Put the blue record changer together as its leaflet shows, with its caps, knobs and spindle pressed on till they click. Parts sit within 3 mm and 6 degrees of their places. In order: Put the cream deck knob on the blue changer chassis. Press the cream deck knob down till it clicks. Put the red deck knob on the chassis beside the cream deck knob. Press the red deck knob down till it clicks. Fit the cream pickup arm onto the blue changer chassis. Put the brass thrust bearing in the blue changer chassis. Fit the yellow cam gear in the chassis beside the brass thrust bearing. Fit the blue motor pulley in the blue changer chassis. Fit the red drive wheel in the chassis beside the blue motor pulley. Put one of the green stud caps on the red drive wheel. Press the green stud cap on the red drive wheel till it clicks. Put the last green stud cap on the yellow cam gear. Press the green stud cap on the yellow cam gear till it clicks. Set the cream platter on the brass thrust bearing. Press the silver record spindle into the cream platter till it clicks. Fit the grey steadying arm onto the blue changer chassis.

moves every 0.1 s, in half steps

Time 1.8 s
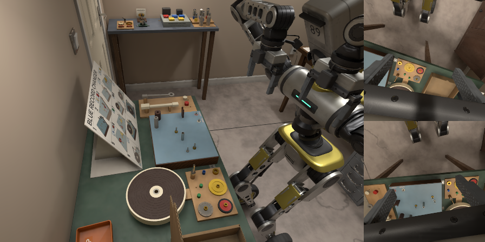C541 R578598417500600500532500405110e570556488 L602588368500600500533500405110e645556315

hold
B505500496
B518500487
B534499475
B546499466
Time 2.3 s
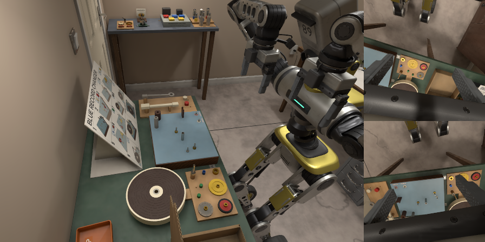C541 R572598418500600500529500404110e566556489 L594588368499600500529500404110e635556313

B550498463
B545499467
B532499477
B515500489
hold
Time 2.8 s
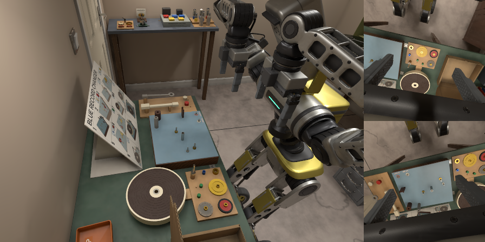C541 R551598420500600500519499402110e554556491 L569589368500600500519500402110e604556309

hold
hold
hold
hold
hold
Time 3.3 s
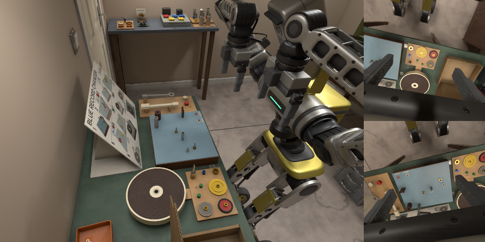C541 R553598420500600500519500402110e555556491 L570588368500600500519500402110e605556309

R494508512500502500500
R487518528500506500460
R479536548500512500460
R472552562500514500460
R467562571500516500463e504544569
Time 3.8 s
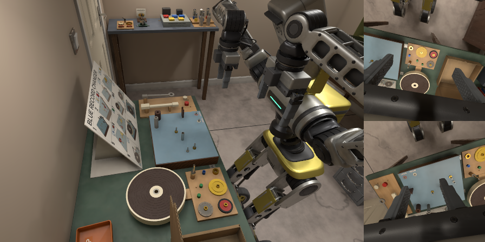C541 R548607431500600499511499401040e554562500 L570588368500600500519500402110e605556309

R467564574500518500500e509548571
R467566574500518500500e512554567
R467566574500516500500
R467566574500516500500
R467566574503516501500
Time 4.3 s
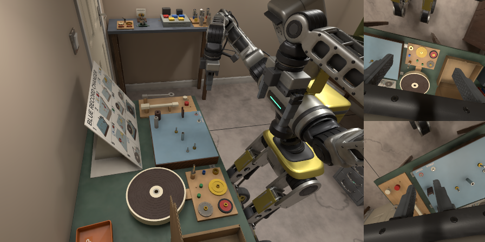C541 R539625451500600499495499400033e558578519 L570588368500600500519500402110e605556309

R467566574503518501500
R467566574500518500500
R467566575500516500500e538562546
R467566574501516502500e540552538
R466564572501518502500e538554533
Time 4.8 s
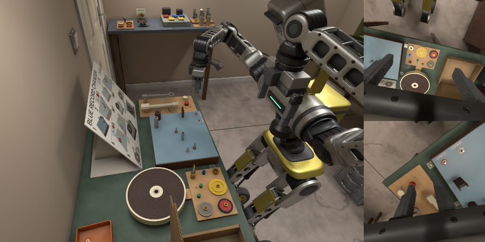C541 R531641469500600499481499402033e566595531 L570588368500600500519500402110e605556309

R467564574501518502500
R467566575502516499500
R467566574502516499500
R467564571501516502500
R469560566501516502500
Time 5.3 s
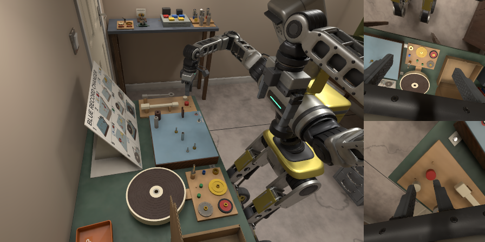C541 R522660490500600500464500407033e576607537 L570588368500600500519500402110e605556309

R476550551500512500500
R483536535500508500500
R493520517
hold
hold
hold
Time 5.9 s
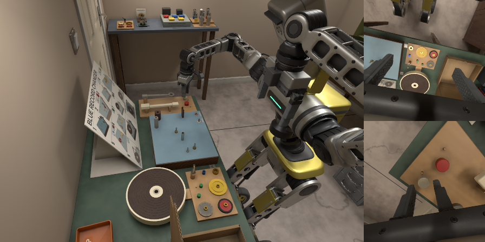C541 R519667497500600500459500409033e578610538 L570588368500600500519500402110e605556309

hold
hold
hold
R499498498
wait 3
R501514502
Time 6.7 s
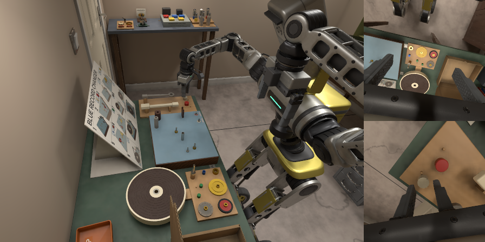C541 R519667496500600500459500409033e578610538 L570588368500600500519500402110e605556309

R504530503
R504536503
R500530500
R500518500
R500506500
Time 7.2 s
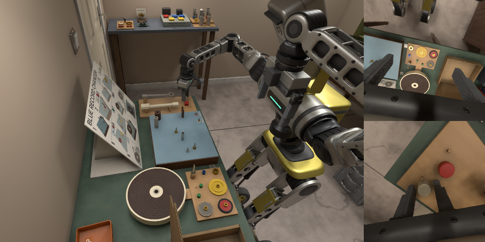C541 R519674497500600500459500409033e578610538 L570588368500600500519500402110e605556309

hold
R500500500500500500467
hold
R500500500
hold
R499496498
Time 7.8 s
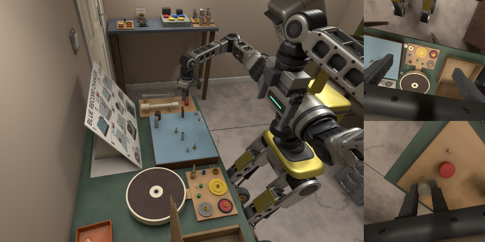C541 R519674497500600500459500409022e578610538 L570588368500600500519500402110e605556309

R500472496
R503448488
R511442459
R519450429
R524464406
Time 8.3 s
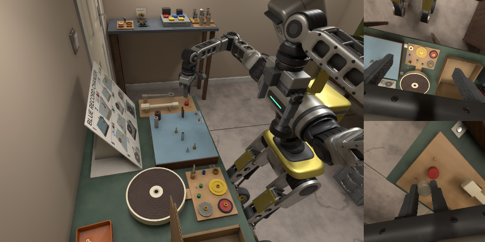C541 R521663488500600500459500409022e575608537 L570588368500600500519500402110e605556309

R529480398
R531488392
R531488392
R529488393e429450443
R529490393
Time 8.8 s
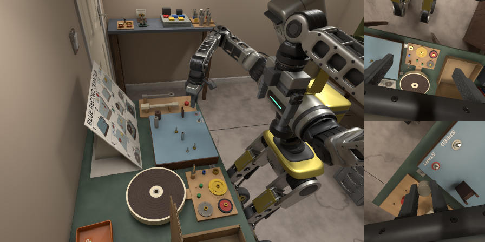C541 R529658460500600500459500409022e557597526 L570588368500600500519500402110e605556309

R526494406
R521500423
R513508447
R507514468
R504512485
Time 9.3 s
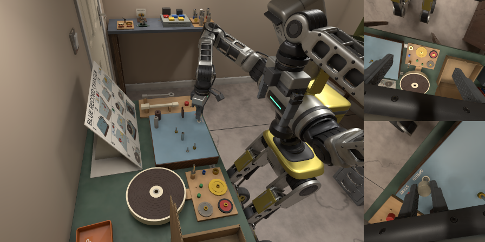C541 R533659442500600500459500409022e544591512 L570588368500600500519500402110e605557309

hold
hold
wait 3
R498500501
hold
hold
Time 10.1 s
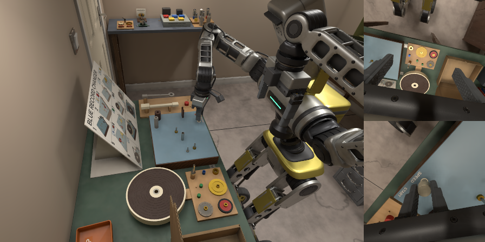C541 R533660442500600500459500409022e544591512 L570588368500600500519500402110e605557309

hold
R500504500
R500506500
R502508499
R502510499
R500514500
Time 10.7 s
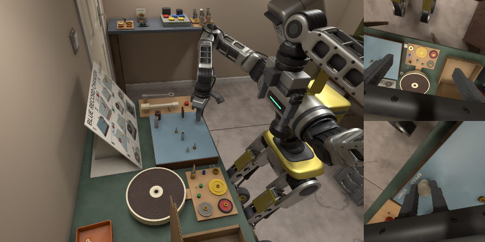C541 R533661442500600500459500409022e543592512 L570588368500600500519500402110e605557309

R500514500
R500510500
hold
hold
R500502500500500500510
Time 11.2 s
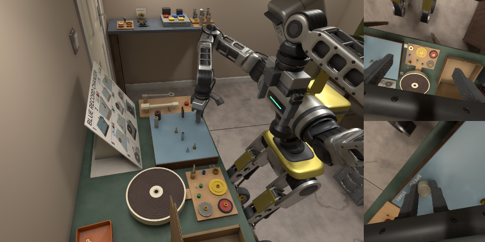C541 R533663442500600500459500409022e543593512 L570588368500600500519500402110e605557309

hold
hold
hold
R500490500
R498472501
R498470501500502500468
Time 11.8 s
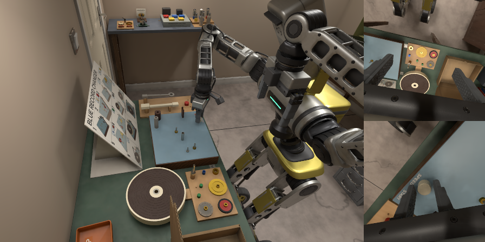C541 R533662442500600500459500409032e543592512 L570588368500600500519500402110e605557309

R500484500
hold
hold
R500504500
R500512500
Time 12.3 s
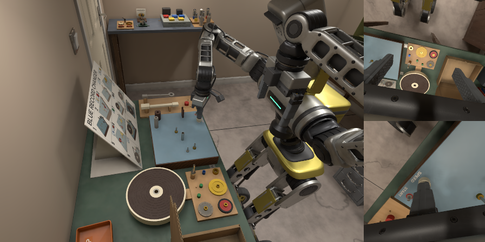C541 R533659442500600500459500409000e544591512 L570588368500600500519500402110e605557309

R500518500e496502497
R500522500e496502495
R500532500
R500538500
R501542502
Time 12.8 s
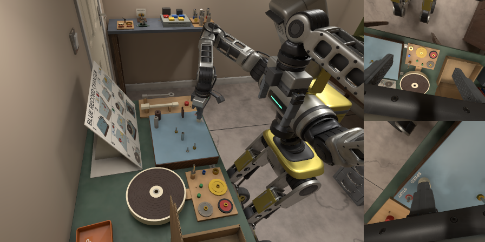C541 R533660442499600500459499409000e543591512 L571588368500600500519500402110e605556309

hold
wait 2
R500522500
R501502502
R498488505
R496478515500500500533
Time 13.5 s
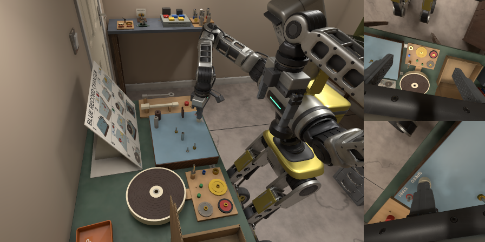C541 R533660442500600500459500409000e544591512 L570589368500600500520500402110e605557309

R489484541
R480500565
R473514584e556526562
R472520591
R472522593
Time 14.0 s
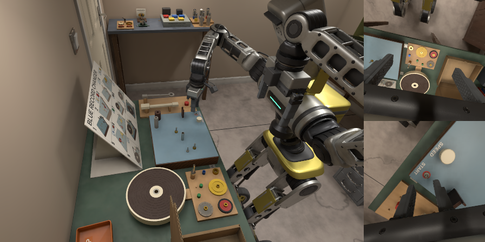C541 R528660459500600500459500409033e556597526 L570588368500600500519500402110e605557309

R472524595
R473524593
R474524585
R480522565
R488518544
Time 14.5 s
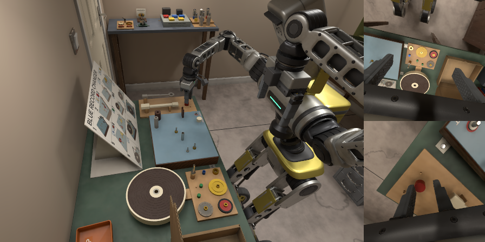C541 R522666482500600499459500409033e571606535 L570588368500600500519500402110e605557309

R492510521
hold
R500500500
hold
R500502500
R499514498
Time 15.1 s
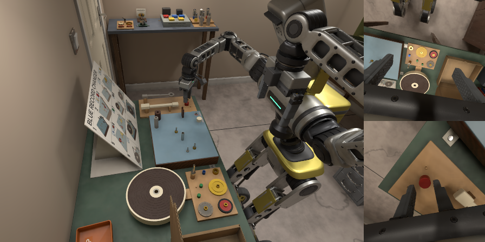C541 R521667485500600500459500409033e572607536 L570588368500600500519500402110e605557309

R499526498
R499532498
R500530500
R500518500
hold
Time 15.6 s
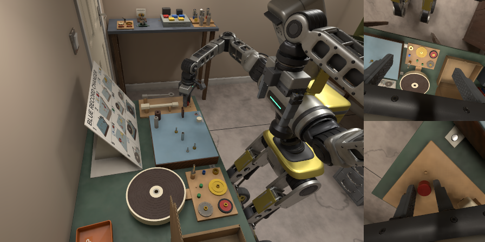C541 R521674485500600500459500409033e571608535 L570588368500600500519500402110e605557309

hold
R502500499500500500467
hold
R500500500
hold
R500496500
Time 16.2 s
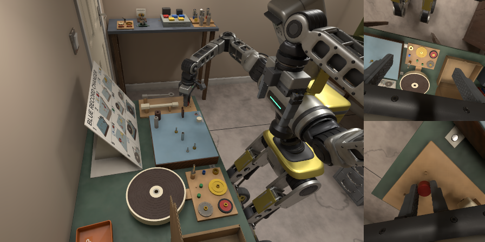C541 R521674485500600500459500409022e571608535 L570588368500600500519500402110e605557309

R501474497
R503450488
R512440461e481476489
R523442432e464464480
R531456412e450458471
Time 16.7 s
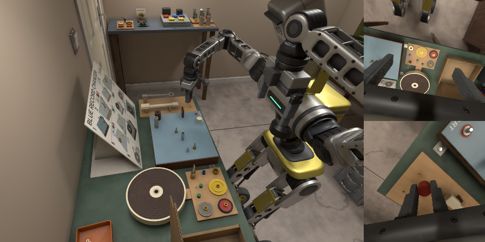C541 R523662477500600500459500409022e567604534 L570588368500600500519500402110e605556309

R534474404
R530486410
R525496424
R517506448
R511514468
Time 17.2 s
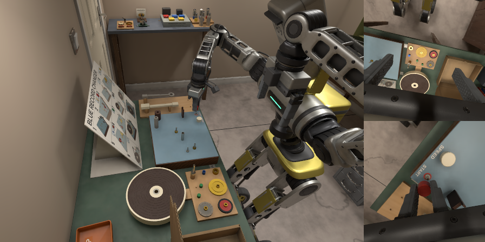C541 R530658457500600501459501409022e553595523 L570588368500600500519500402110e605556309

R504510485
hold
hold
hold
R501502502
hold
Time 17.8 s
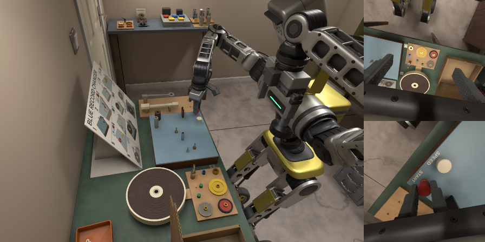C541 R531660454500600500459500409022e552595522 L570588368500600500519500402110e605556309

R501506502500498500500
R500510500
R500514500
R500516500
hold
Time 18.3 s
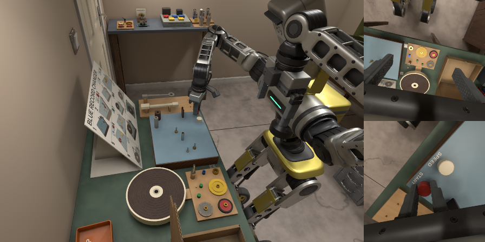C541 R531663454500600500459500409022e552596522 L570588368500600500519500402110e605556309

hold
hold
R500500500500500500510
hold
hold
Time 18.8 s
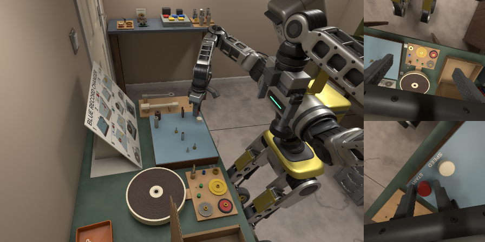C541 R531663454500600500459500409032e552597522 L570588368500600500519500402110e605556309

hold
R500492500
R500474500e505488502
R500470500500500500468e507482501
hold
hold
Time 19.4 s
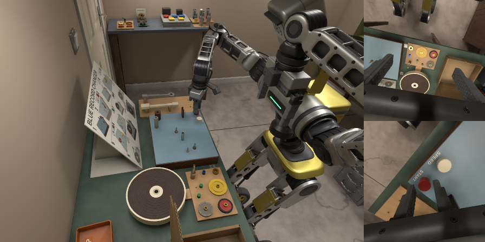C541 R531659454500600500459500409032e553594522 L570588368500600500519500402110e605557309

R500500500
hold
hold
hold
hold
R500504500
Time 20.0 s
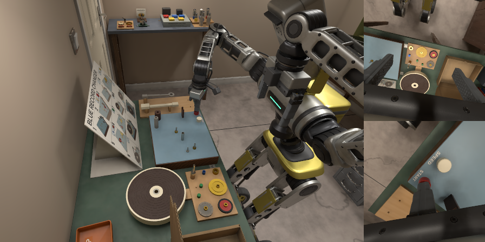C541 R531659454500600500459500409000e553594522 L570588368500600500519500402110e605557309

R500512500
R500518500
R500522500
R500530500
R500538500
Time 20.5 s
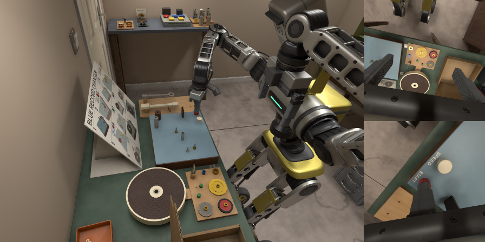C541 R531660454499600500459500409000e552595522 L571588368500600500519500402110e605556309

R498540501
R498542501
hold
R496502500500500500510
R496502500500500500505
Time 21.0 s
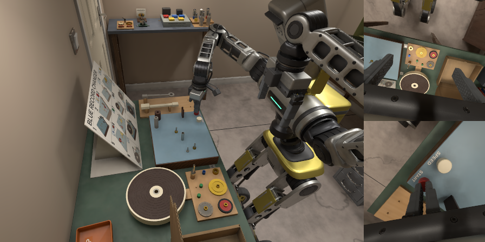C541 R531660454499600501459500409007e552595522 L570589368500600500519500402110e605557309

hold
hold
hold
R504502500498500496500 L500502500
R507498501 L500502500
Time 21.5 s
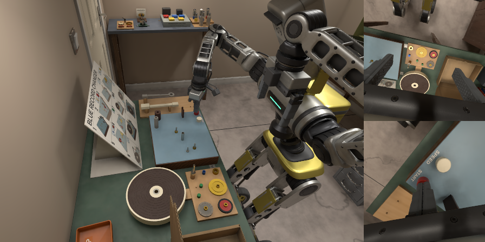C541 R531660454500600500459500409000e552595522 L570589368500600500519500402110e605557309

R504474503
R488448503500496500535
R456444510500488500500
R425460516499478498500e493486490
R403484520499472498500e482492482
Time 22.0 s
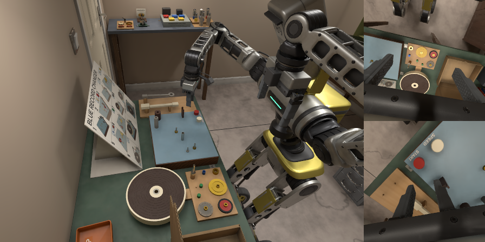C541 R520649457501600499470500405035e553592522 L570588368500600500519500402110e605556309

R392504520500470500500e473500475
R390514521501468502500e468504471
R389514522501468502500
R387516523501468502500
R389516522499466503500
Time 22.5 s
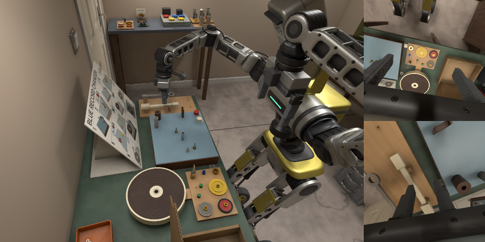C541 R494652462501600500495500400035e544593513 L570589368500600500519500402110e605556309

R390520521499468503500
R399524520501470502500
R425532514501478502500
R455536508501486502500
R479524503
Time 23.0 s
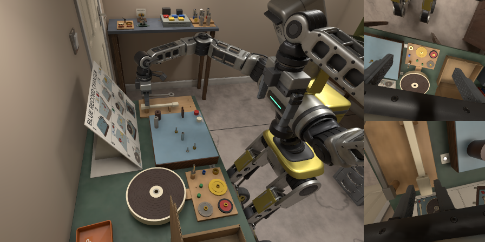C541 R471660467501600500519499402035e534599501 L570589368500600500519500402110e605556309

hold
R498502501
hold
R500504500 L498502501
R500514500 L495512503
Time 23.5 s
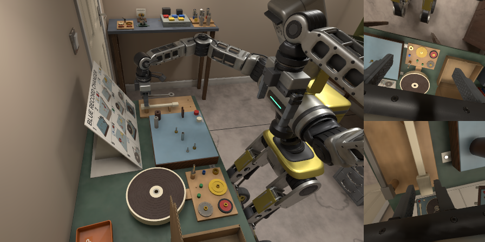C541 R471661467500600500519500402035e534599501 L570589368500600500519500402110e605556309

R498526501501500502500 L489528505500502500460
R498532501 L481556507500502500460
R499530498e499506498 L476580509500502500460e479514492
R500518500e499500498 L472592511500504500462e473514495
R500506500500500500465 L470596512e466516499
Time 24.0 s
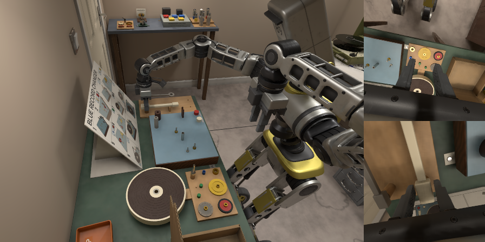C541 R470667467500600500519500402034e533601500 L564607371500600500517500401033e600559308

R500500500 L470598512500504500500e461518501
L470598512e458518505
L471598514501502502500e455518508
L471598514501504502500e450518511
L470598512e447520514
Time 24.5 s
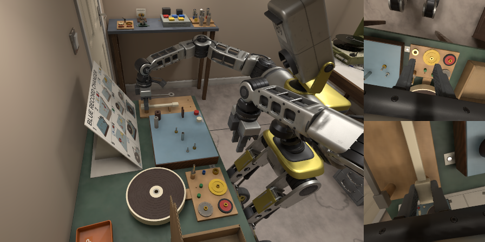C541 R470667467500600500519500402025e533601500 L557631374500600500514500401033e588564310

L470598512500504500500e444524518
L470598512e444528522
R500496500 L470596512501504502500e443532525
R500478500 L470594512e445534524
R500454500 L472588511500502500500
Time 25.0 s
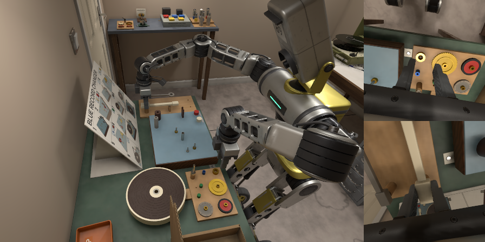C541 R470664467500600500519500402025e534601501 L548660377500600500511500401033e573572316

R502432499 L480570509500502500500
R505420496 L487548506
R516420477 L495524503
R530432457 L498508501
R547462436
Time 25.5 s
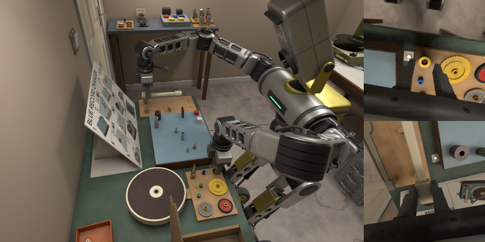C541 R475645461499600500519500402025e535593500 L546669379500600500510500401033e566578319

R556490422
R551508427e500488491
R541510443e497492488
R528510460e498496492
R519512475
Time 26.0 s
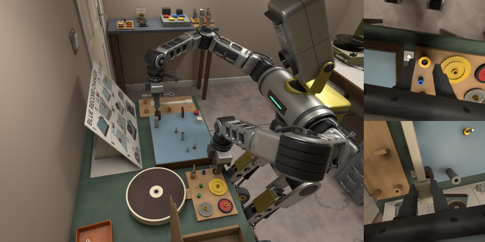C541 R485647446500600500519500402025e535590498 L546669379500600500510500401033e566578319

R510508489
hold
hold
R497502499
R497506499497498499500
R499510498
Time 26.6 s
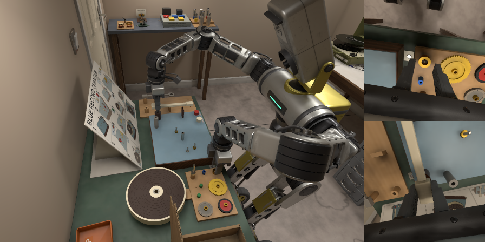C541 R486648444500600500519500402025e535591498 L546669379500600500510500401033e566578319

R500512500500500500500
R500508500
hold
hold
R500516500 L502512499
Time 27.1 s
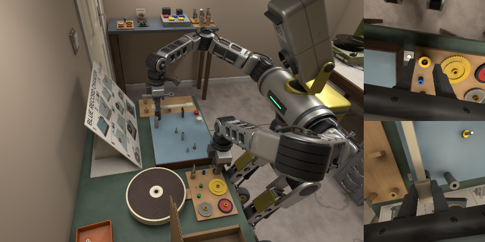C541 R486650444500600500519500402025e534591498 L546669379500600500510500401033e566578319

R500528500 L502522499
R500526500 L502526499
R500512500 L500522500
R500504500 L500514500
hold
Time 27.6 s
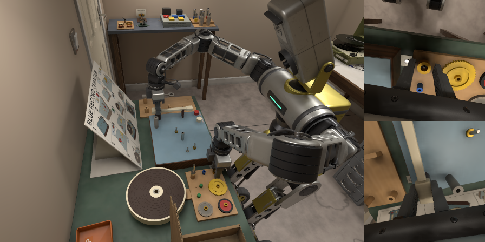C541 R486655444500600500519500402025e534593498 L546674378500600500510500401033e564580320

hold
R500502500500500500510 L500500500500500500467
R500502500500500500509
hold
hold
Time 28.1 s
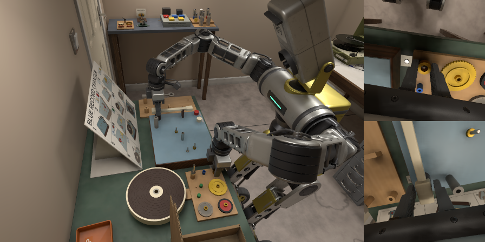C541 R486655444500600500519500402034e534593498 L546674378500600500510500401023e564580320

R500496500 L500496500
R500478500 L498476501e510482502
R502460504500504500500 L495454504
R509452524500514500500 L483436519
R518456547500524500500 L466432536
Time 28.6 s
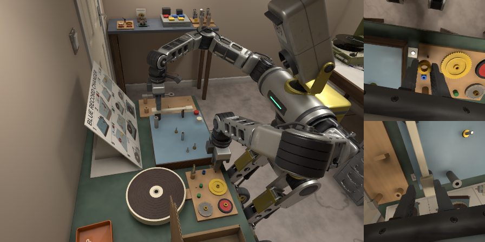C541 R488647447500600500513500401034e536591500 L543664381500600500510500401023e566576321

R525462570500530500500 L450444553
R531466583500536500500e547490566 L439462562
R532468586499538498500e552494566 L433474568
R533472582499536498500e551500560 L432478570
R526482563500528500500 L432478570
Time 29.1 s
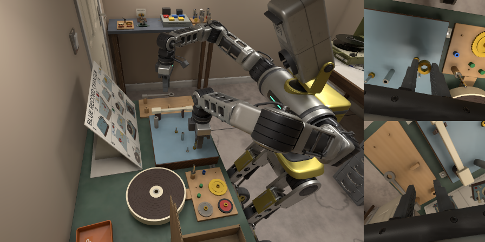C541 R496638468499600499481499402034e548589516 L527655398501600500510500401023e559576336

R516492543502518499500 L434480567
R508498521502510499500 L443486556
L454494547e485512556
R500500500 L468504531
L480512518
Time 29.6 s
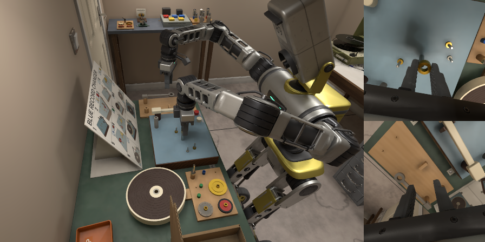C541 R497638472500600500474499403034e552590520 L515653411500600500510500401023e553580352

L491510509
L497504504
hold
hold
L500504500
L500506500
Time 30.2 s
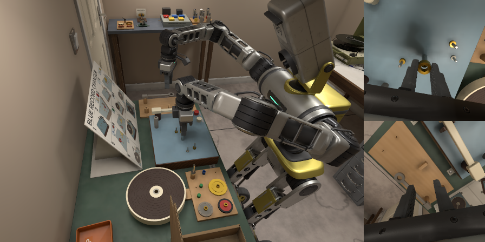C541 R497638472500600500475499403034e551590520 L514654412500600500510500401023e552581353

L500510500
L500512500
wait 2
L500500500
hold
L500502500
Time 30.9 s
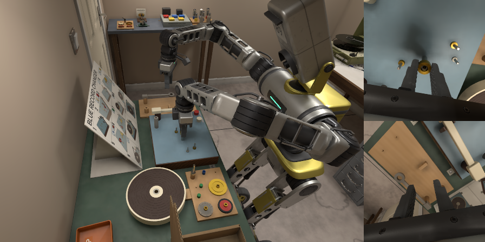C541 R497638472500600500475500403034e551590520 L514656412500600500510500401023e552582353

L500512500
L499524498
L499530498
L502528499
L501526502
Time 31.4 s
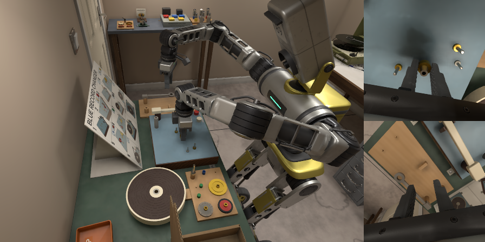C541 R497638472500600500475500403034e551590520 L514661412500600500510500401023e551585353

L501526502
L500528500
hold
hold
hold
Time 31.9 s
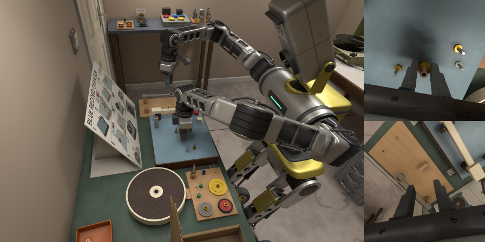C541 R498638472499600500475499403034e551590520 L514662412499600501510501401023e551585353

L501514502
L501488502
L500478500
L500490500
L500504500
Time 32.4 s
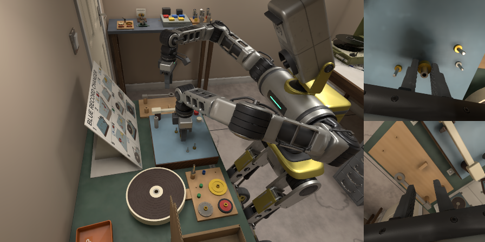C541 R497638472500600500475499403034e551590520 L514662412500600500510500401023e551585353

R500500500 L500512500
L500516500
L500514500
L500508500
hold
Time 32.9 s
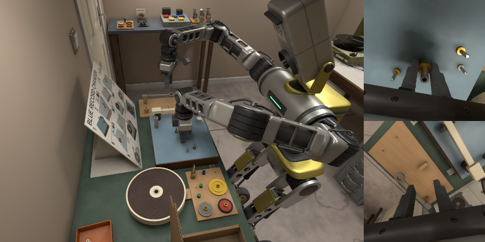C541 R497638472500600500475499403034e551590520 L514665412500600500510500401023e550587353

hold
L500500500500500500510
hold
hold
hold
L500496500
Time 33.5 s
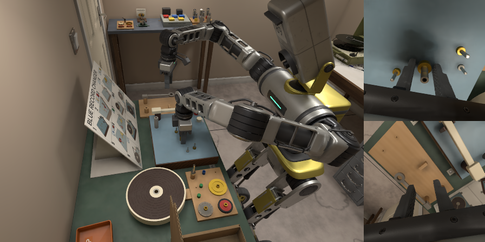C541 R497638472500600500475499403034e551590520 L514665412500600500510500401033e550587353

L502476499
L504454494500502500540
L514444478500506500540e517460476
L527448458500510500533
L540470436500516500500
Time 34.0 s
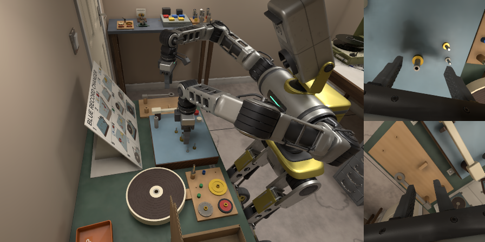C541 R497638472500600499475499403034e551590520 L517654407500600500506500400077e554580348

L551494422500520500500
L555508416499522498500
L555512416499522498500
L555514416500520500500e543494419
L556516413500520500500e551496420
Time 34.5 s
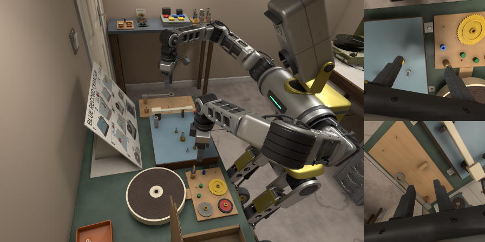C541 R497638472500600499475499403034e551590520 L531655385500600500487500401077e563577325

L555514416499522498500
L553518417499522498500
L550530423497518499500
L542542435498516501500
L528546460500510500500e523522469
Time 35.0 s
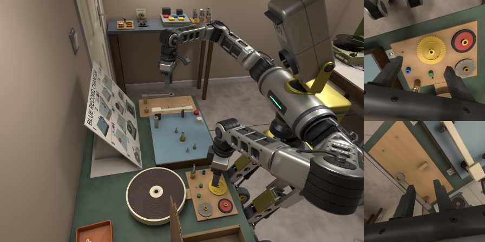C541 R497638472500600500475499403034e551590520 L544661366500600500471500404077e577581305

L513542481499504498500e502516490
L504526494e494508501
hold
hold
hold
hold
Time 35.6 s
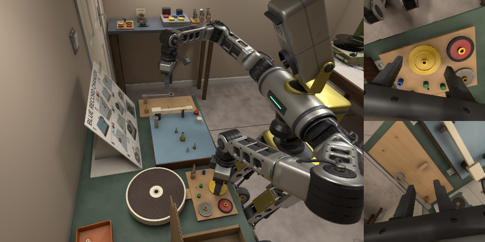C541 R497638472500600500475499403034e551590520 L546668362500600500468500405077e577583304

L500514500
L500526500
L499530498
L500526500
L500516500
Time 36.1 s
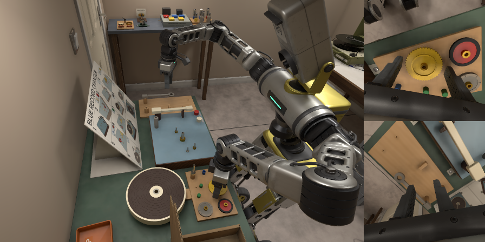C541 R497638472500600500475499403034e551590520 L546673362500600500468500405077e575586304

hold
hold
L500500500501500502460
L500500500501500502460
L500500500500500500460
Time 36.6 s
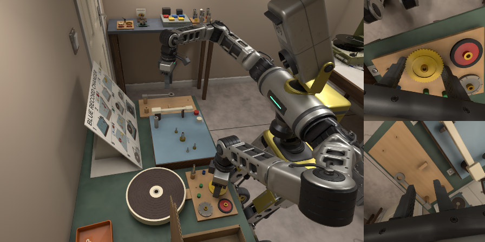C541 R497638472500600500475499403034e551590520 L546674362499600500468500405066e575587304

L500500500500500500490
L500496500500500500490
L500474500500500500490
L499450503
L494426510e516464506
L484414523e508456516
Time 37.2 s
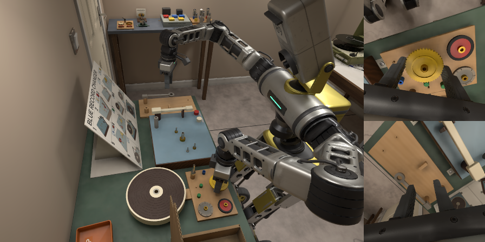C541 R497638472500600500475500403034e551590520 L545665363499600500468500405066e577582304

L470426548e481462540
L457448567e457472558
L448468580e443482571
L445478584e443490576
L446484586e446496581
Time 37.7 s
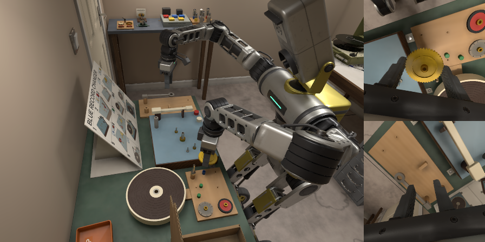C541 R497638472500600500475500403034e551590520 L534651380500600499468499405066e567575320

L446484586e451500583
L444484587e456506583
L444484587e461510585
L443484585e466512587
L445484584e471516592
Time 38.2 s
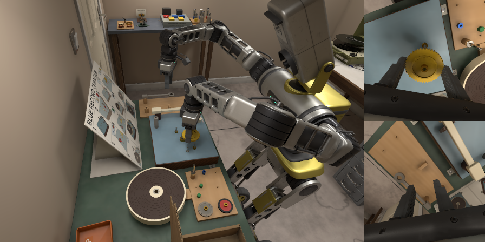C541 R497638472500600500475500403034e551590520 L521647401500600500468500405066e556577343

L445492584e474524594
L448502580e479532594
L458524565e483538577
L472544542e487540553
L483550519e492532524
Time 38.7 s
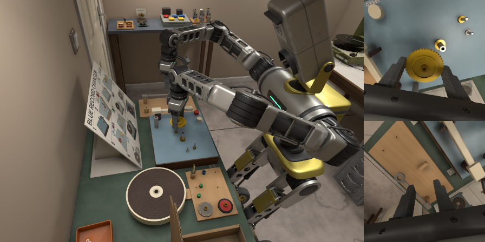C541 R497638472500600500475500403034e551590520 L508651422500600499467500405066e551586365

L492544506
L498526501
L500510500
hold
hold
L499502498
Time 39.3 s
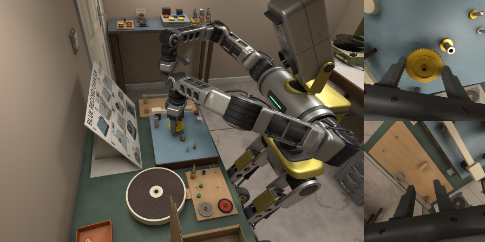C541 R497638472500600500475499403034e551590520 L507657423499600500468500405066e550589366

L499506498
L502514499
L502520499
L500526500
L500530500
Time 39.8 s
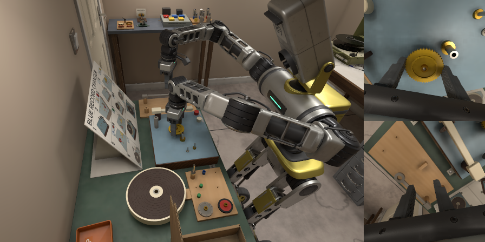C541 R497638472500600500475499403034e551590520 L507662423500600500468500405066e549591366

L500520500
hold
hold
L500500500500500500510
hold
hold
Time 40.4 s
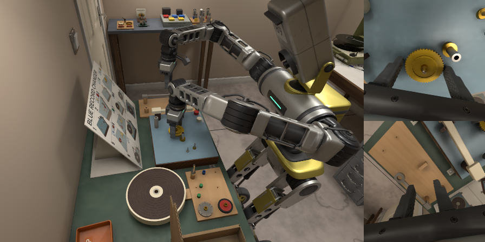C541 R497638472500600500475499403034e551590520 L508663423499600500467500405076e549592366

hold
L500486500
L501460497
L508442485500498500460
L522442463500496500460
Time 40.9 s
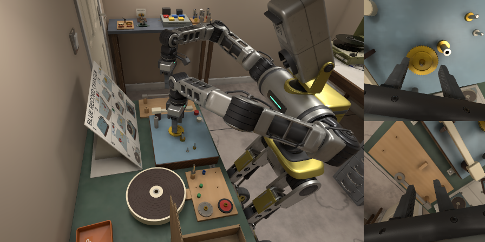C541 R497638472500600500475499403034e551590520 L509655421499600500468500405040e550588364

L537462438500494500467e516450428
L548490419502492499500e521458410
L554510410501490497500
L557518406499490498500
L556520404500490500500
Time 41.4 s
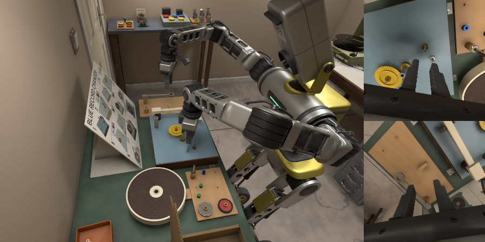C541 R497638472500600499475499403034e551590520 L522654398499600500476500403022e556579341

L557520406500490500500e540486412
L554528410499490498500e541490423
L550540419499492498500
L537550438499494498500
L521552465499496498500
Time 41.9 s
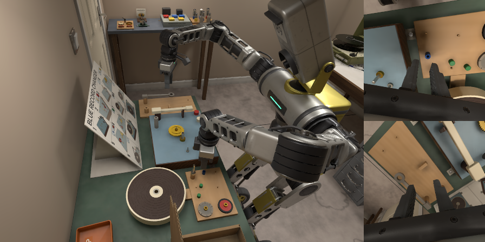C541 R497638472500600500475499403034e551590520 L534664378500600501484500401022e565578320

L508540485
hold
hold
hold
hold
L501512502
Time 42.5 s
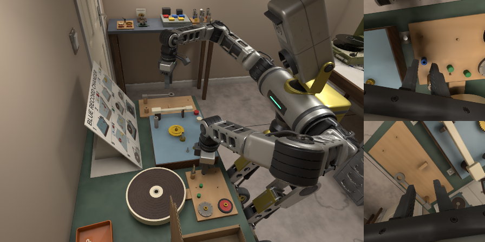C541 R497638472500600500475499403034e551590520 L534668377500600500484500401022e564581319

L501526502
L501530502
L500524500
L500514500
L500506500
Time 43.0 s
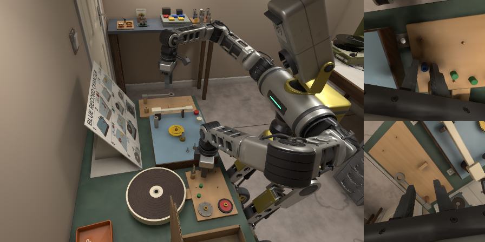C541 R497638472500600500475500403034e551590520 L534674377500600500484500401022e562584320

hold
L500500500500500500478
hold
hold
hold
L500496500
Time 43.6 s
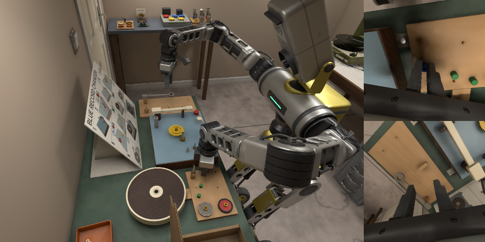C541 R497638472500600500475499403034e551590520 L534674377500600500484500401011e562584320

L498478501
L495456504e511474504
L484442521
L468436540
L453446556
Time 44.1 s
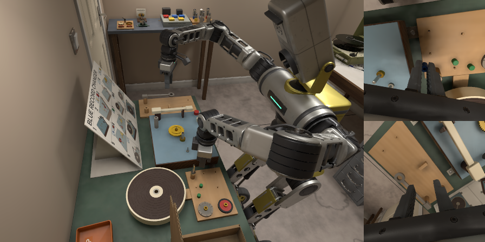C541 R497638472500600500475500403034e551590520 L531662381500600500484500401011e563579323

L449462564
L455478559
L463488547
L473502533
L481510520
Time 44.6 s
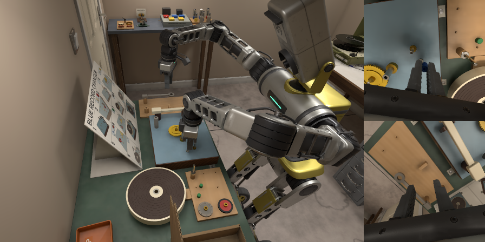C541 R497638472500600500475500403034e551590520 L520657395501600500484500401011e556580336

L489508510
L497504504
hold
hold
L499502498
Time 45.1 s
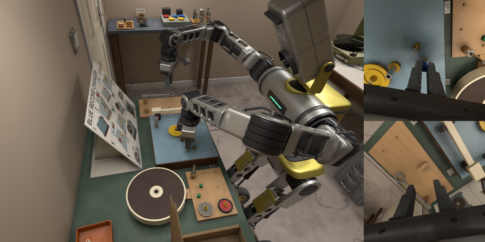C541 R497638472500600500475499403034e551590520 L519658396500600500484500401011e555581338

L501506497e502494504
L502510499e500498504
L500516500
L500522500
L500524500
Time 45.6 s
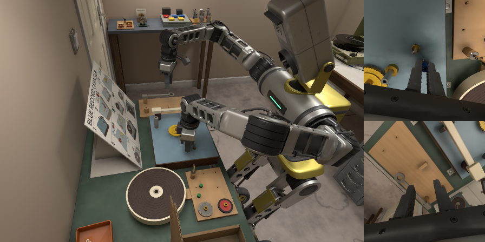C541 R497638472500600500475499403034e551590520 L519662396500600500484500401011e555582338

L500516500
hold
hold
L500502500500500500510
hold
hold
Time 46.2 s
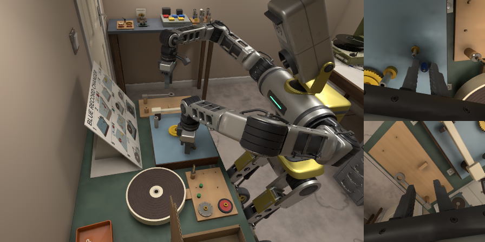C541 R497638472500600500475499403034e551590520 L519663396500600500484500401021e554583338

hold
L500494500
L502474499
L502452495500498500539
L513442481
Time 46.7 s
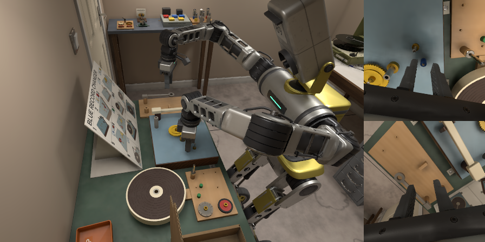C541 R497638472500600500475499403034e551590520 L519657395500600500485500401042e556581337

L525448459
L539472437500498500500e541472438
L549498421500496500500e549482426
L554516414500494500500e551494422
L553520412e555504420
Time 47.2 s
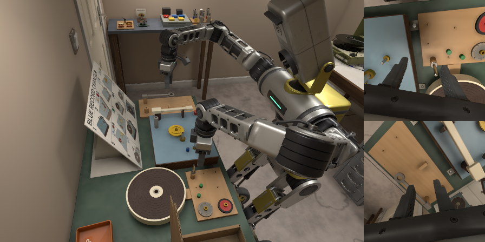C541 R497638472500600500475499403034e551590520 L531654376499600500488500401060e567575321

L553520412500496500500e559508423
L553522412500496500500e565512427
L553522412499496498500
L552522415499496498500e572538428
L549530421499496498500e570556429
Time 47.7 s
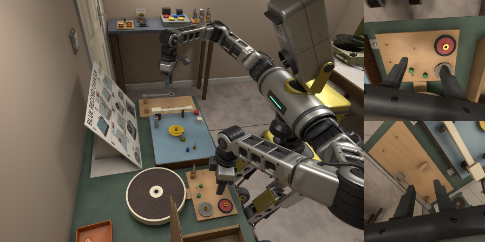C541 R497638472500600499475499403034e551590520 L545659353499600501491501400060e584580300

L544538430e566568438
L529542450498498501500e544554461
L514540473498498501500
L505526491
hold
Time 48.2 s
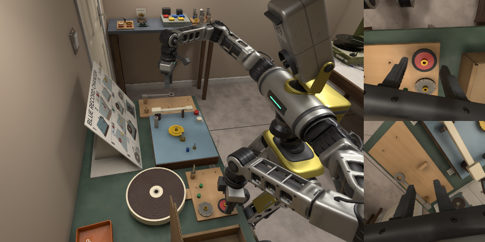C541 R497638472500600500475499403034e551590520 L550668344500600500493500400060e594592290

hold
hold
L498512501e495514498
L498524501e492524497
L500528500e491524500
L500524500
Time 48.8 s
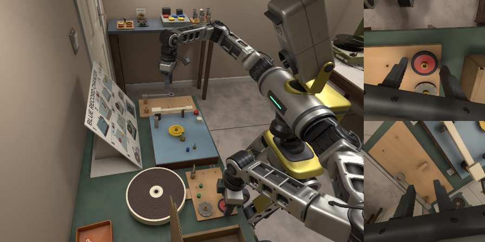C541 R497638472500600500475500403034e551590520 L550672344500600500493500400060e593596290

L500514500
hold
hold
L500500500500500500460
L500500500500500500460
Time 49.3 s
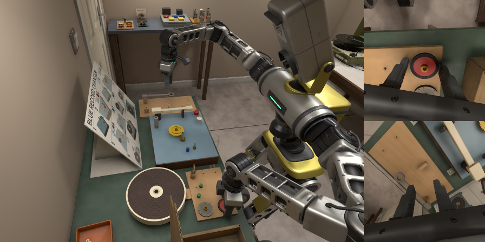C541 R497638472500600500475499403034e551590520 L550674344500600500493500400057e593597290

L500500500500500500460
L500500500500500500490
L500496500500500500490
L499478503500500500490
L494458510
L483448535
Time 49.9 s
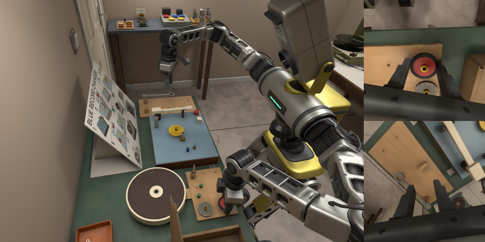C541 R497638472500600500475500403034e551590520 L550671345500600500493500400049e593595290

L472452562
L465464581e424460554
L462474587
L459480591
L460482592
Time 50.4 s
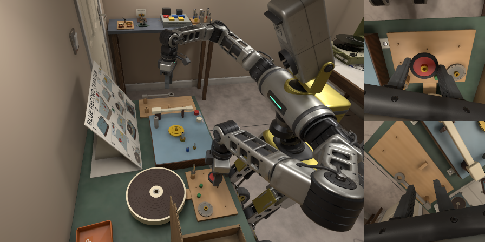C541 R497638472500600500475500403034e551590520 L542661363500600500493500400049e574586304

L460482592
L459482591e440486579
L459482591e448484582
L460482588
L467488575
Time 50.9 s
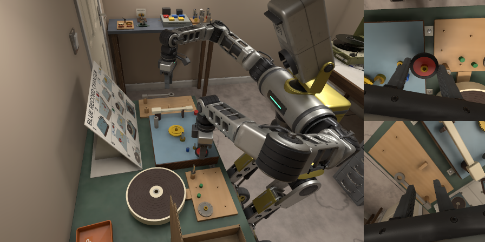C541 R497638472500600500475500403034e551590520 L530655390500600500493500400049e559583326

L474496561
L482506542
L488512526
L494510512
hold
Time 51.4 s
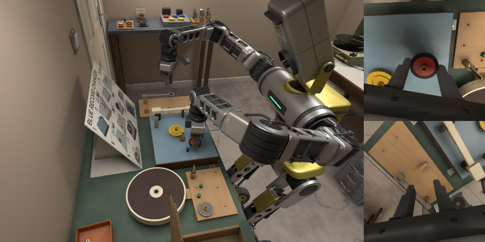C541 R497638472500600500475500403034e551590520 L526657400500600500493500400049e554585336

hold
hold
L499502498
L499506498
L500512500
L500518500
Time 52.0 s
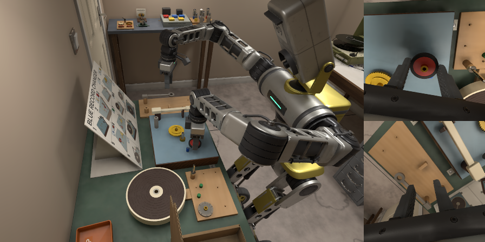C541 R497638472500600500475499403034e551590520 L526658400500600500493500400049e554586336

L500528500
L500530500
L502520499
L500506500
hold
hold
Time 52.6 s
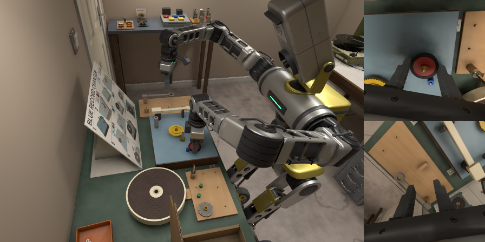C541 R497638472500600500475499403034e551590520 L526663400500600500493500400049e553588336

L500500500500500500510
hold
hold
hold
L499486498
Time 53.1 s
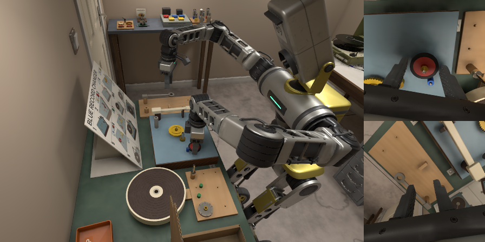C541 R497638472500600500475499403034e551590520 L526663400500600500493500400059e553588336

L501462497
L502448481500498500463e517468485
L507450455499496498500
L509466427500494500500
L513490407500494500500
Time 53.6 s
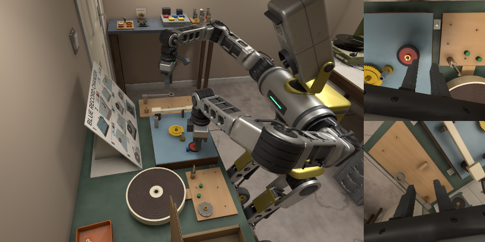C541 R497638472500600500475499403034e551590520 L527652389499600500496500400022e558582328

L513508398500494500500
L514514396499494498500
L514530405499494498500e548516433
L511554421500494500500e539522446
L505564446
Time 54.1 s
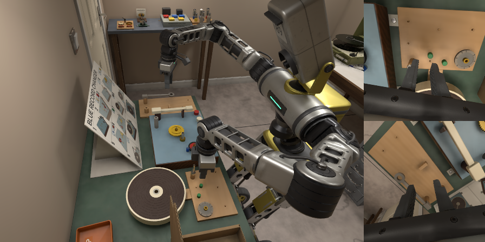C541 R497638472500600500475499403034e551590520 L531661364500600501501501400022e570587308

L503558474
L503540492
L501518497
L500504500
hold
hold
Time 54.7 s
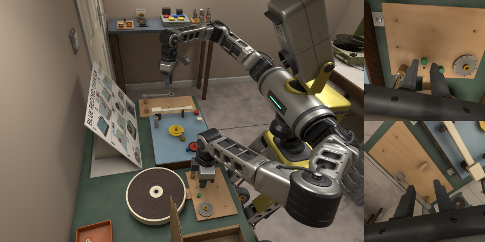C541 R497638472500600500475499403034e551590520 L531668362500600500501500400022e571591306

hold
L498512501
L498524501
L500528500
L500524500
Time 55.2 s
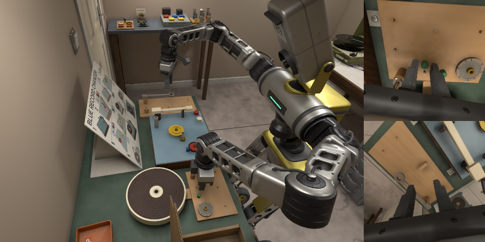C541 R497638472500600500475500403034e551590520 L531673363500600500501500400022e570593306

L500514500
L500506500
L500500500500498500500
L500500500500498500478
hold
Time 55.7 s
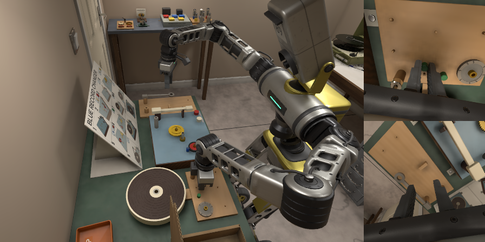C541 R497638472500600500475499403034e551590520 L531674362500600500502500400012e569594306

hold
hold
L500496500
L501474502
L499450507
L497432526
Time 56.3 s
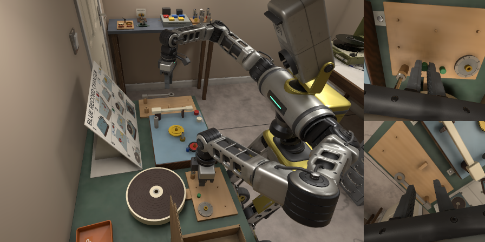C541 R497638472500600500475500403034e551590520 L531667364500600500502500400012e570592306

L493428550e485458534
L490446576e465464557
L487470593e452478572
L487486602e449488580
L486492600e453494582
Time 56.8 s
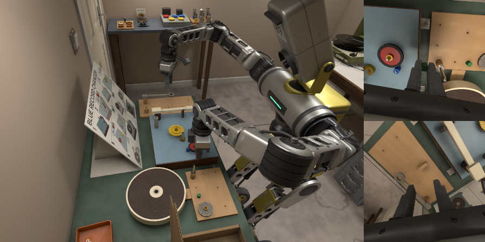C541 R497638472500600500475500403034e551590520 L528657383500600500502500400012e561584322

L488494586
L490496567
L493502545
L497506530
L498504514
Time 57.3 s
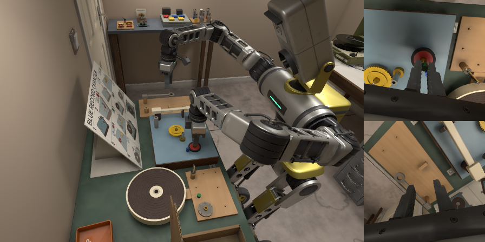C541 R497638472500600500475500403034e551590520 L526656400500600500502500400012e554585335

L500502504
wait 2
L500502500
L500506500
L500508500
L500510500
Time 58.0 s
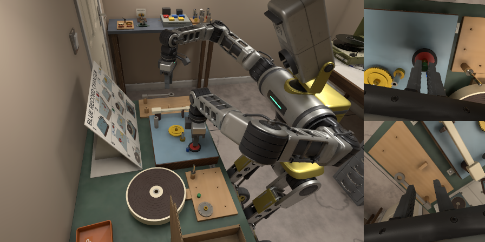C541 R497638472500600500475499403034e551590520 L526658400500600500502500400012e554585336

L500510500
L500510500
L500508500
hold
hold
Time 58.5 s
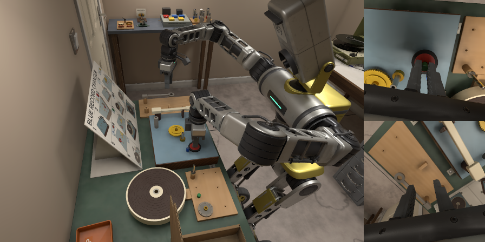C541 R497638472500600500475499403034e551590520 L526659400500600500502500400012e554586336

L499502498500500500510
hold
hold
L500500500
L500492500
L500478500
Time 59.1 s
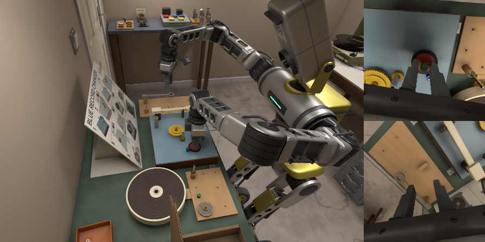C541 R497638472500600500475499403034e551590520 L526660400500600500502500400022e554586336

L500476500500500500478
L501486502
hold
hold
L500506500
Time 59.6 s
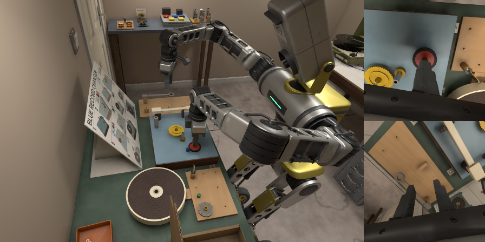C541 R497638472500600500475499403034e551590520 L526656400500600500502500400000e554585336

L500512500
L500518500
L500524500
L502532499
L500538500
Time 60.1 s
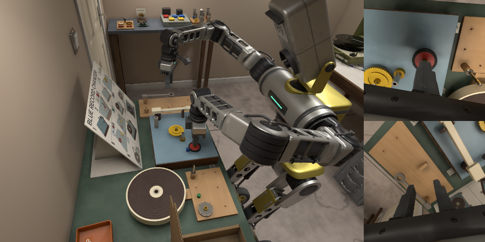C541 R498637472499600500475499403034e551590520 L526657400499600501502501400000e554586336

L500542500e495512507
hold
L500542500498502496500
hold
hold
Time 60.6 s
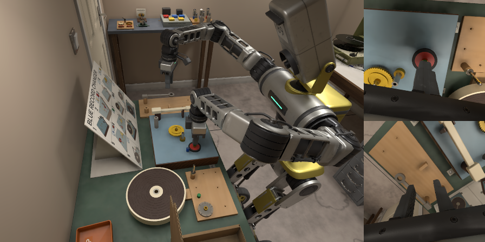C541 R498637472499600500475499403034e551590520 L526657400499600500502500400000e554585336

L500520500
L500502500
L500490496
L501482488501496502522
L503482461501492502500
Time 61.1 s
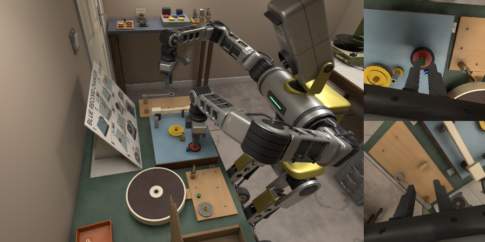C541 R497638472500600500475499403034e551590520 L526655398500600500503500400022e555584335

L504488434500486500500
L503492410500480500500
L504492398500478500500e547494422
L506492393500478500500e553496421
L507492395500478500500e556500427
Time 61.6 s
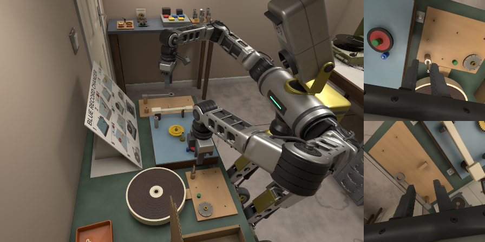C541 R497638472500600499475499403034e551590520 L527653376499600500520500402022e565583316

L507502395499478498500e558508430
L505514400499480498500e552516442
L503544423500484500500
L503568450500490500500
L502570477
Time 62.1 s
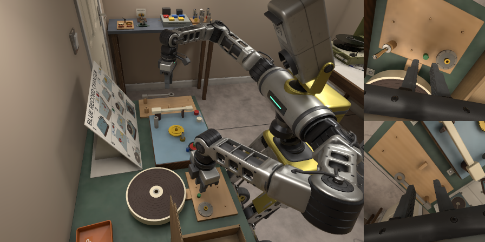C541 R497638472500600500475499403034e551590520 L528662353500600501535501406022e576588302

L501554493498498501500
L500530500
L498510501
hold
hold
R500500500500520500500 L500512500
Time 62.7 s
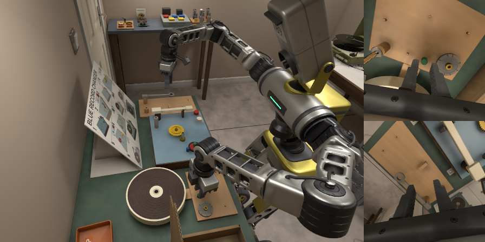C541 R497638472500600500475499403034e551590520 L528668353499600500536500407022e575592302

R500500500500546500500 L500526500499500498500
R500500500499572498500 L500530500
R500500500499592498500e502492499 L498526501
R500500500500602500500 L500514500
R500500500500604500500 L500504500500500500478
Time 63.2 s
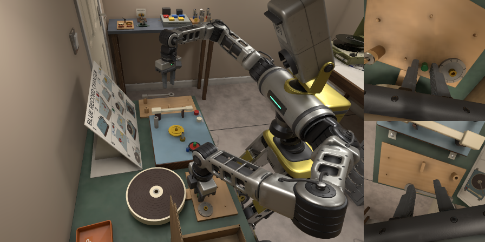C541 R497638472500600499420500441034e552589520 L528674353500600499536499407022e573594302

R500502500500604500500e501492497
R500500500500604500500 L500500500
R500500500500602500500
R500500500500602500500e504490498
R500500500500604500500
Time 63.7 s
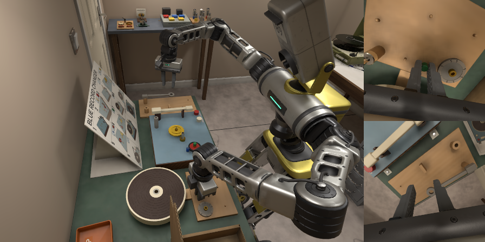C541 R497638472500600500405500531034e552587519 L528674353500600500536499407012e573594302

R500500500500604500500
R500500500499604498500
R500500500499604498500e504488498 L500496500
R500500500500604500500 L500476500
R500500500500604500500 L500450500
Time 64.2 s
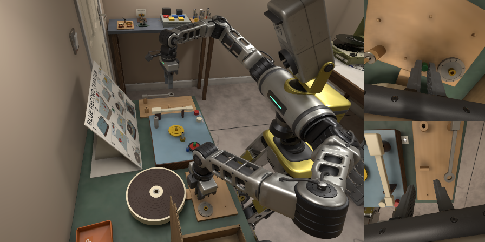C541 R497638472500600499470501595034e553585519 L528672353500600500536499407012e574593302

R500500500500604500500 L498424505e514462502
R500500500500600500500e500504500 L495410513e511456508
R500500500500582500500 L488418539500500500500e489460528
R501502502500560500500 L479440563e468468544
R500500500500532500500 L473468584e449480560
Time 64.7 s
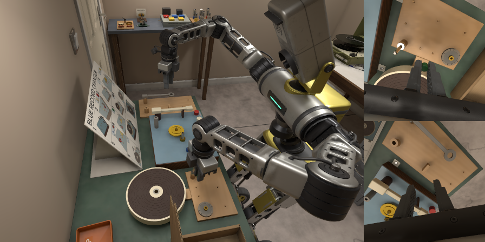C541 R497638472500600499547501588034e553584519 L526652360500600500536500407012e573584307

R500500500 L471490596e442488570
L471500601e441496577
R498500501500500500500 L468502600e448498580
R500500500 L468502600e452502585
L470502599e457504587
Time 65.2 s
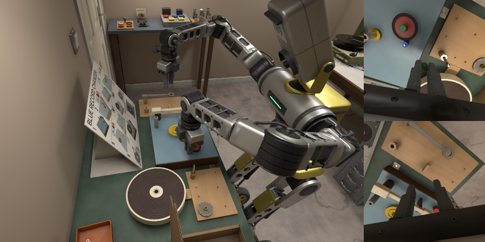C541 R497638472500600499552501586034e553584519 L518651386500600499536499407012e558582329

L470500599
L468500600
L470502599
L471504596
L474510581
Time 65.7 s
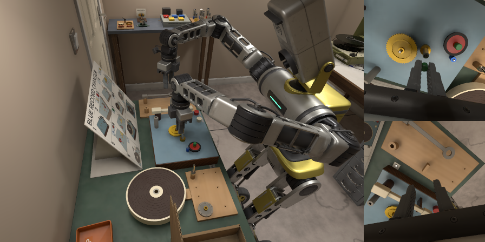C541 R497638472500600500552501586034e553584519 L510651413501600500536499407012e550587354

L481516562
L488524539
L492526521
L495518507
hold
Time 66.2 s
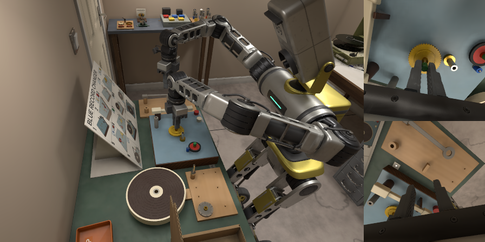C541 R497638472500600499552501586034e553584519 L507657423500600500536500407012e549592365

hold
L502500499
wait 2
L502500499
L503502501
hold
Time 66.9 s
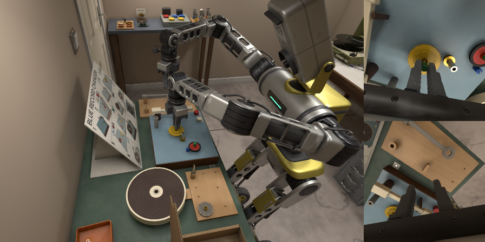C541 R497638472500600499552501586034e553584519 L507657423500600500536500407012e549592365

L503504501
L500506500
L500508500
L500510500
L500512500
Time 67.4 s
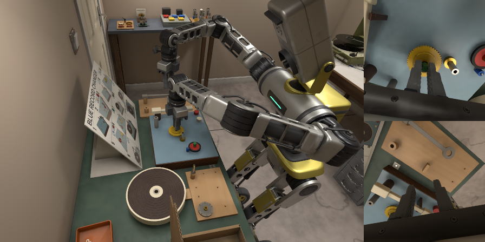C541 R497638472500600499552501586034e553584519 L508659423500600500536500407012e549593365

L500508500
hold
hold
L500502500500500500510
L500502500500500500509
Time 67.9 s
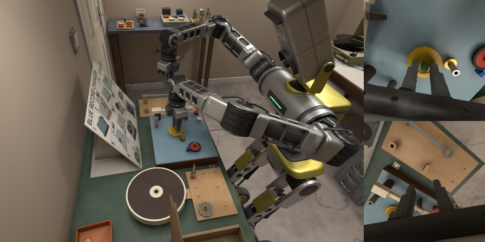C541 R497638472500600499552501586034e553584519 L508660423500600500536500407022e548593365

L500500500
hold
L500492500
L500480500
L500476500500500500479
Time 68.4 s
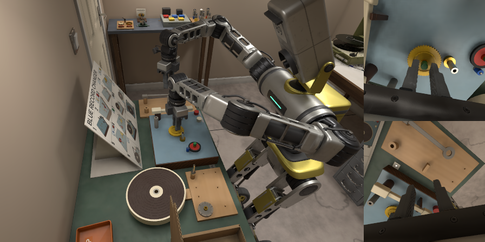C541 R497638472500600499552501586034e553584519 L508657423500600500536500407012e549593365

L500486500
hold
hold
L500504500
L500512500
L500520500
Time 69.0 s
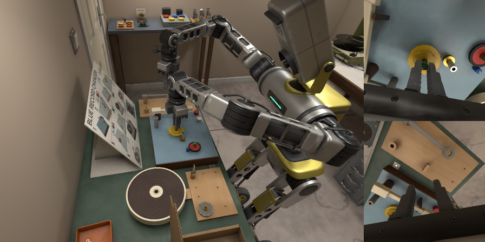C541 R497638472500600499552501586034e553584519 L508656423500600500536500407012e549592365

L500522500
L500528500e499506503
L500536500
L500538500
hold
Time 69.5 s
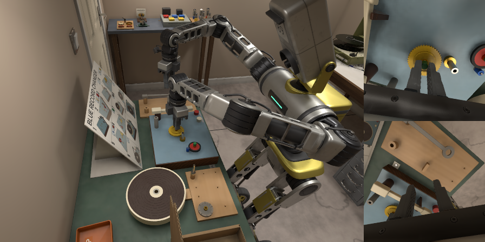C541 R498637472499600499552501586034e553584519 L507658423499600500536501407012e549592365

hold
L502520499
L502504499499500498510
L502500499
hold
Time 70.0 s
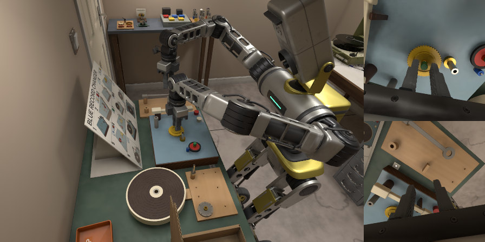C541 R497638472500600499552501586034e553584519 L508658423500600500536500407022e549592365

L500498500
L498496501
L497486495
R501500497 L496476482500496500540
R500500482499506498500 L487478451499490503540
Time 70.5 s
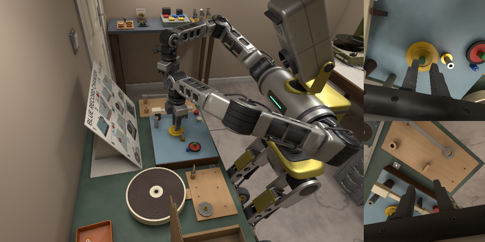C541 R497638472500600499552501586034e553584519 L507655421500600500537500407022e549590363

R499502461499514498540 L478488422497482504540
R498510430497522499540 L473500402497478504540
R498518408495528498540 L472506396495478504540
R497522397494532496536 L471506394495476504519
R496522395494534496500 L470506395495476504500e513494443
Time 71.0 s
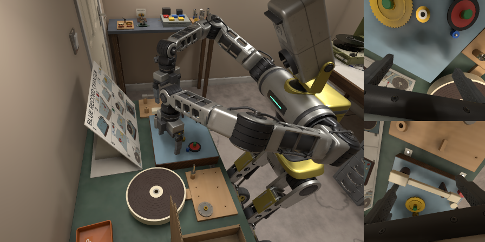C541 R497641450502600496571502571110e545581508 L499655394496600496556499417110e550588346

R496524395495534498500 L470506395495476504500e514494447
R497524397495534498500 L471504394495476504500e513498449
R496522395495534498500 L471506394495476504500e514504451
R498524394494534496500 L471506394497476504500e512506456
R498524394494534496500 L471506394497478504500
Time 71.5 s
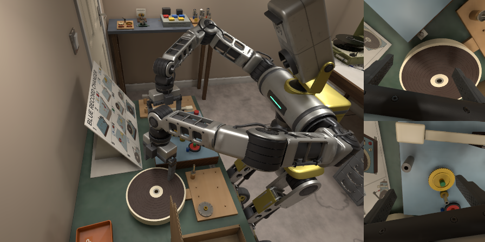C541 R496647425502600491588502548110e535580488 L492656368494599492571499430110e554588333

R496524395495534498500 L471506394495478504500
R496522395495534498500 L471508394495476504500
R496522395495532498500 L471506394495476504500
R496524395495532498500 L472506396495476504500
R496524395495534498500 L475506401495478504500
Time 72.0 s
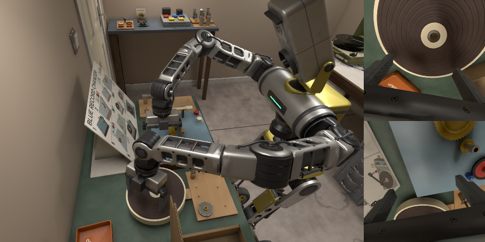C541 R494653397501599487598502519110e530584465 L484658340492599487585500447110e556592325

R496522398495534498500 L479508424496484502500
R496522404493530499500 L486510447496488502500
R498520426495524498500 L492506475
R498518450497516499500
R499510474498508501500
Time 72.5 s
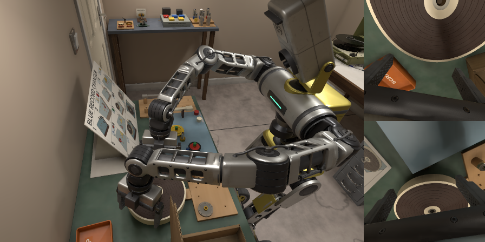C541 R494659374499598483600500493110e531591445 L481659328492598484589500455110e556595324

hold
hold
hold
R500516500 L499518498
R500532500 L497534499
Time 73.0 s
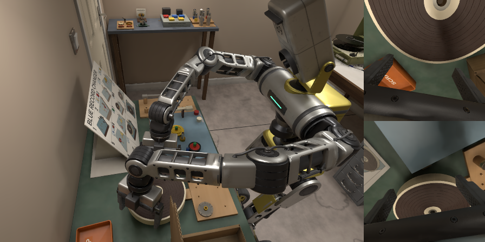C541 R493661374498598482600500493110e531592444 L481662328492598484589500455110e556596324

R500542500 L497542499
R500542500 L498536501
R500538500 L500522500
R500532500 L501508502
R500518496 L503500505
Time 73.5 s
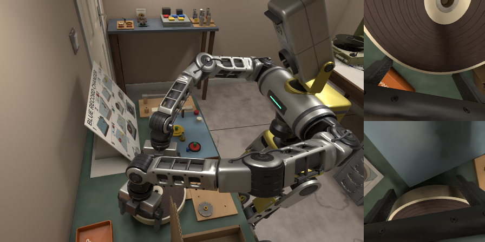C541 R493671374498598482600500493110e530597443 L481668328492598484589500455110e555600324

R499506489 L505500511
R496500482 L506500517
R493496477 L506498522
R496480478 L504484522
R498458481 L505468524
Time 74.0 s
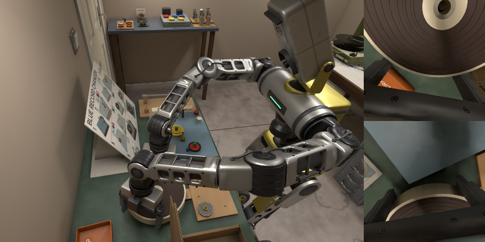C541 R493670372499599486600500494110e531599439 L481665329492598482590499456110e555598324

R498434481 L505446524e505466506
R500420487 L507436528504500500500
R503418505491502500500e504446527 L513432547504498500500
R508424527491498500500 L521438567506496499500
R514446549491496500500 L532460589506494499500
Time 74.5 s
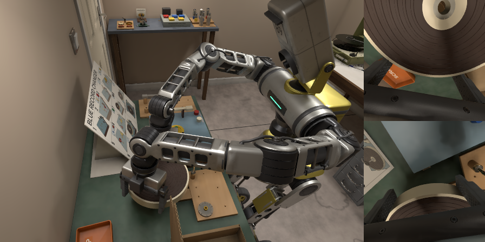C541 R494654378499599485600501497110e532588445 L484649335492598482591500458110e557588325

R521470563491494500500 L538484604504492500500
R523484571493494499500 L541498609504490500500
R523488571493492499500 L542502611506490499500
R525488570493492499500 L542502611506490499500
R525490570493492499500 L542502611504490500500
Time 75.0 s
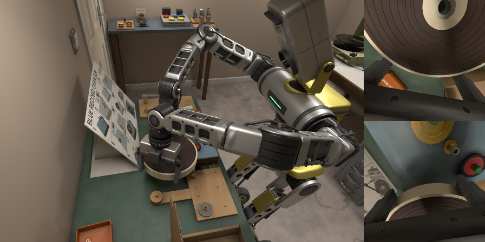C541 R500653399500599486600500506110e532580469 L493648355494598481594499466110e558582329

R527490569491492500500 L542502611504490500500
R527488569490492498500 L542502611505490502500e492480544
R527488569492490497500 L544502610507488501500e494480547
R526490568493490499500 L541500609507488501500
R524494559493492499500 L538504602505490502500
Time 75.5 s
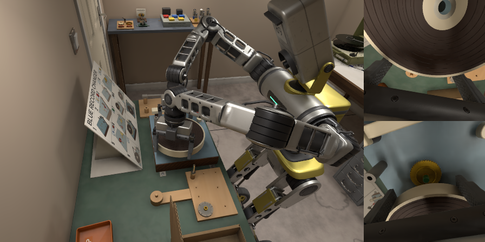C541 R506653422502599485599500515110e537578492 L504648378496598481597499475110e556578339

R523496549493494499500 L532506591505492502500
R516502528493496499500 L523512571507494501500
R510506506 L515518550508494503500
R506502490493498499500
hold
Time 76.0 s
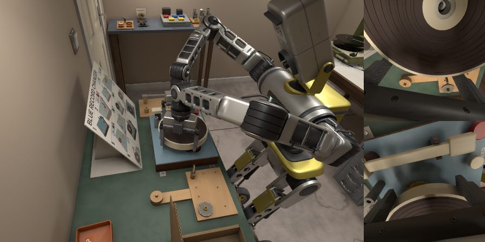C541 R510656433502599486598501519110e541580502 L509651389497598481598499479110e555578345

L500500524505498502500
hold
hold
R502488481495500498500 L502504523510498502500
R502488481498500496500 L500508524512498501500
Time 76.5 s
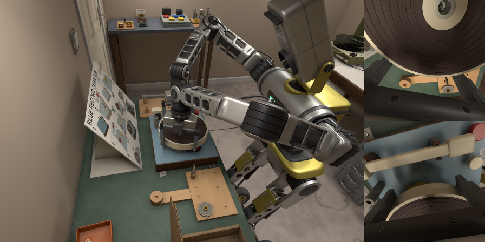C541 R510656433503599487598500519110e541580501 L509651389497598481598499479110e555578345

R502492481 L500508522512498501500
R503496479 L500508522
R504498480 L502508523
R504500480 L502508523
hold
hold
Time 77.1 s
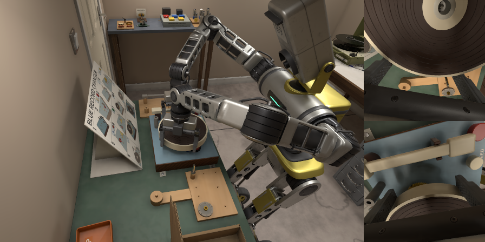C541 R510656433503599489598499520110e540580500 L509653389498599484598499480110e555579344

R507496481 L502504523
R507494481 L505502524
R507494481
hold
R504494480493502499500 L501502521
R503496479 L500504522
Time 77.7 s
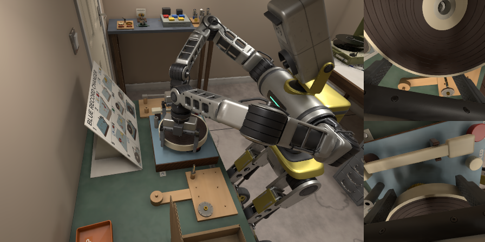C541 R510656434503599489598499519110e541580500 L510653389498599484598499479110e555579344

R503496479
L501502521
hold
hold
R502504481 L500512524
R502516481 L500524524
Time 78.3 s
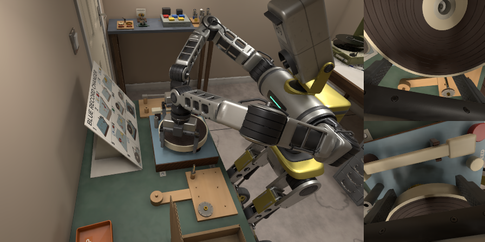C541 R510657434503599489598499519110e540580500 L510654389498599484598499479110e554580344

R501520479 L500530522
R503518479 L501526521
R503510479 L502518523
R504502480 L500510524
hold
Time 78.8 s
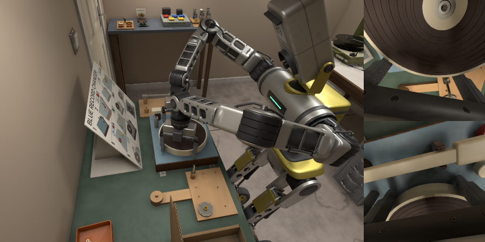C541 R510663434503599489598499519110e539583499 L509660389498599484598499479110e553583344

hold
R500498496488500499500 L500502504502498504500
R499498507485500501500 L498498487497498504500
R499476512e514518538 L498480486
R498450510496502500500e515502526 L499462489
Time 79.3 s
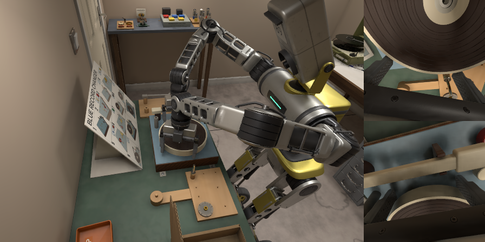C541 R510663435503599484598500519110e541585505 L509660388497598483598500479110e554581343

R496434506499510498500 L507460492504504500500
R490434511501518497460 L516470483508512498460
R478456524501528497460 L529482468512520497460
R468478535502536499460 L543492455513524494460e535490425
R463496542504538498460 L549498450514526493460e541494418
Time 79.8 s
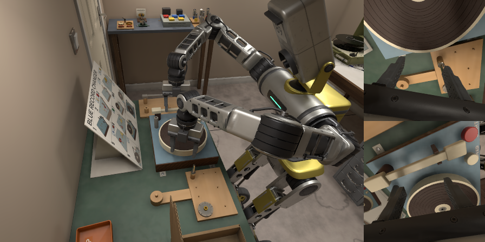C541 R505648440501599483600499500070e545582508 L515652381497600491594500467061e559577331

R462502545504538498460 L549500450515526495460
R460506546504538498478 L536504460512522497485
R460506546504538498500 L525506475507516497500
R460506546504538498500 L513506489
R461506543504540498500
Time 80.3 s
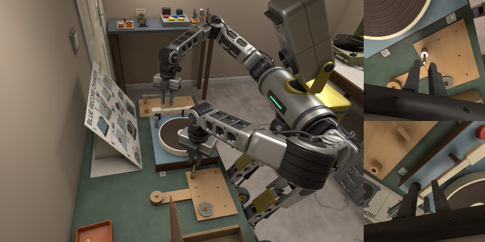C541 R495649452497599486594498465027e546582511 L524653372499600500587501452016e567579317

R462506545504540498500 L500500500
R462506545502538499500
R460506546502538499500
R460504546503538496500e494516501
R461504543503538496500e493500490
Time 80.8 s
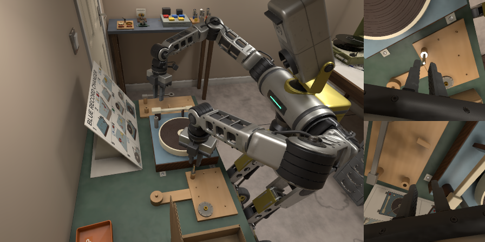C541 R485651464495599490575497434027e545585511 L524653372500600500588500452016e567579317

R463506542504538498500e496470473
R461504543504538498500e494454459
R467502538502530499500e493468466
R481500520e495490485
R495500507500504500500
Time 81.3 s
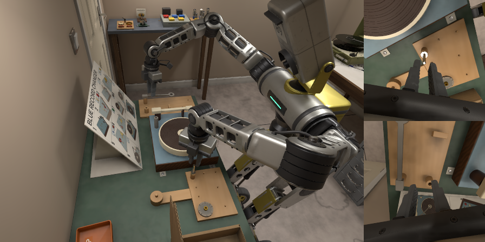C541 R476652474495600493554497416027e544578504 L524653372500600500588500452016e567579317

R500500500
hold
hold
hold
R500500500503476501500e500512509 L500518500
R500500500504450503500e497530521 L500536500
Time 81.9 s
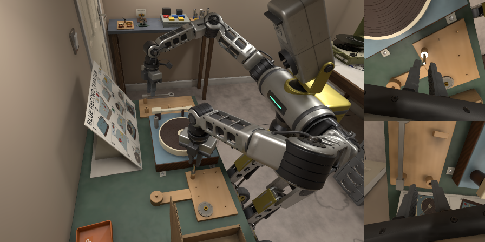C541 R476652474495600493555497416027e544579505 L524653372499600500588500452016e566580317

R500502500504424505500e497548530 L500546500500502500500
R500500500503404507500e496560533 L498546501
R500500500506394508500 L500542500
R499500503506392508500 L500534500
R500500500506390508500 L499520498
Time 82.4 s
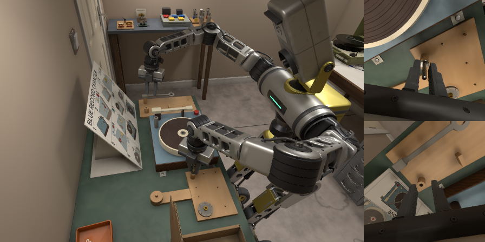C541 R476652474495600494599505491027e543590511 L524665372500600500587500451016e563584318

R500500500505390506500 L500506500500500500484
R499500498505390506500 L500502500
R499500498506390508500
R500500500506390508500
R500500500505394506500
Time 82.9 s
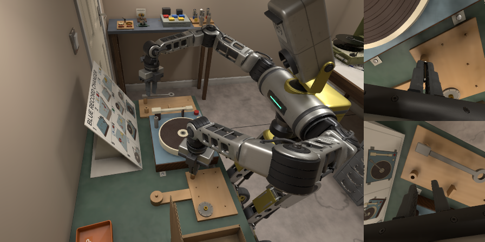C541 R476652474494600493560509580027e543593512 L524666372500600500587500451006e563585318

R500500500504414505500
R498500501504436505500
R495500507504460503500
R489502514503476501500 L500498500
R480508523504476500500 L500480500
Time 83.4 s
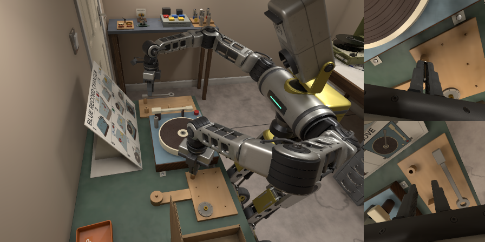C541 R476652475495600494512507599027e542595512 L524666372500600500587500451006e563585318

R473514531505472502500 L498456501
R471518536505470502500 L500434504
R471522536507470501500 L497422512500502500500
R477520526507474501500 L490426536500506500500e499466529
R484516519505482502500 L485440561499512498500e483472552
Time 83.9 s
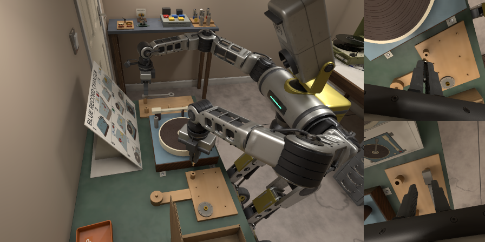C541 R468657484495600499484501599027e539598508 L523649375499600500586500449006e566578319

R492510511 L479466586499516498500e467486571
L476488598500518500500
L476500602501520502500
L477502600501520502500
L479504586500516500500
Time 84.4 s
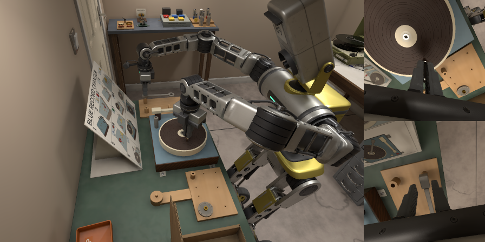C541 R467658485495600499481500598027e539598508 L517645400500600499577500436006e556578341

L483504566500512500500
L488506544503508501500
L493508528503506501500
L496506515
hold
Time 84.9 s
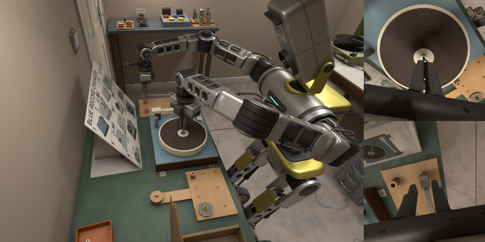C541 R467658485495600499481500598027e539598508 L514647411500600500572500430006e553581351

L500500500
hold
L499500498498500501500
L499500498497500504500
L499502498494500505500
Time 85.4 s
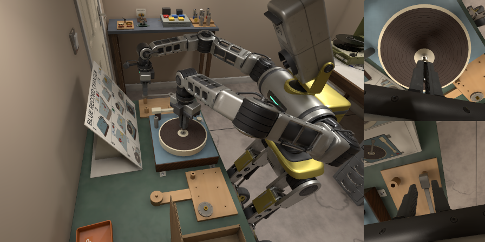C541 R467658485495600499481500598027e539598508 L514647412499600499572500430006e553581352

L499510498
L502520499
L502532499e496506502
L502546499
L500558500
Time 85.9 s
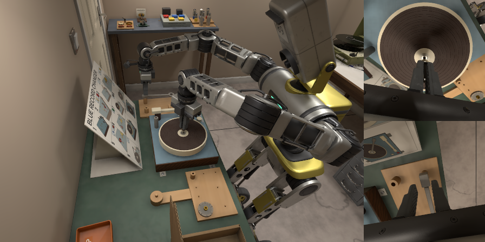C541 R468657485494600499481500598027e539598508 L514647412496600497572501431006e553580353

L500568500
L500576500
R494506501 L494504501499500498500
hold
L494506501
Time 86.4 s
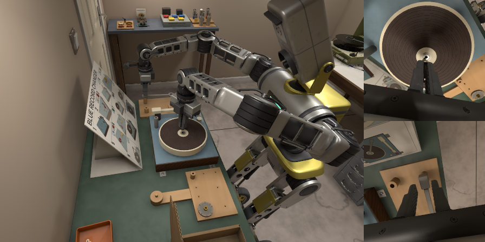C541 R467659486495600499481500598027e539599508 L513647412496600496572500431006e553580353

hold
R499500498 L502504499500500500500
hold
hold
L505500497501500497500
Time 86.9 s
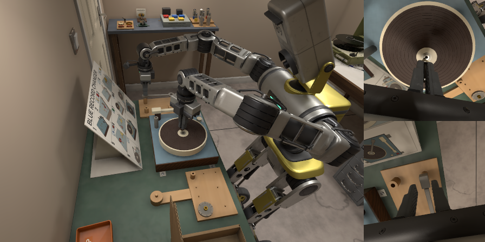C541 R467658485495600499481500598027e539598508 L513647412495600497572501431006e553580353

L510500497502500495500
hold
hold
L500498500
hold
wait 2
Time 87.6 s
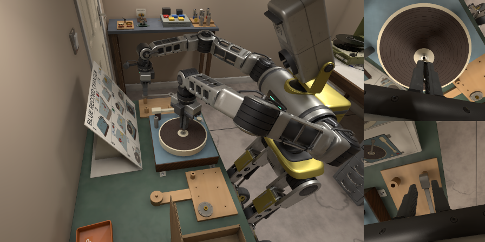C541 R467658485495600499481500598027e539598508 L514647411498600498572500431006e553580352

L498500501501502497500
L498500501504502494500
L498506501
L497510499
L500508500
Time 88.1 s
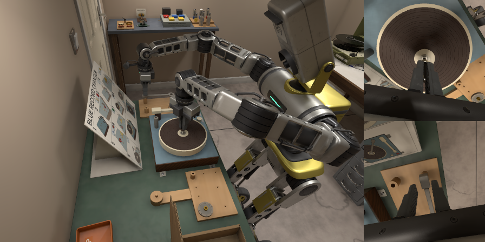C541 R467658485495600499481500598027e539598508 L514648412500600499571499430006e552582352

hold
hold
hold
L500510500
L500520500
L500524500
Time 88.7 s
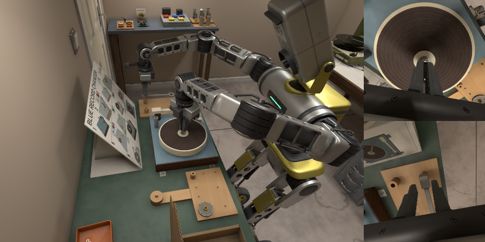C541 R467658485495600499481500598027e539598508 L514651412500600499571499430006e552583352

L500522500
L500522500
L499526498
L499534498
L499540498
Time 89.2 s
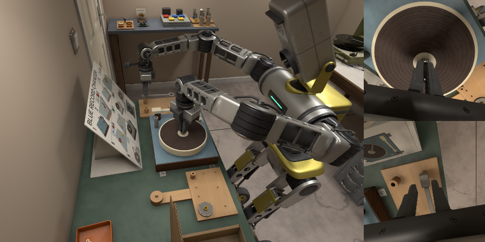C541 R468658485494600499481500598027e539598508 L514653412499600500572500430006e551584352

hold
L499542498
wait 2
L499530498
L499518498
L499508498
L499498498
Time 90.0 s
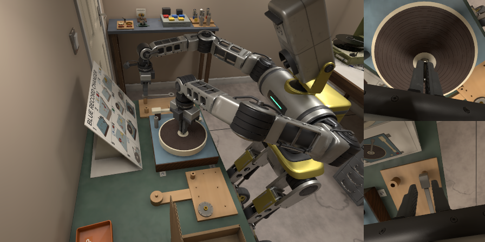C541 R467658485495600499481500598027e539599508 L514653412500600500572500430006e551584351

L499496498
hold
hold
R500514500 L499496498500500500510
R501530502 L499496498500500500509
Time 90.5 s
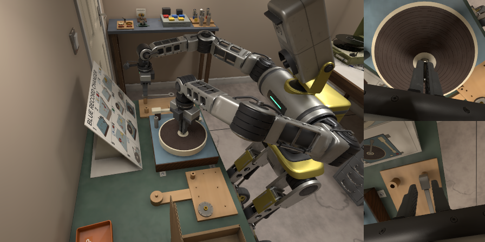C541 R467659485495600499481500598027e538599508 L514653412500600500571500430006e551584351

R499536503
R498532501
hold
R500506500
hold
R500502500500500500473
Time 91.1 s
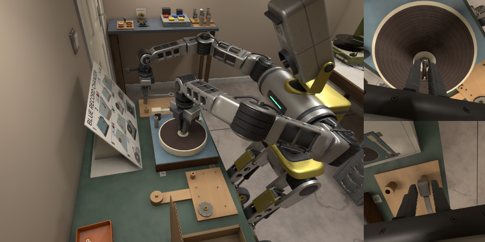C541 R467665485495600499481500598027e538601508 L514652411500600500571500430015e551584351

hold
hold
hold
R500490500 L500488500
R503468501 L500462500e508478503
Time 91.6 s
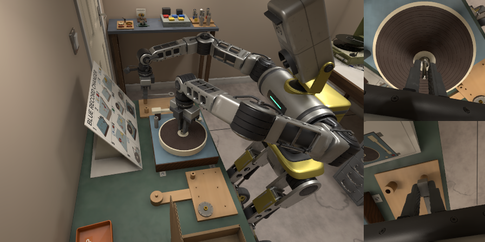C541 R467664486495600499481500598017e538601508 L514650411500600500571500430015e552583351

R504448500500502500500 L502440499e512468503
R504438500 L503432496e513468500
R507432488499508498500 L512442479500500500515
R514422469498518496500 L529460449
R522430443499526498500 L543480422
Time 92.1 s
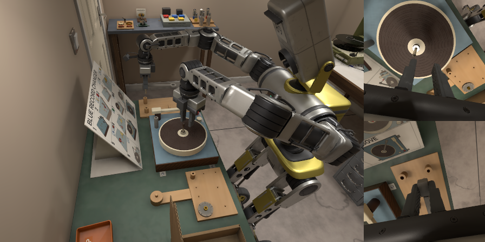C541 R469646481496600499491501600017e539594508 L518636404499600500571500430030e556575346

R526456421501532497500 L549494408
R531478408501534497500 L552500404
R533488402498536496500 L552502404e552492409
R532490400498536496500e487476464 L553502406e558496412
R532490400498536496500 L552504409e560502416
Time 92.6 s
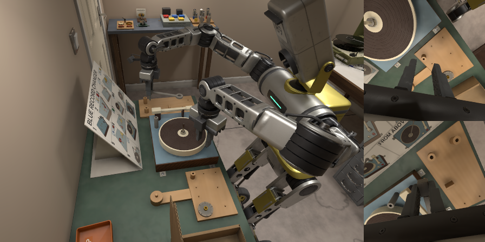C541 R477640456498600500522500598017e537588500 L532636379499600500571501430030e568573320

R532490400499536498500 L543506419
R533492402499536498500 L533508440
R529496413499534498500 L519506465
R522500430499528498500 L507504486
R515508448499520498500
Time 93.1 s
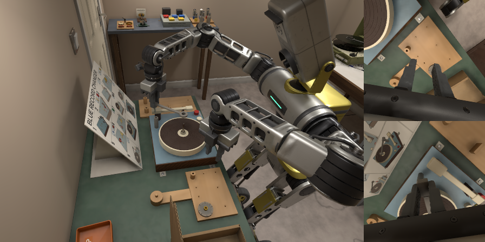C541 R485639433499600500549500587017e533584488 L537637368499600500571500430030e578575308

R510516466499514498500 L501500502
R507514481499508498500
R504508494
hold
hold
hold
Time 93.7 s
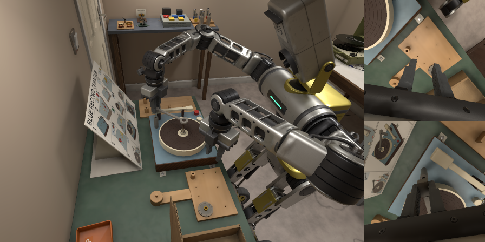C541 R486641430500600500554500584017e532585485 L538637368500600500571500430030e577575308

R498502501501500502500
R497504499
R497508499
R500512500
hold
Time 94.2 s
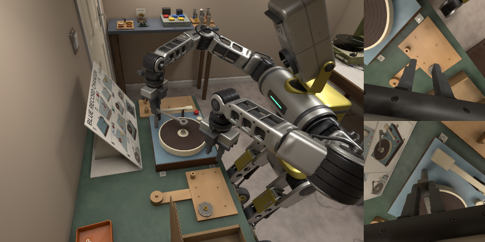C541 R486643430500600500554500584017e532585485 L538637368500600500571500430030e577575308

hold
hold
R500514500501502502500
R500528500504502503500
R500532500504500503500
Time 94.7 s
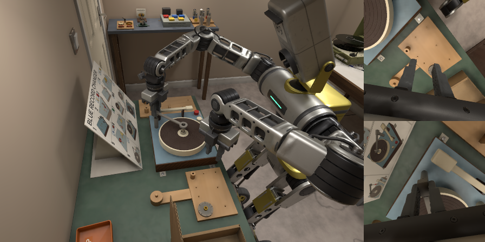C541 R486646430499600501554500584017e531586485 L538637368500600500571500430030e577575308

R500528500
R500518500
R500512500500500500510
R500504500501500502509
hold
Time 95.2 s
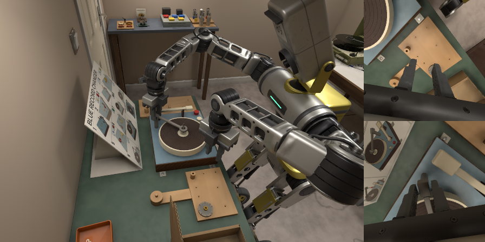C541 R486651430497600502554499584026e531588485 L538637368500600500571500430030e577575308

hold
R500498500
R500480500
R500462504500500500504
R506458522
R512466548499500498500
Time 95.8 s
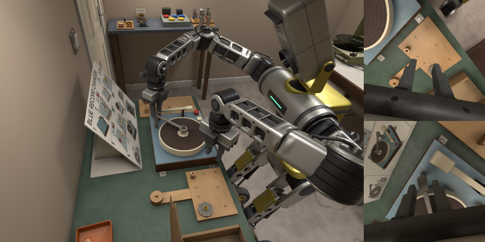C541 R486645431497600503554499584030e532585487 L538637368500600500571500430030e577575308

R520476575
R524480593496500497500e539492581
R526484601
R526484601
R526486601501500497500
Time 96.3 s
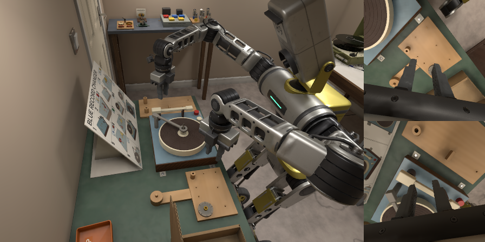C541 R493639455498600500554501584030e543584508 L538637368500600500571500430030e577575308

R525488594
R520492575499500498500
R515498550499500498500
R507500523
R501502506
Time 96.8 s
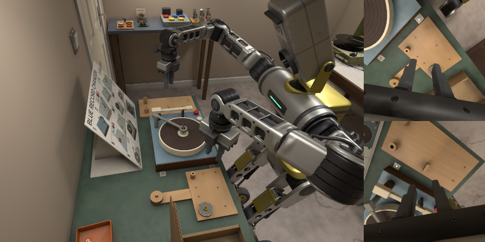C541 R497637472500600500554501584030e552588520 L538637368500600500571500430030e577575308

hold
R500500500
hold
R500500500
hold
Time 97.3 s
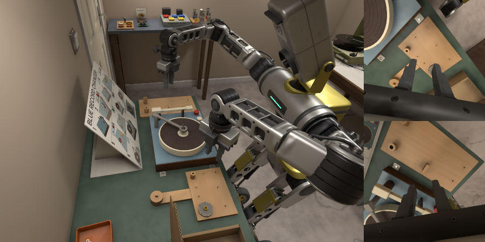C541 R497637472500600500554500584030e552588519 L538637368500600500571500430030e577575308

hold
hold
hold
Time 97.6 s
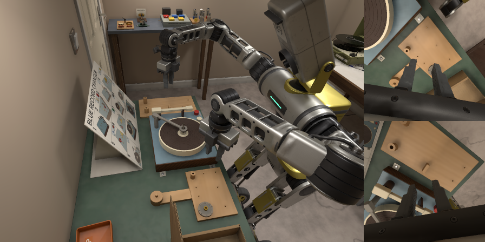C541 R497637472500600500554500584030e552588519 L538637368500600500571500430030e577575308

hold
hold
hold
hold
hold
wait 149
done
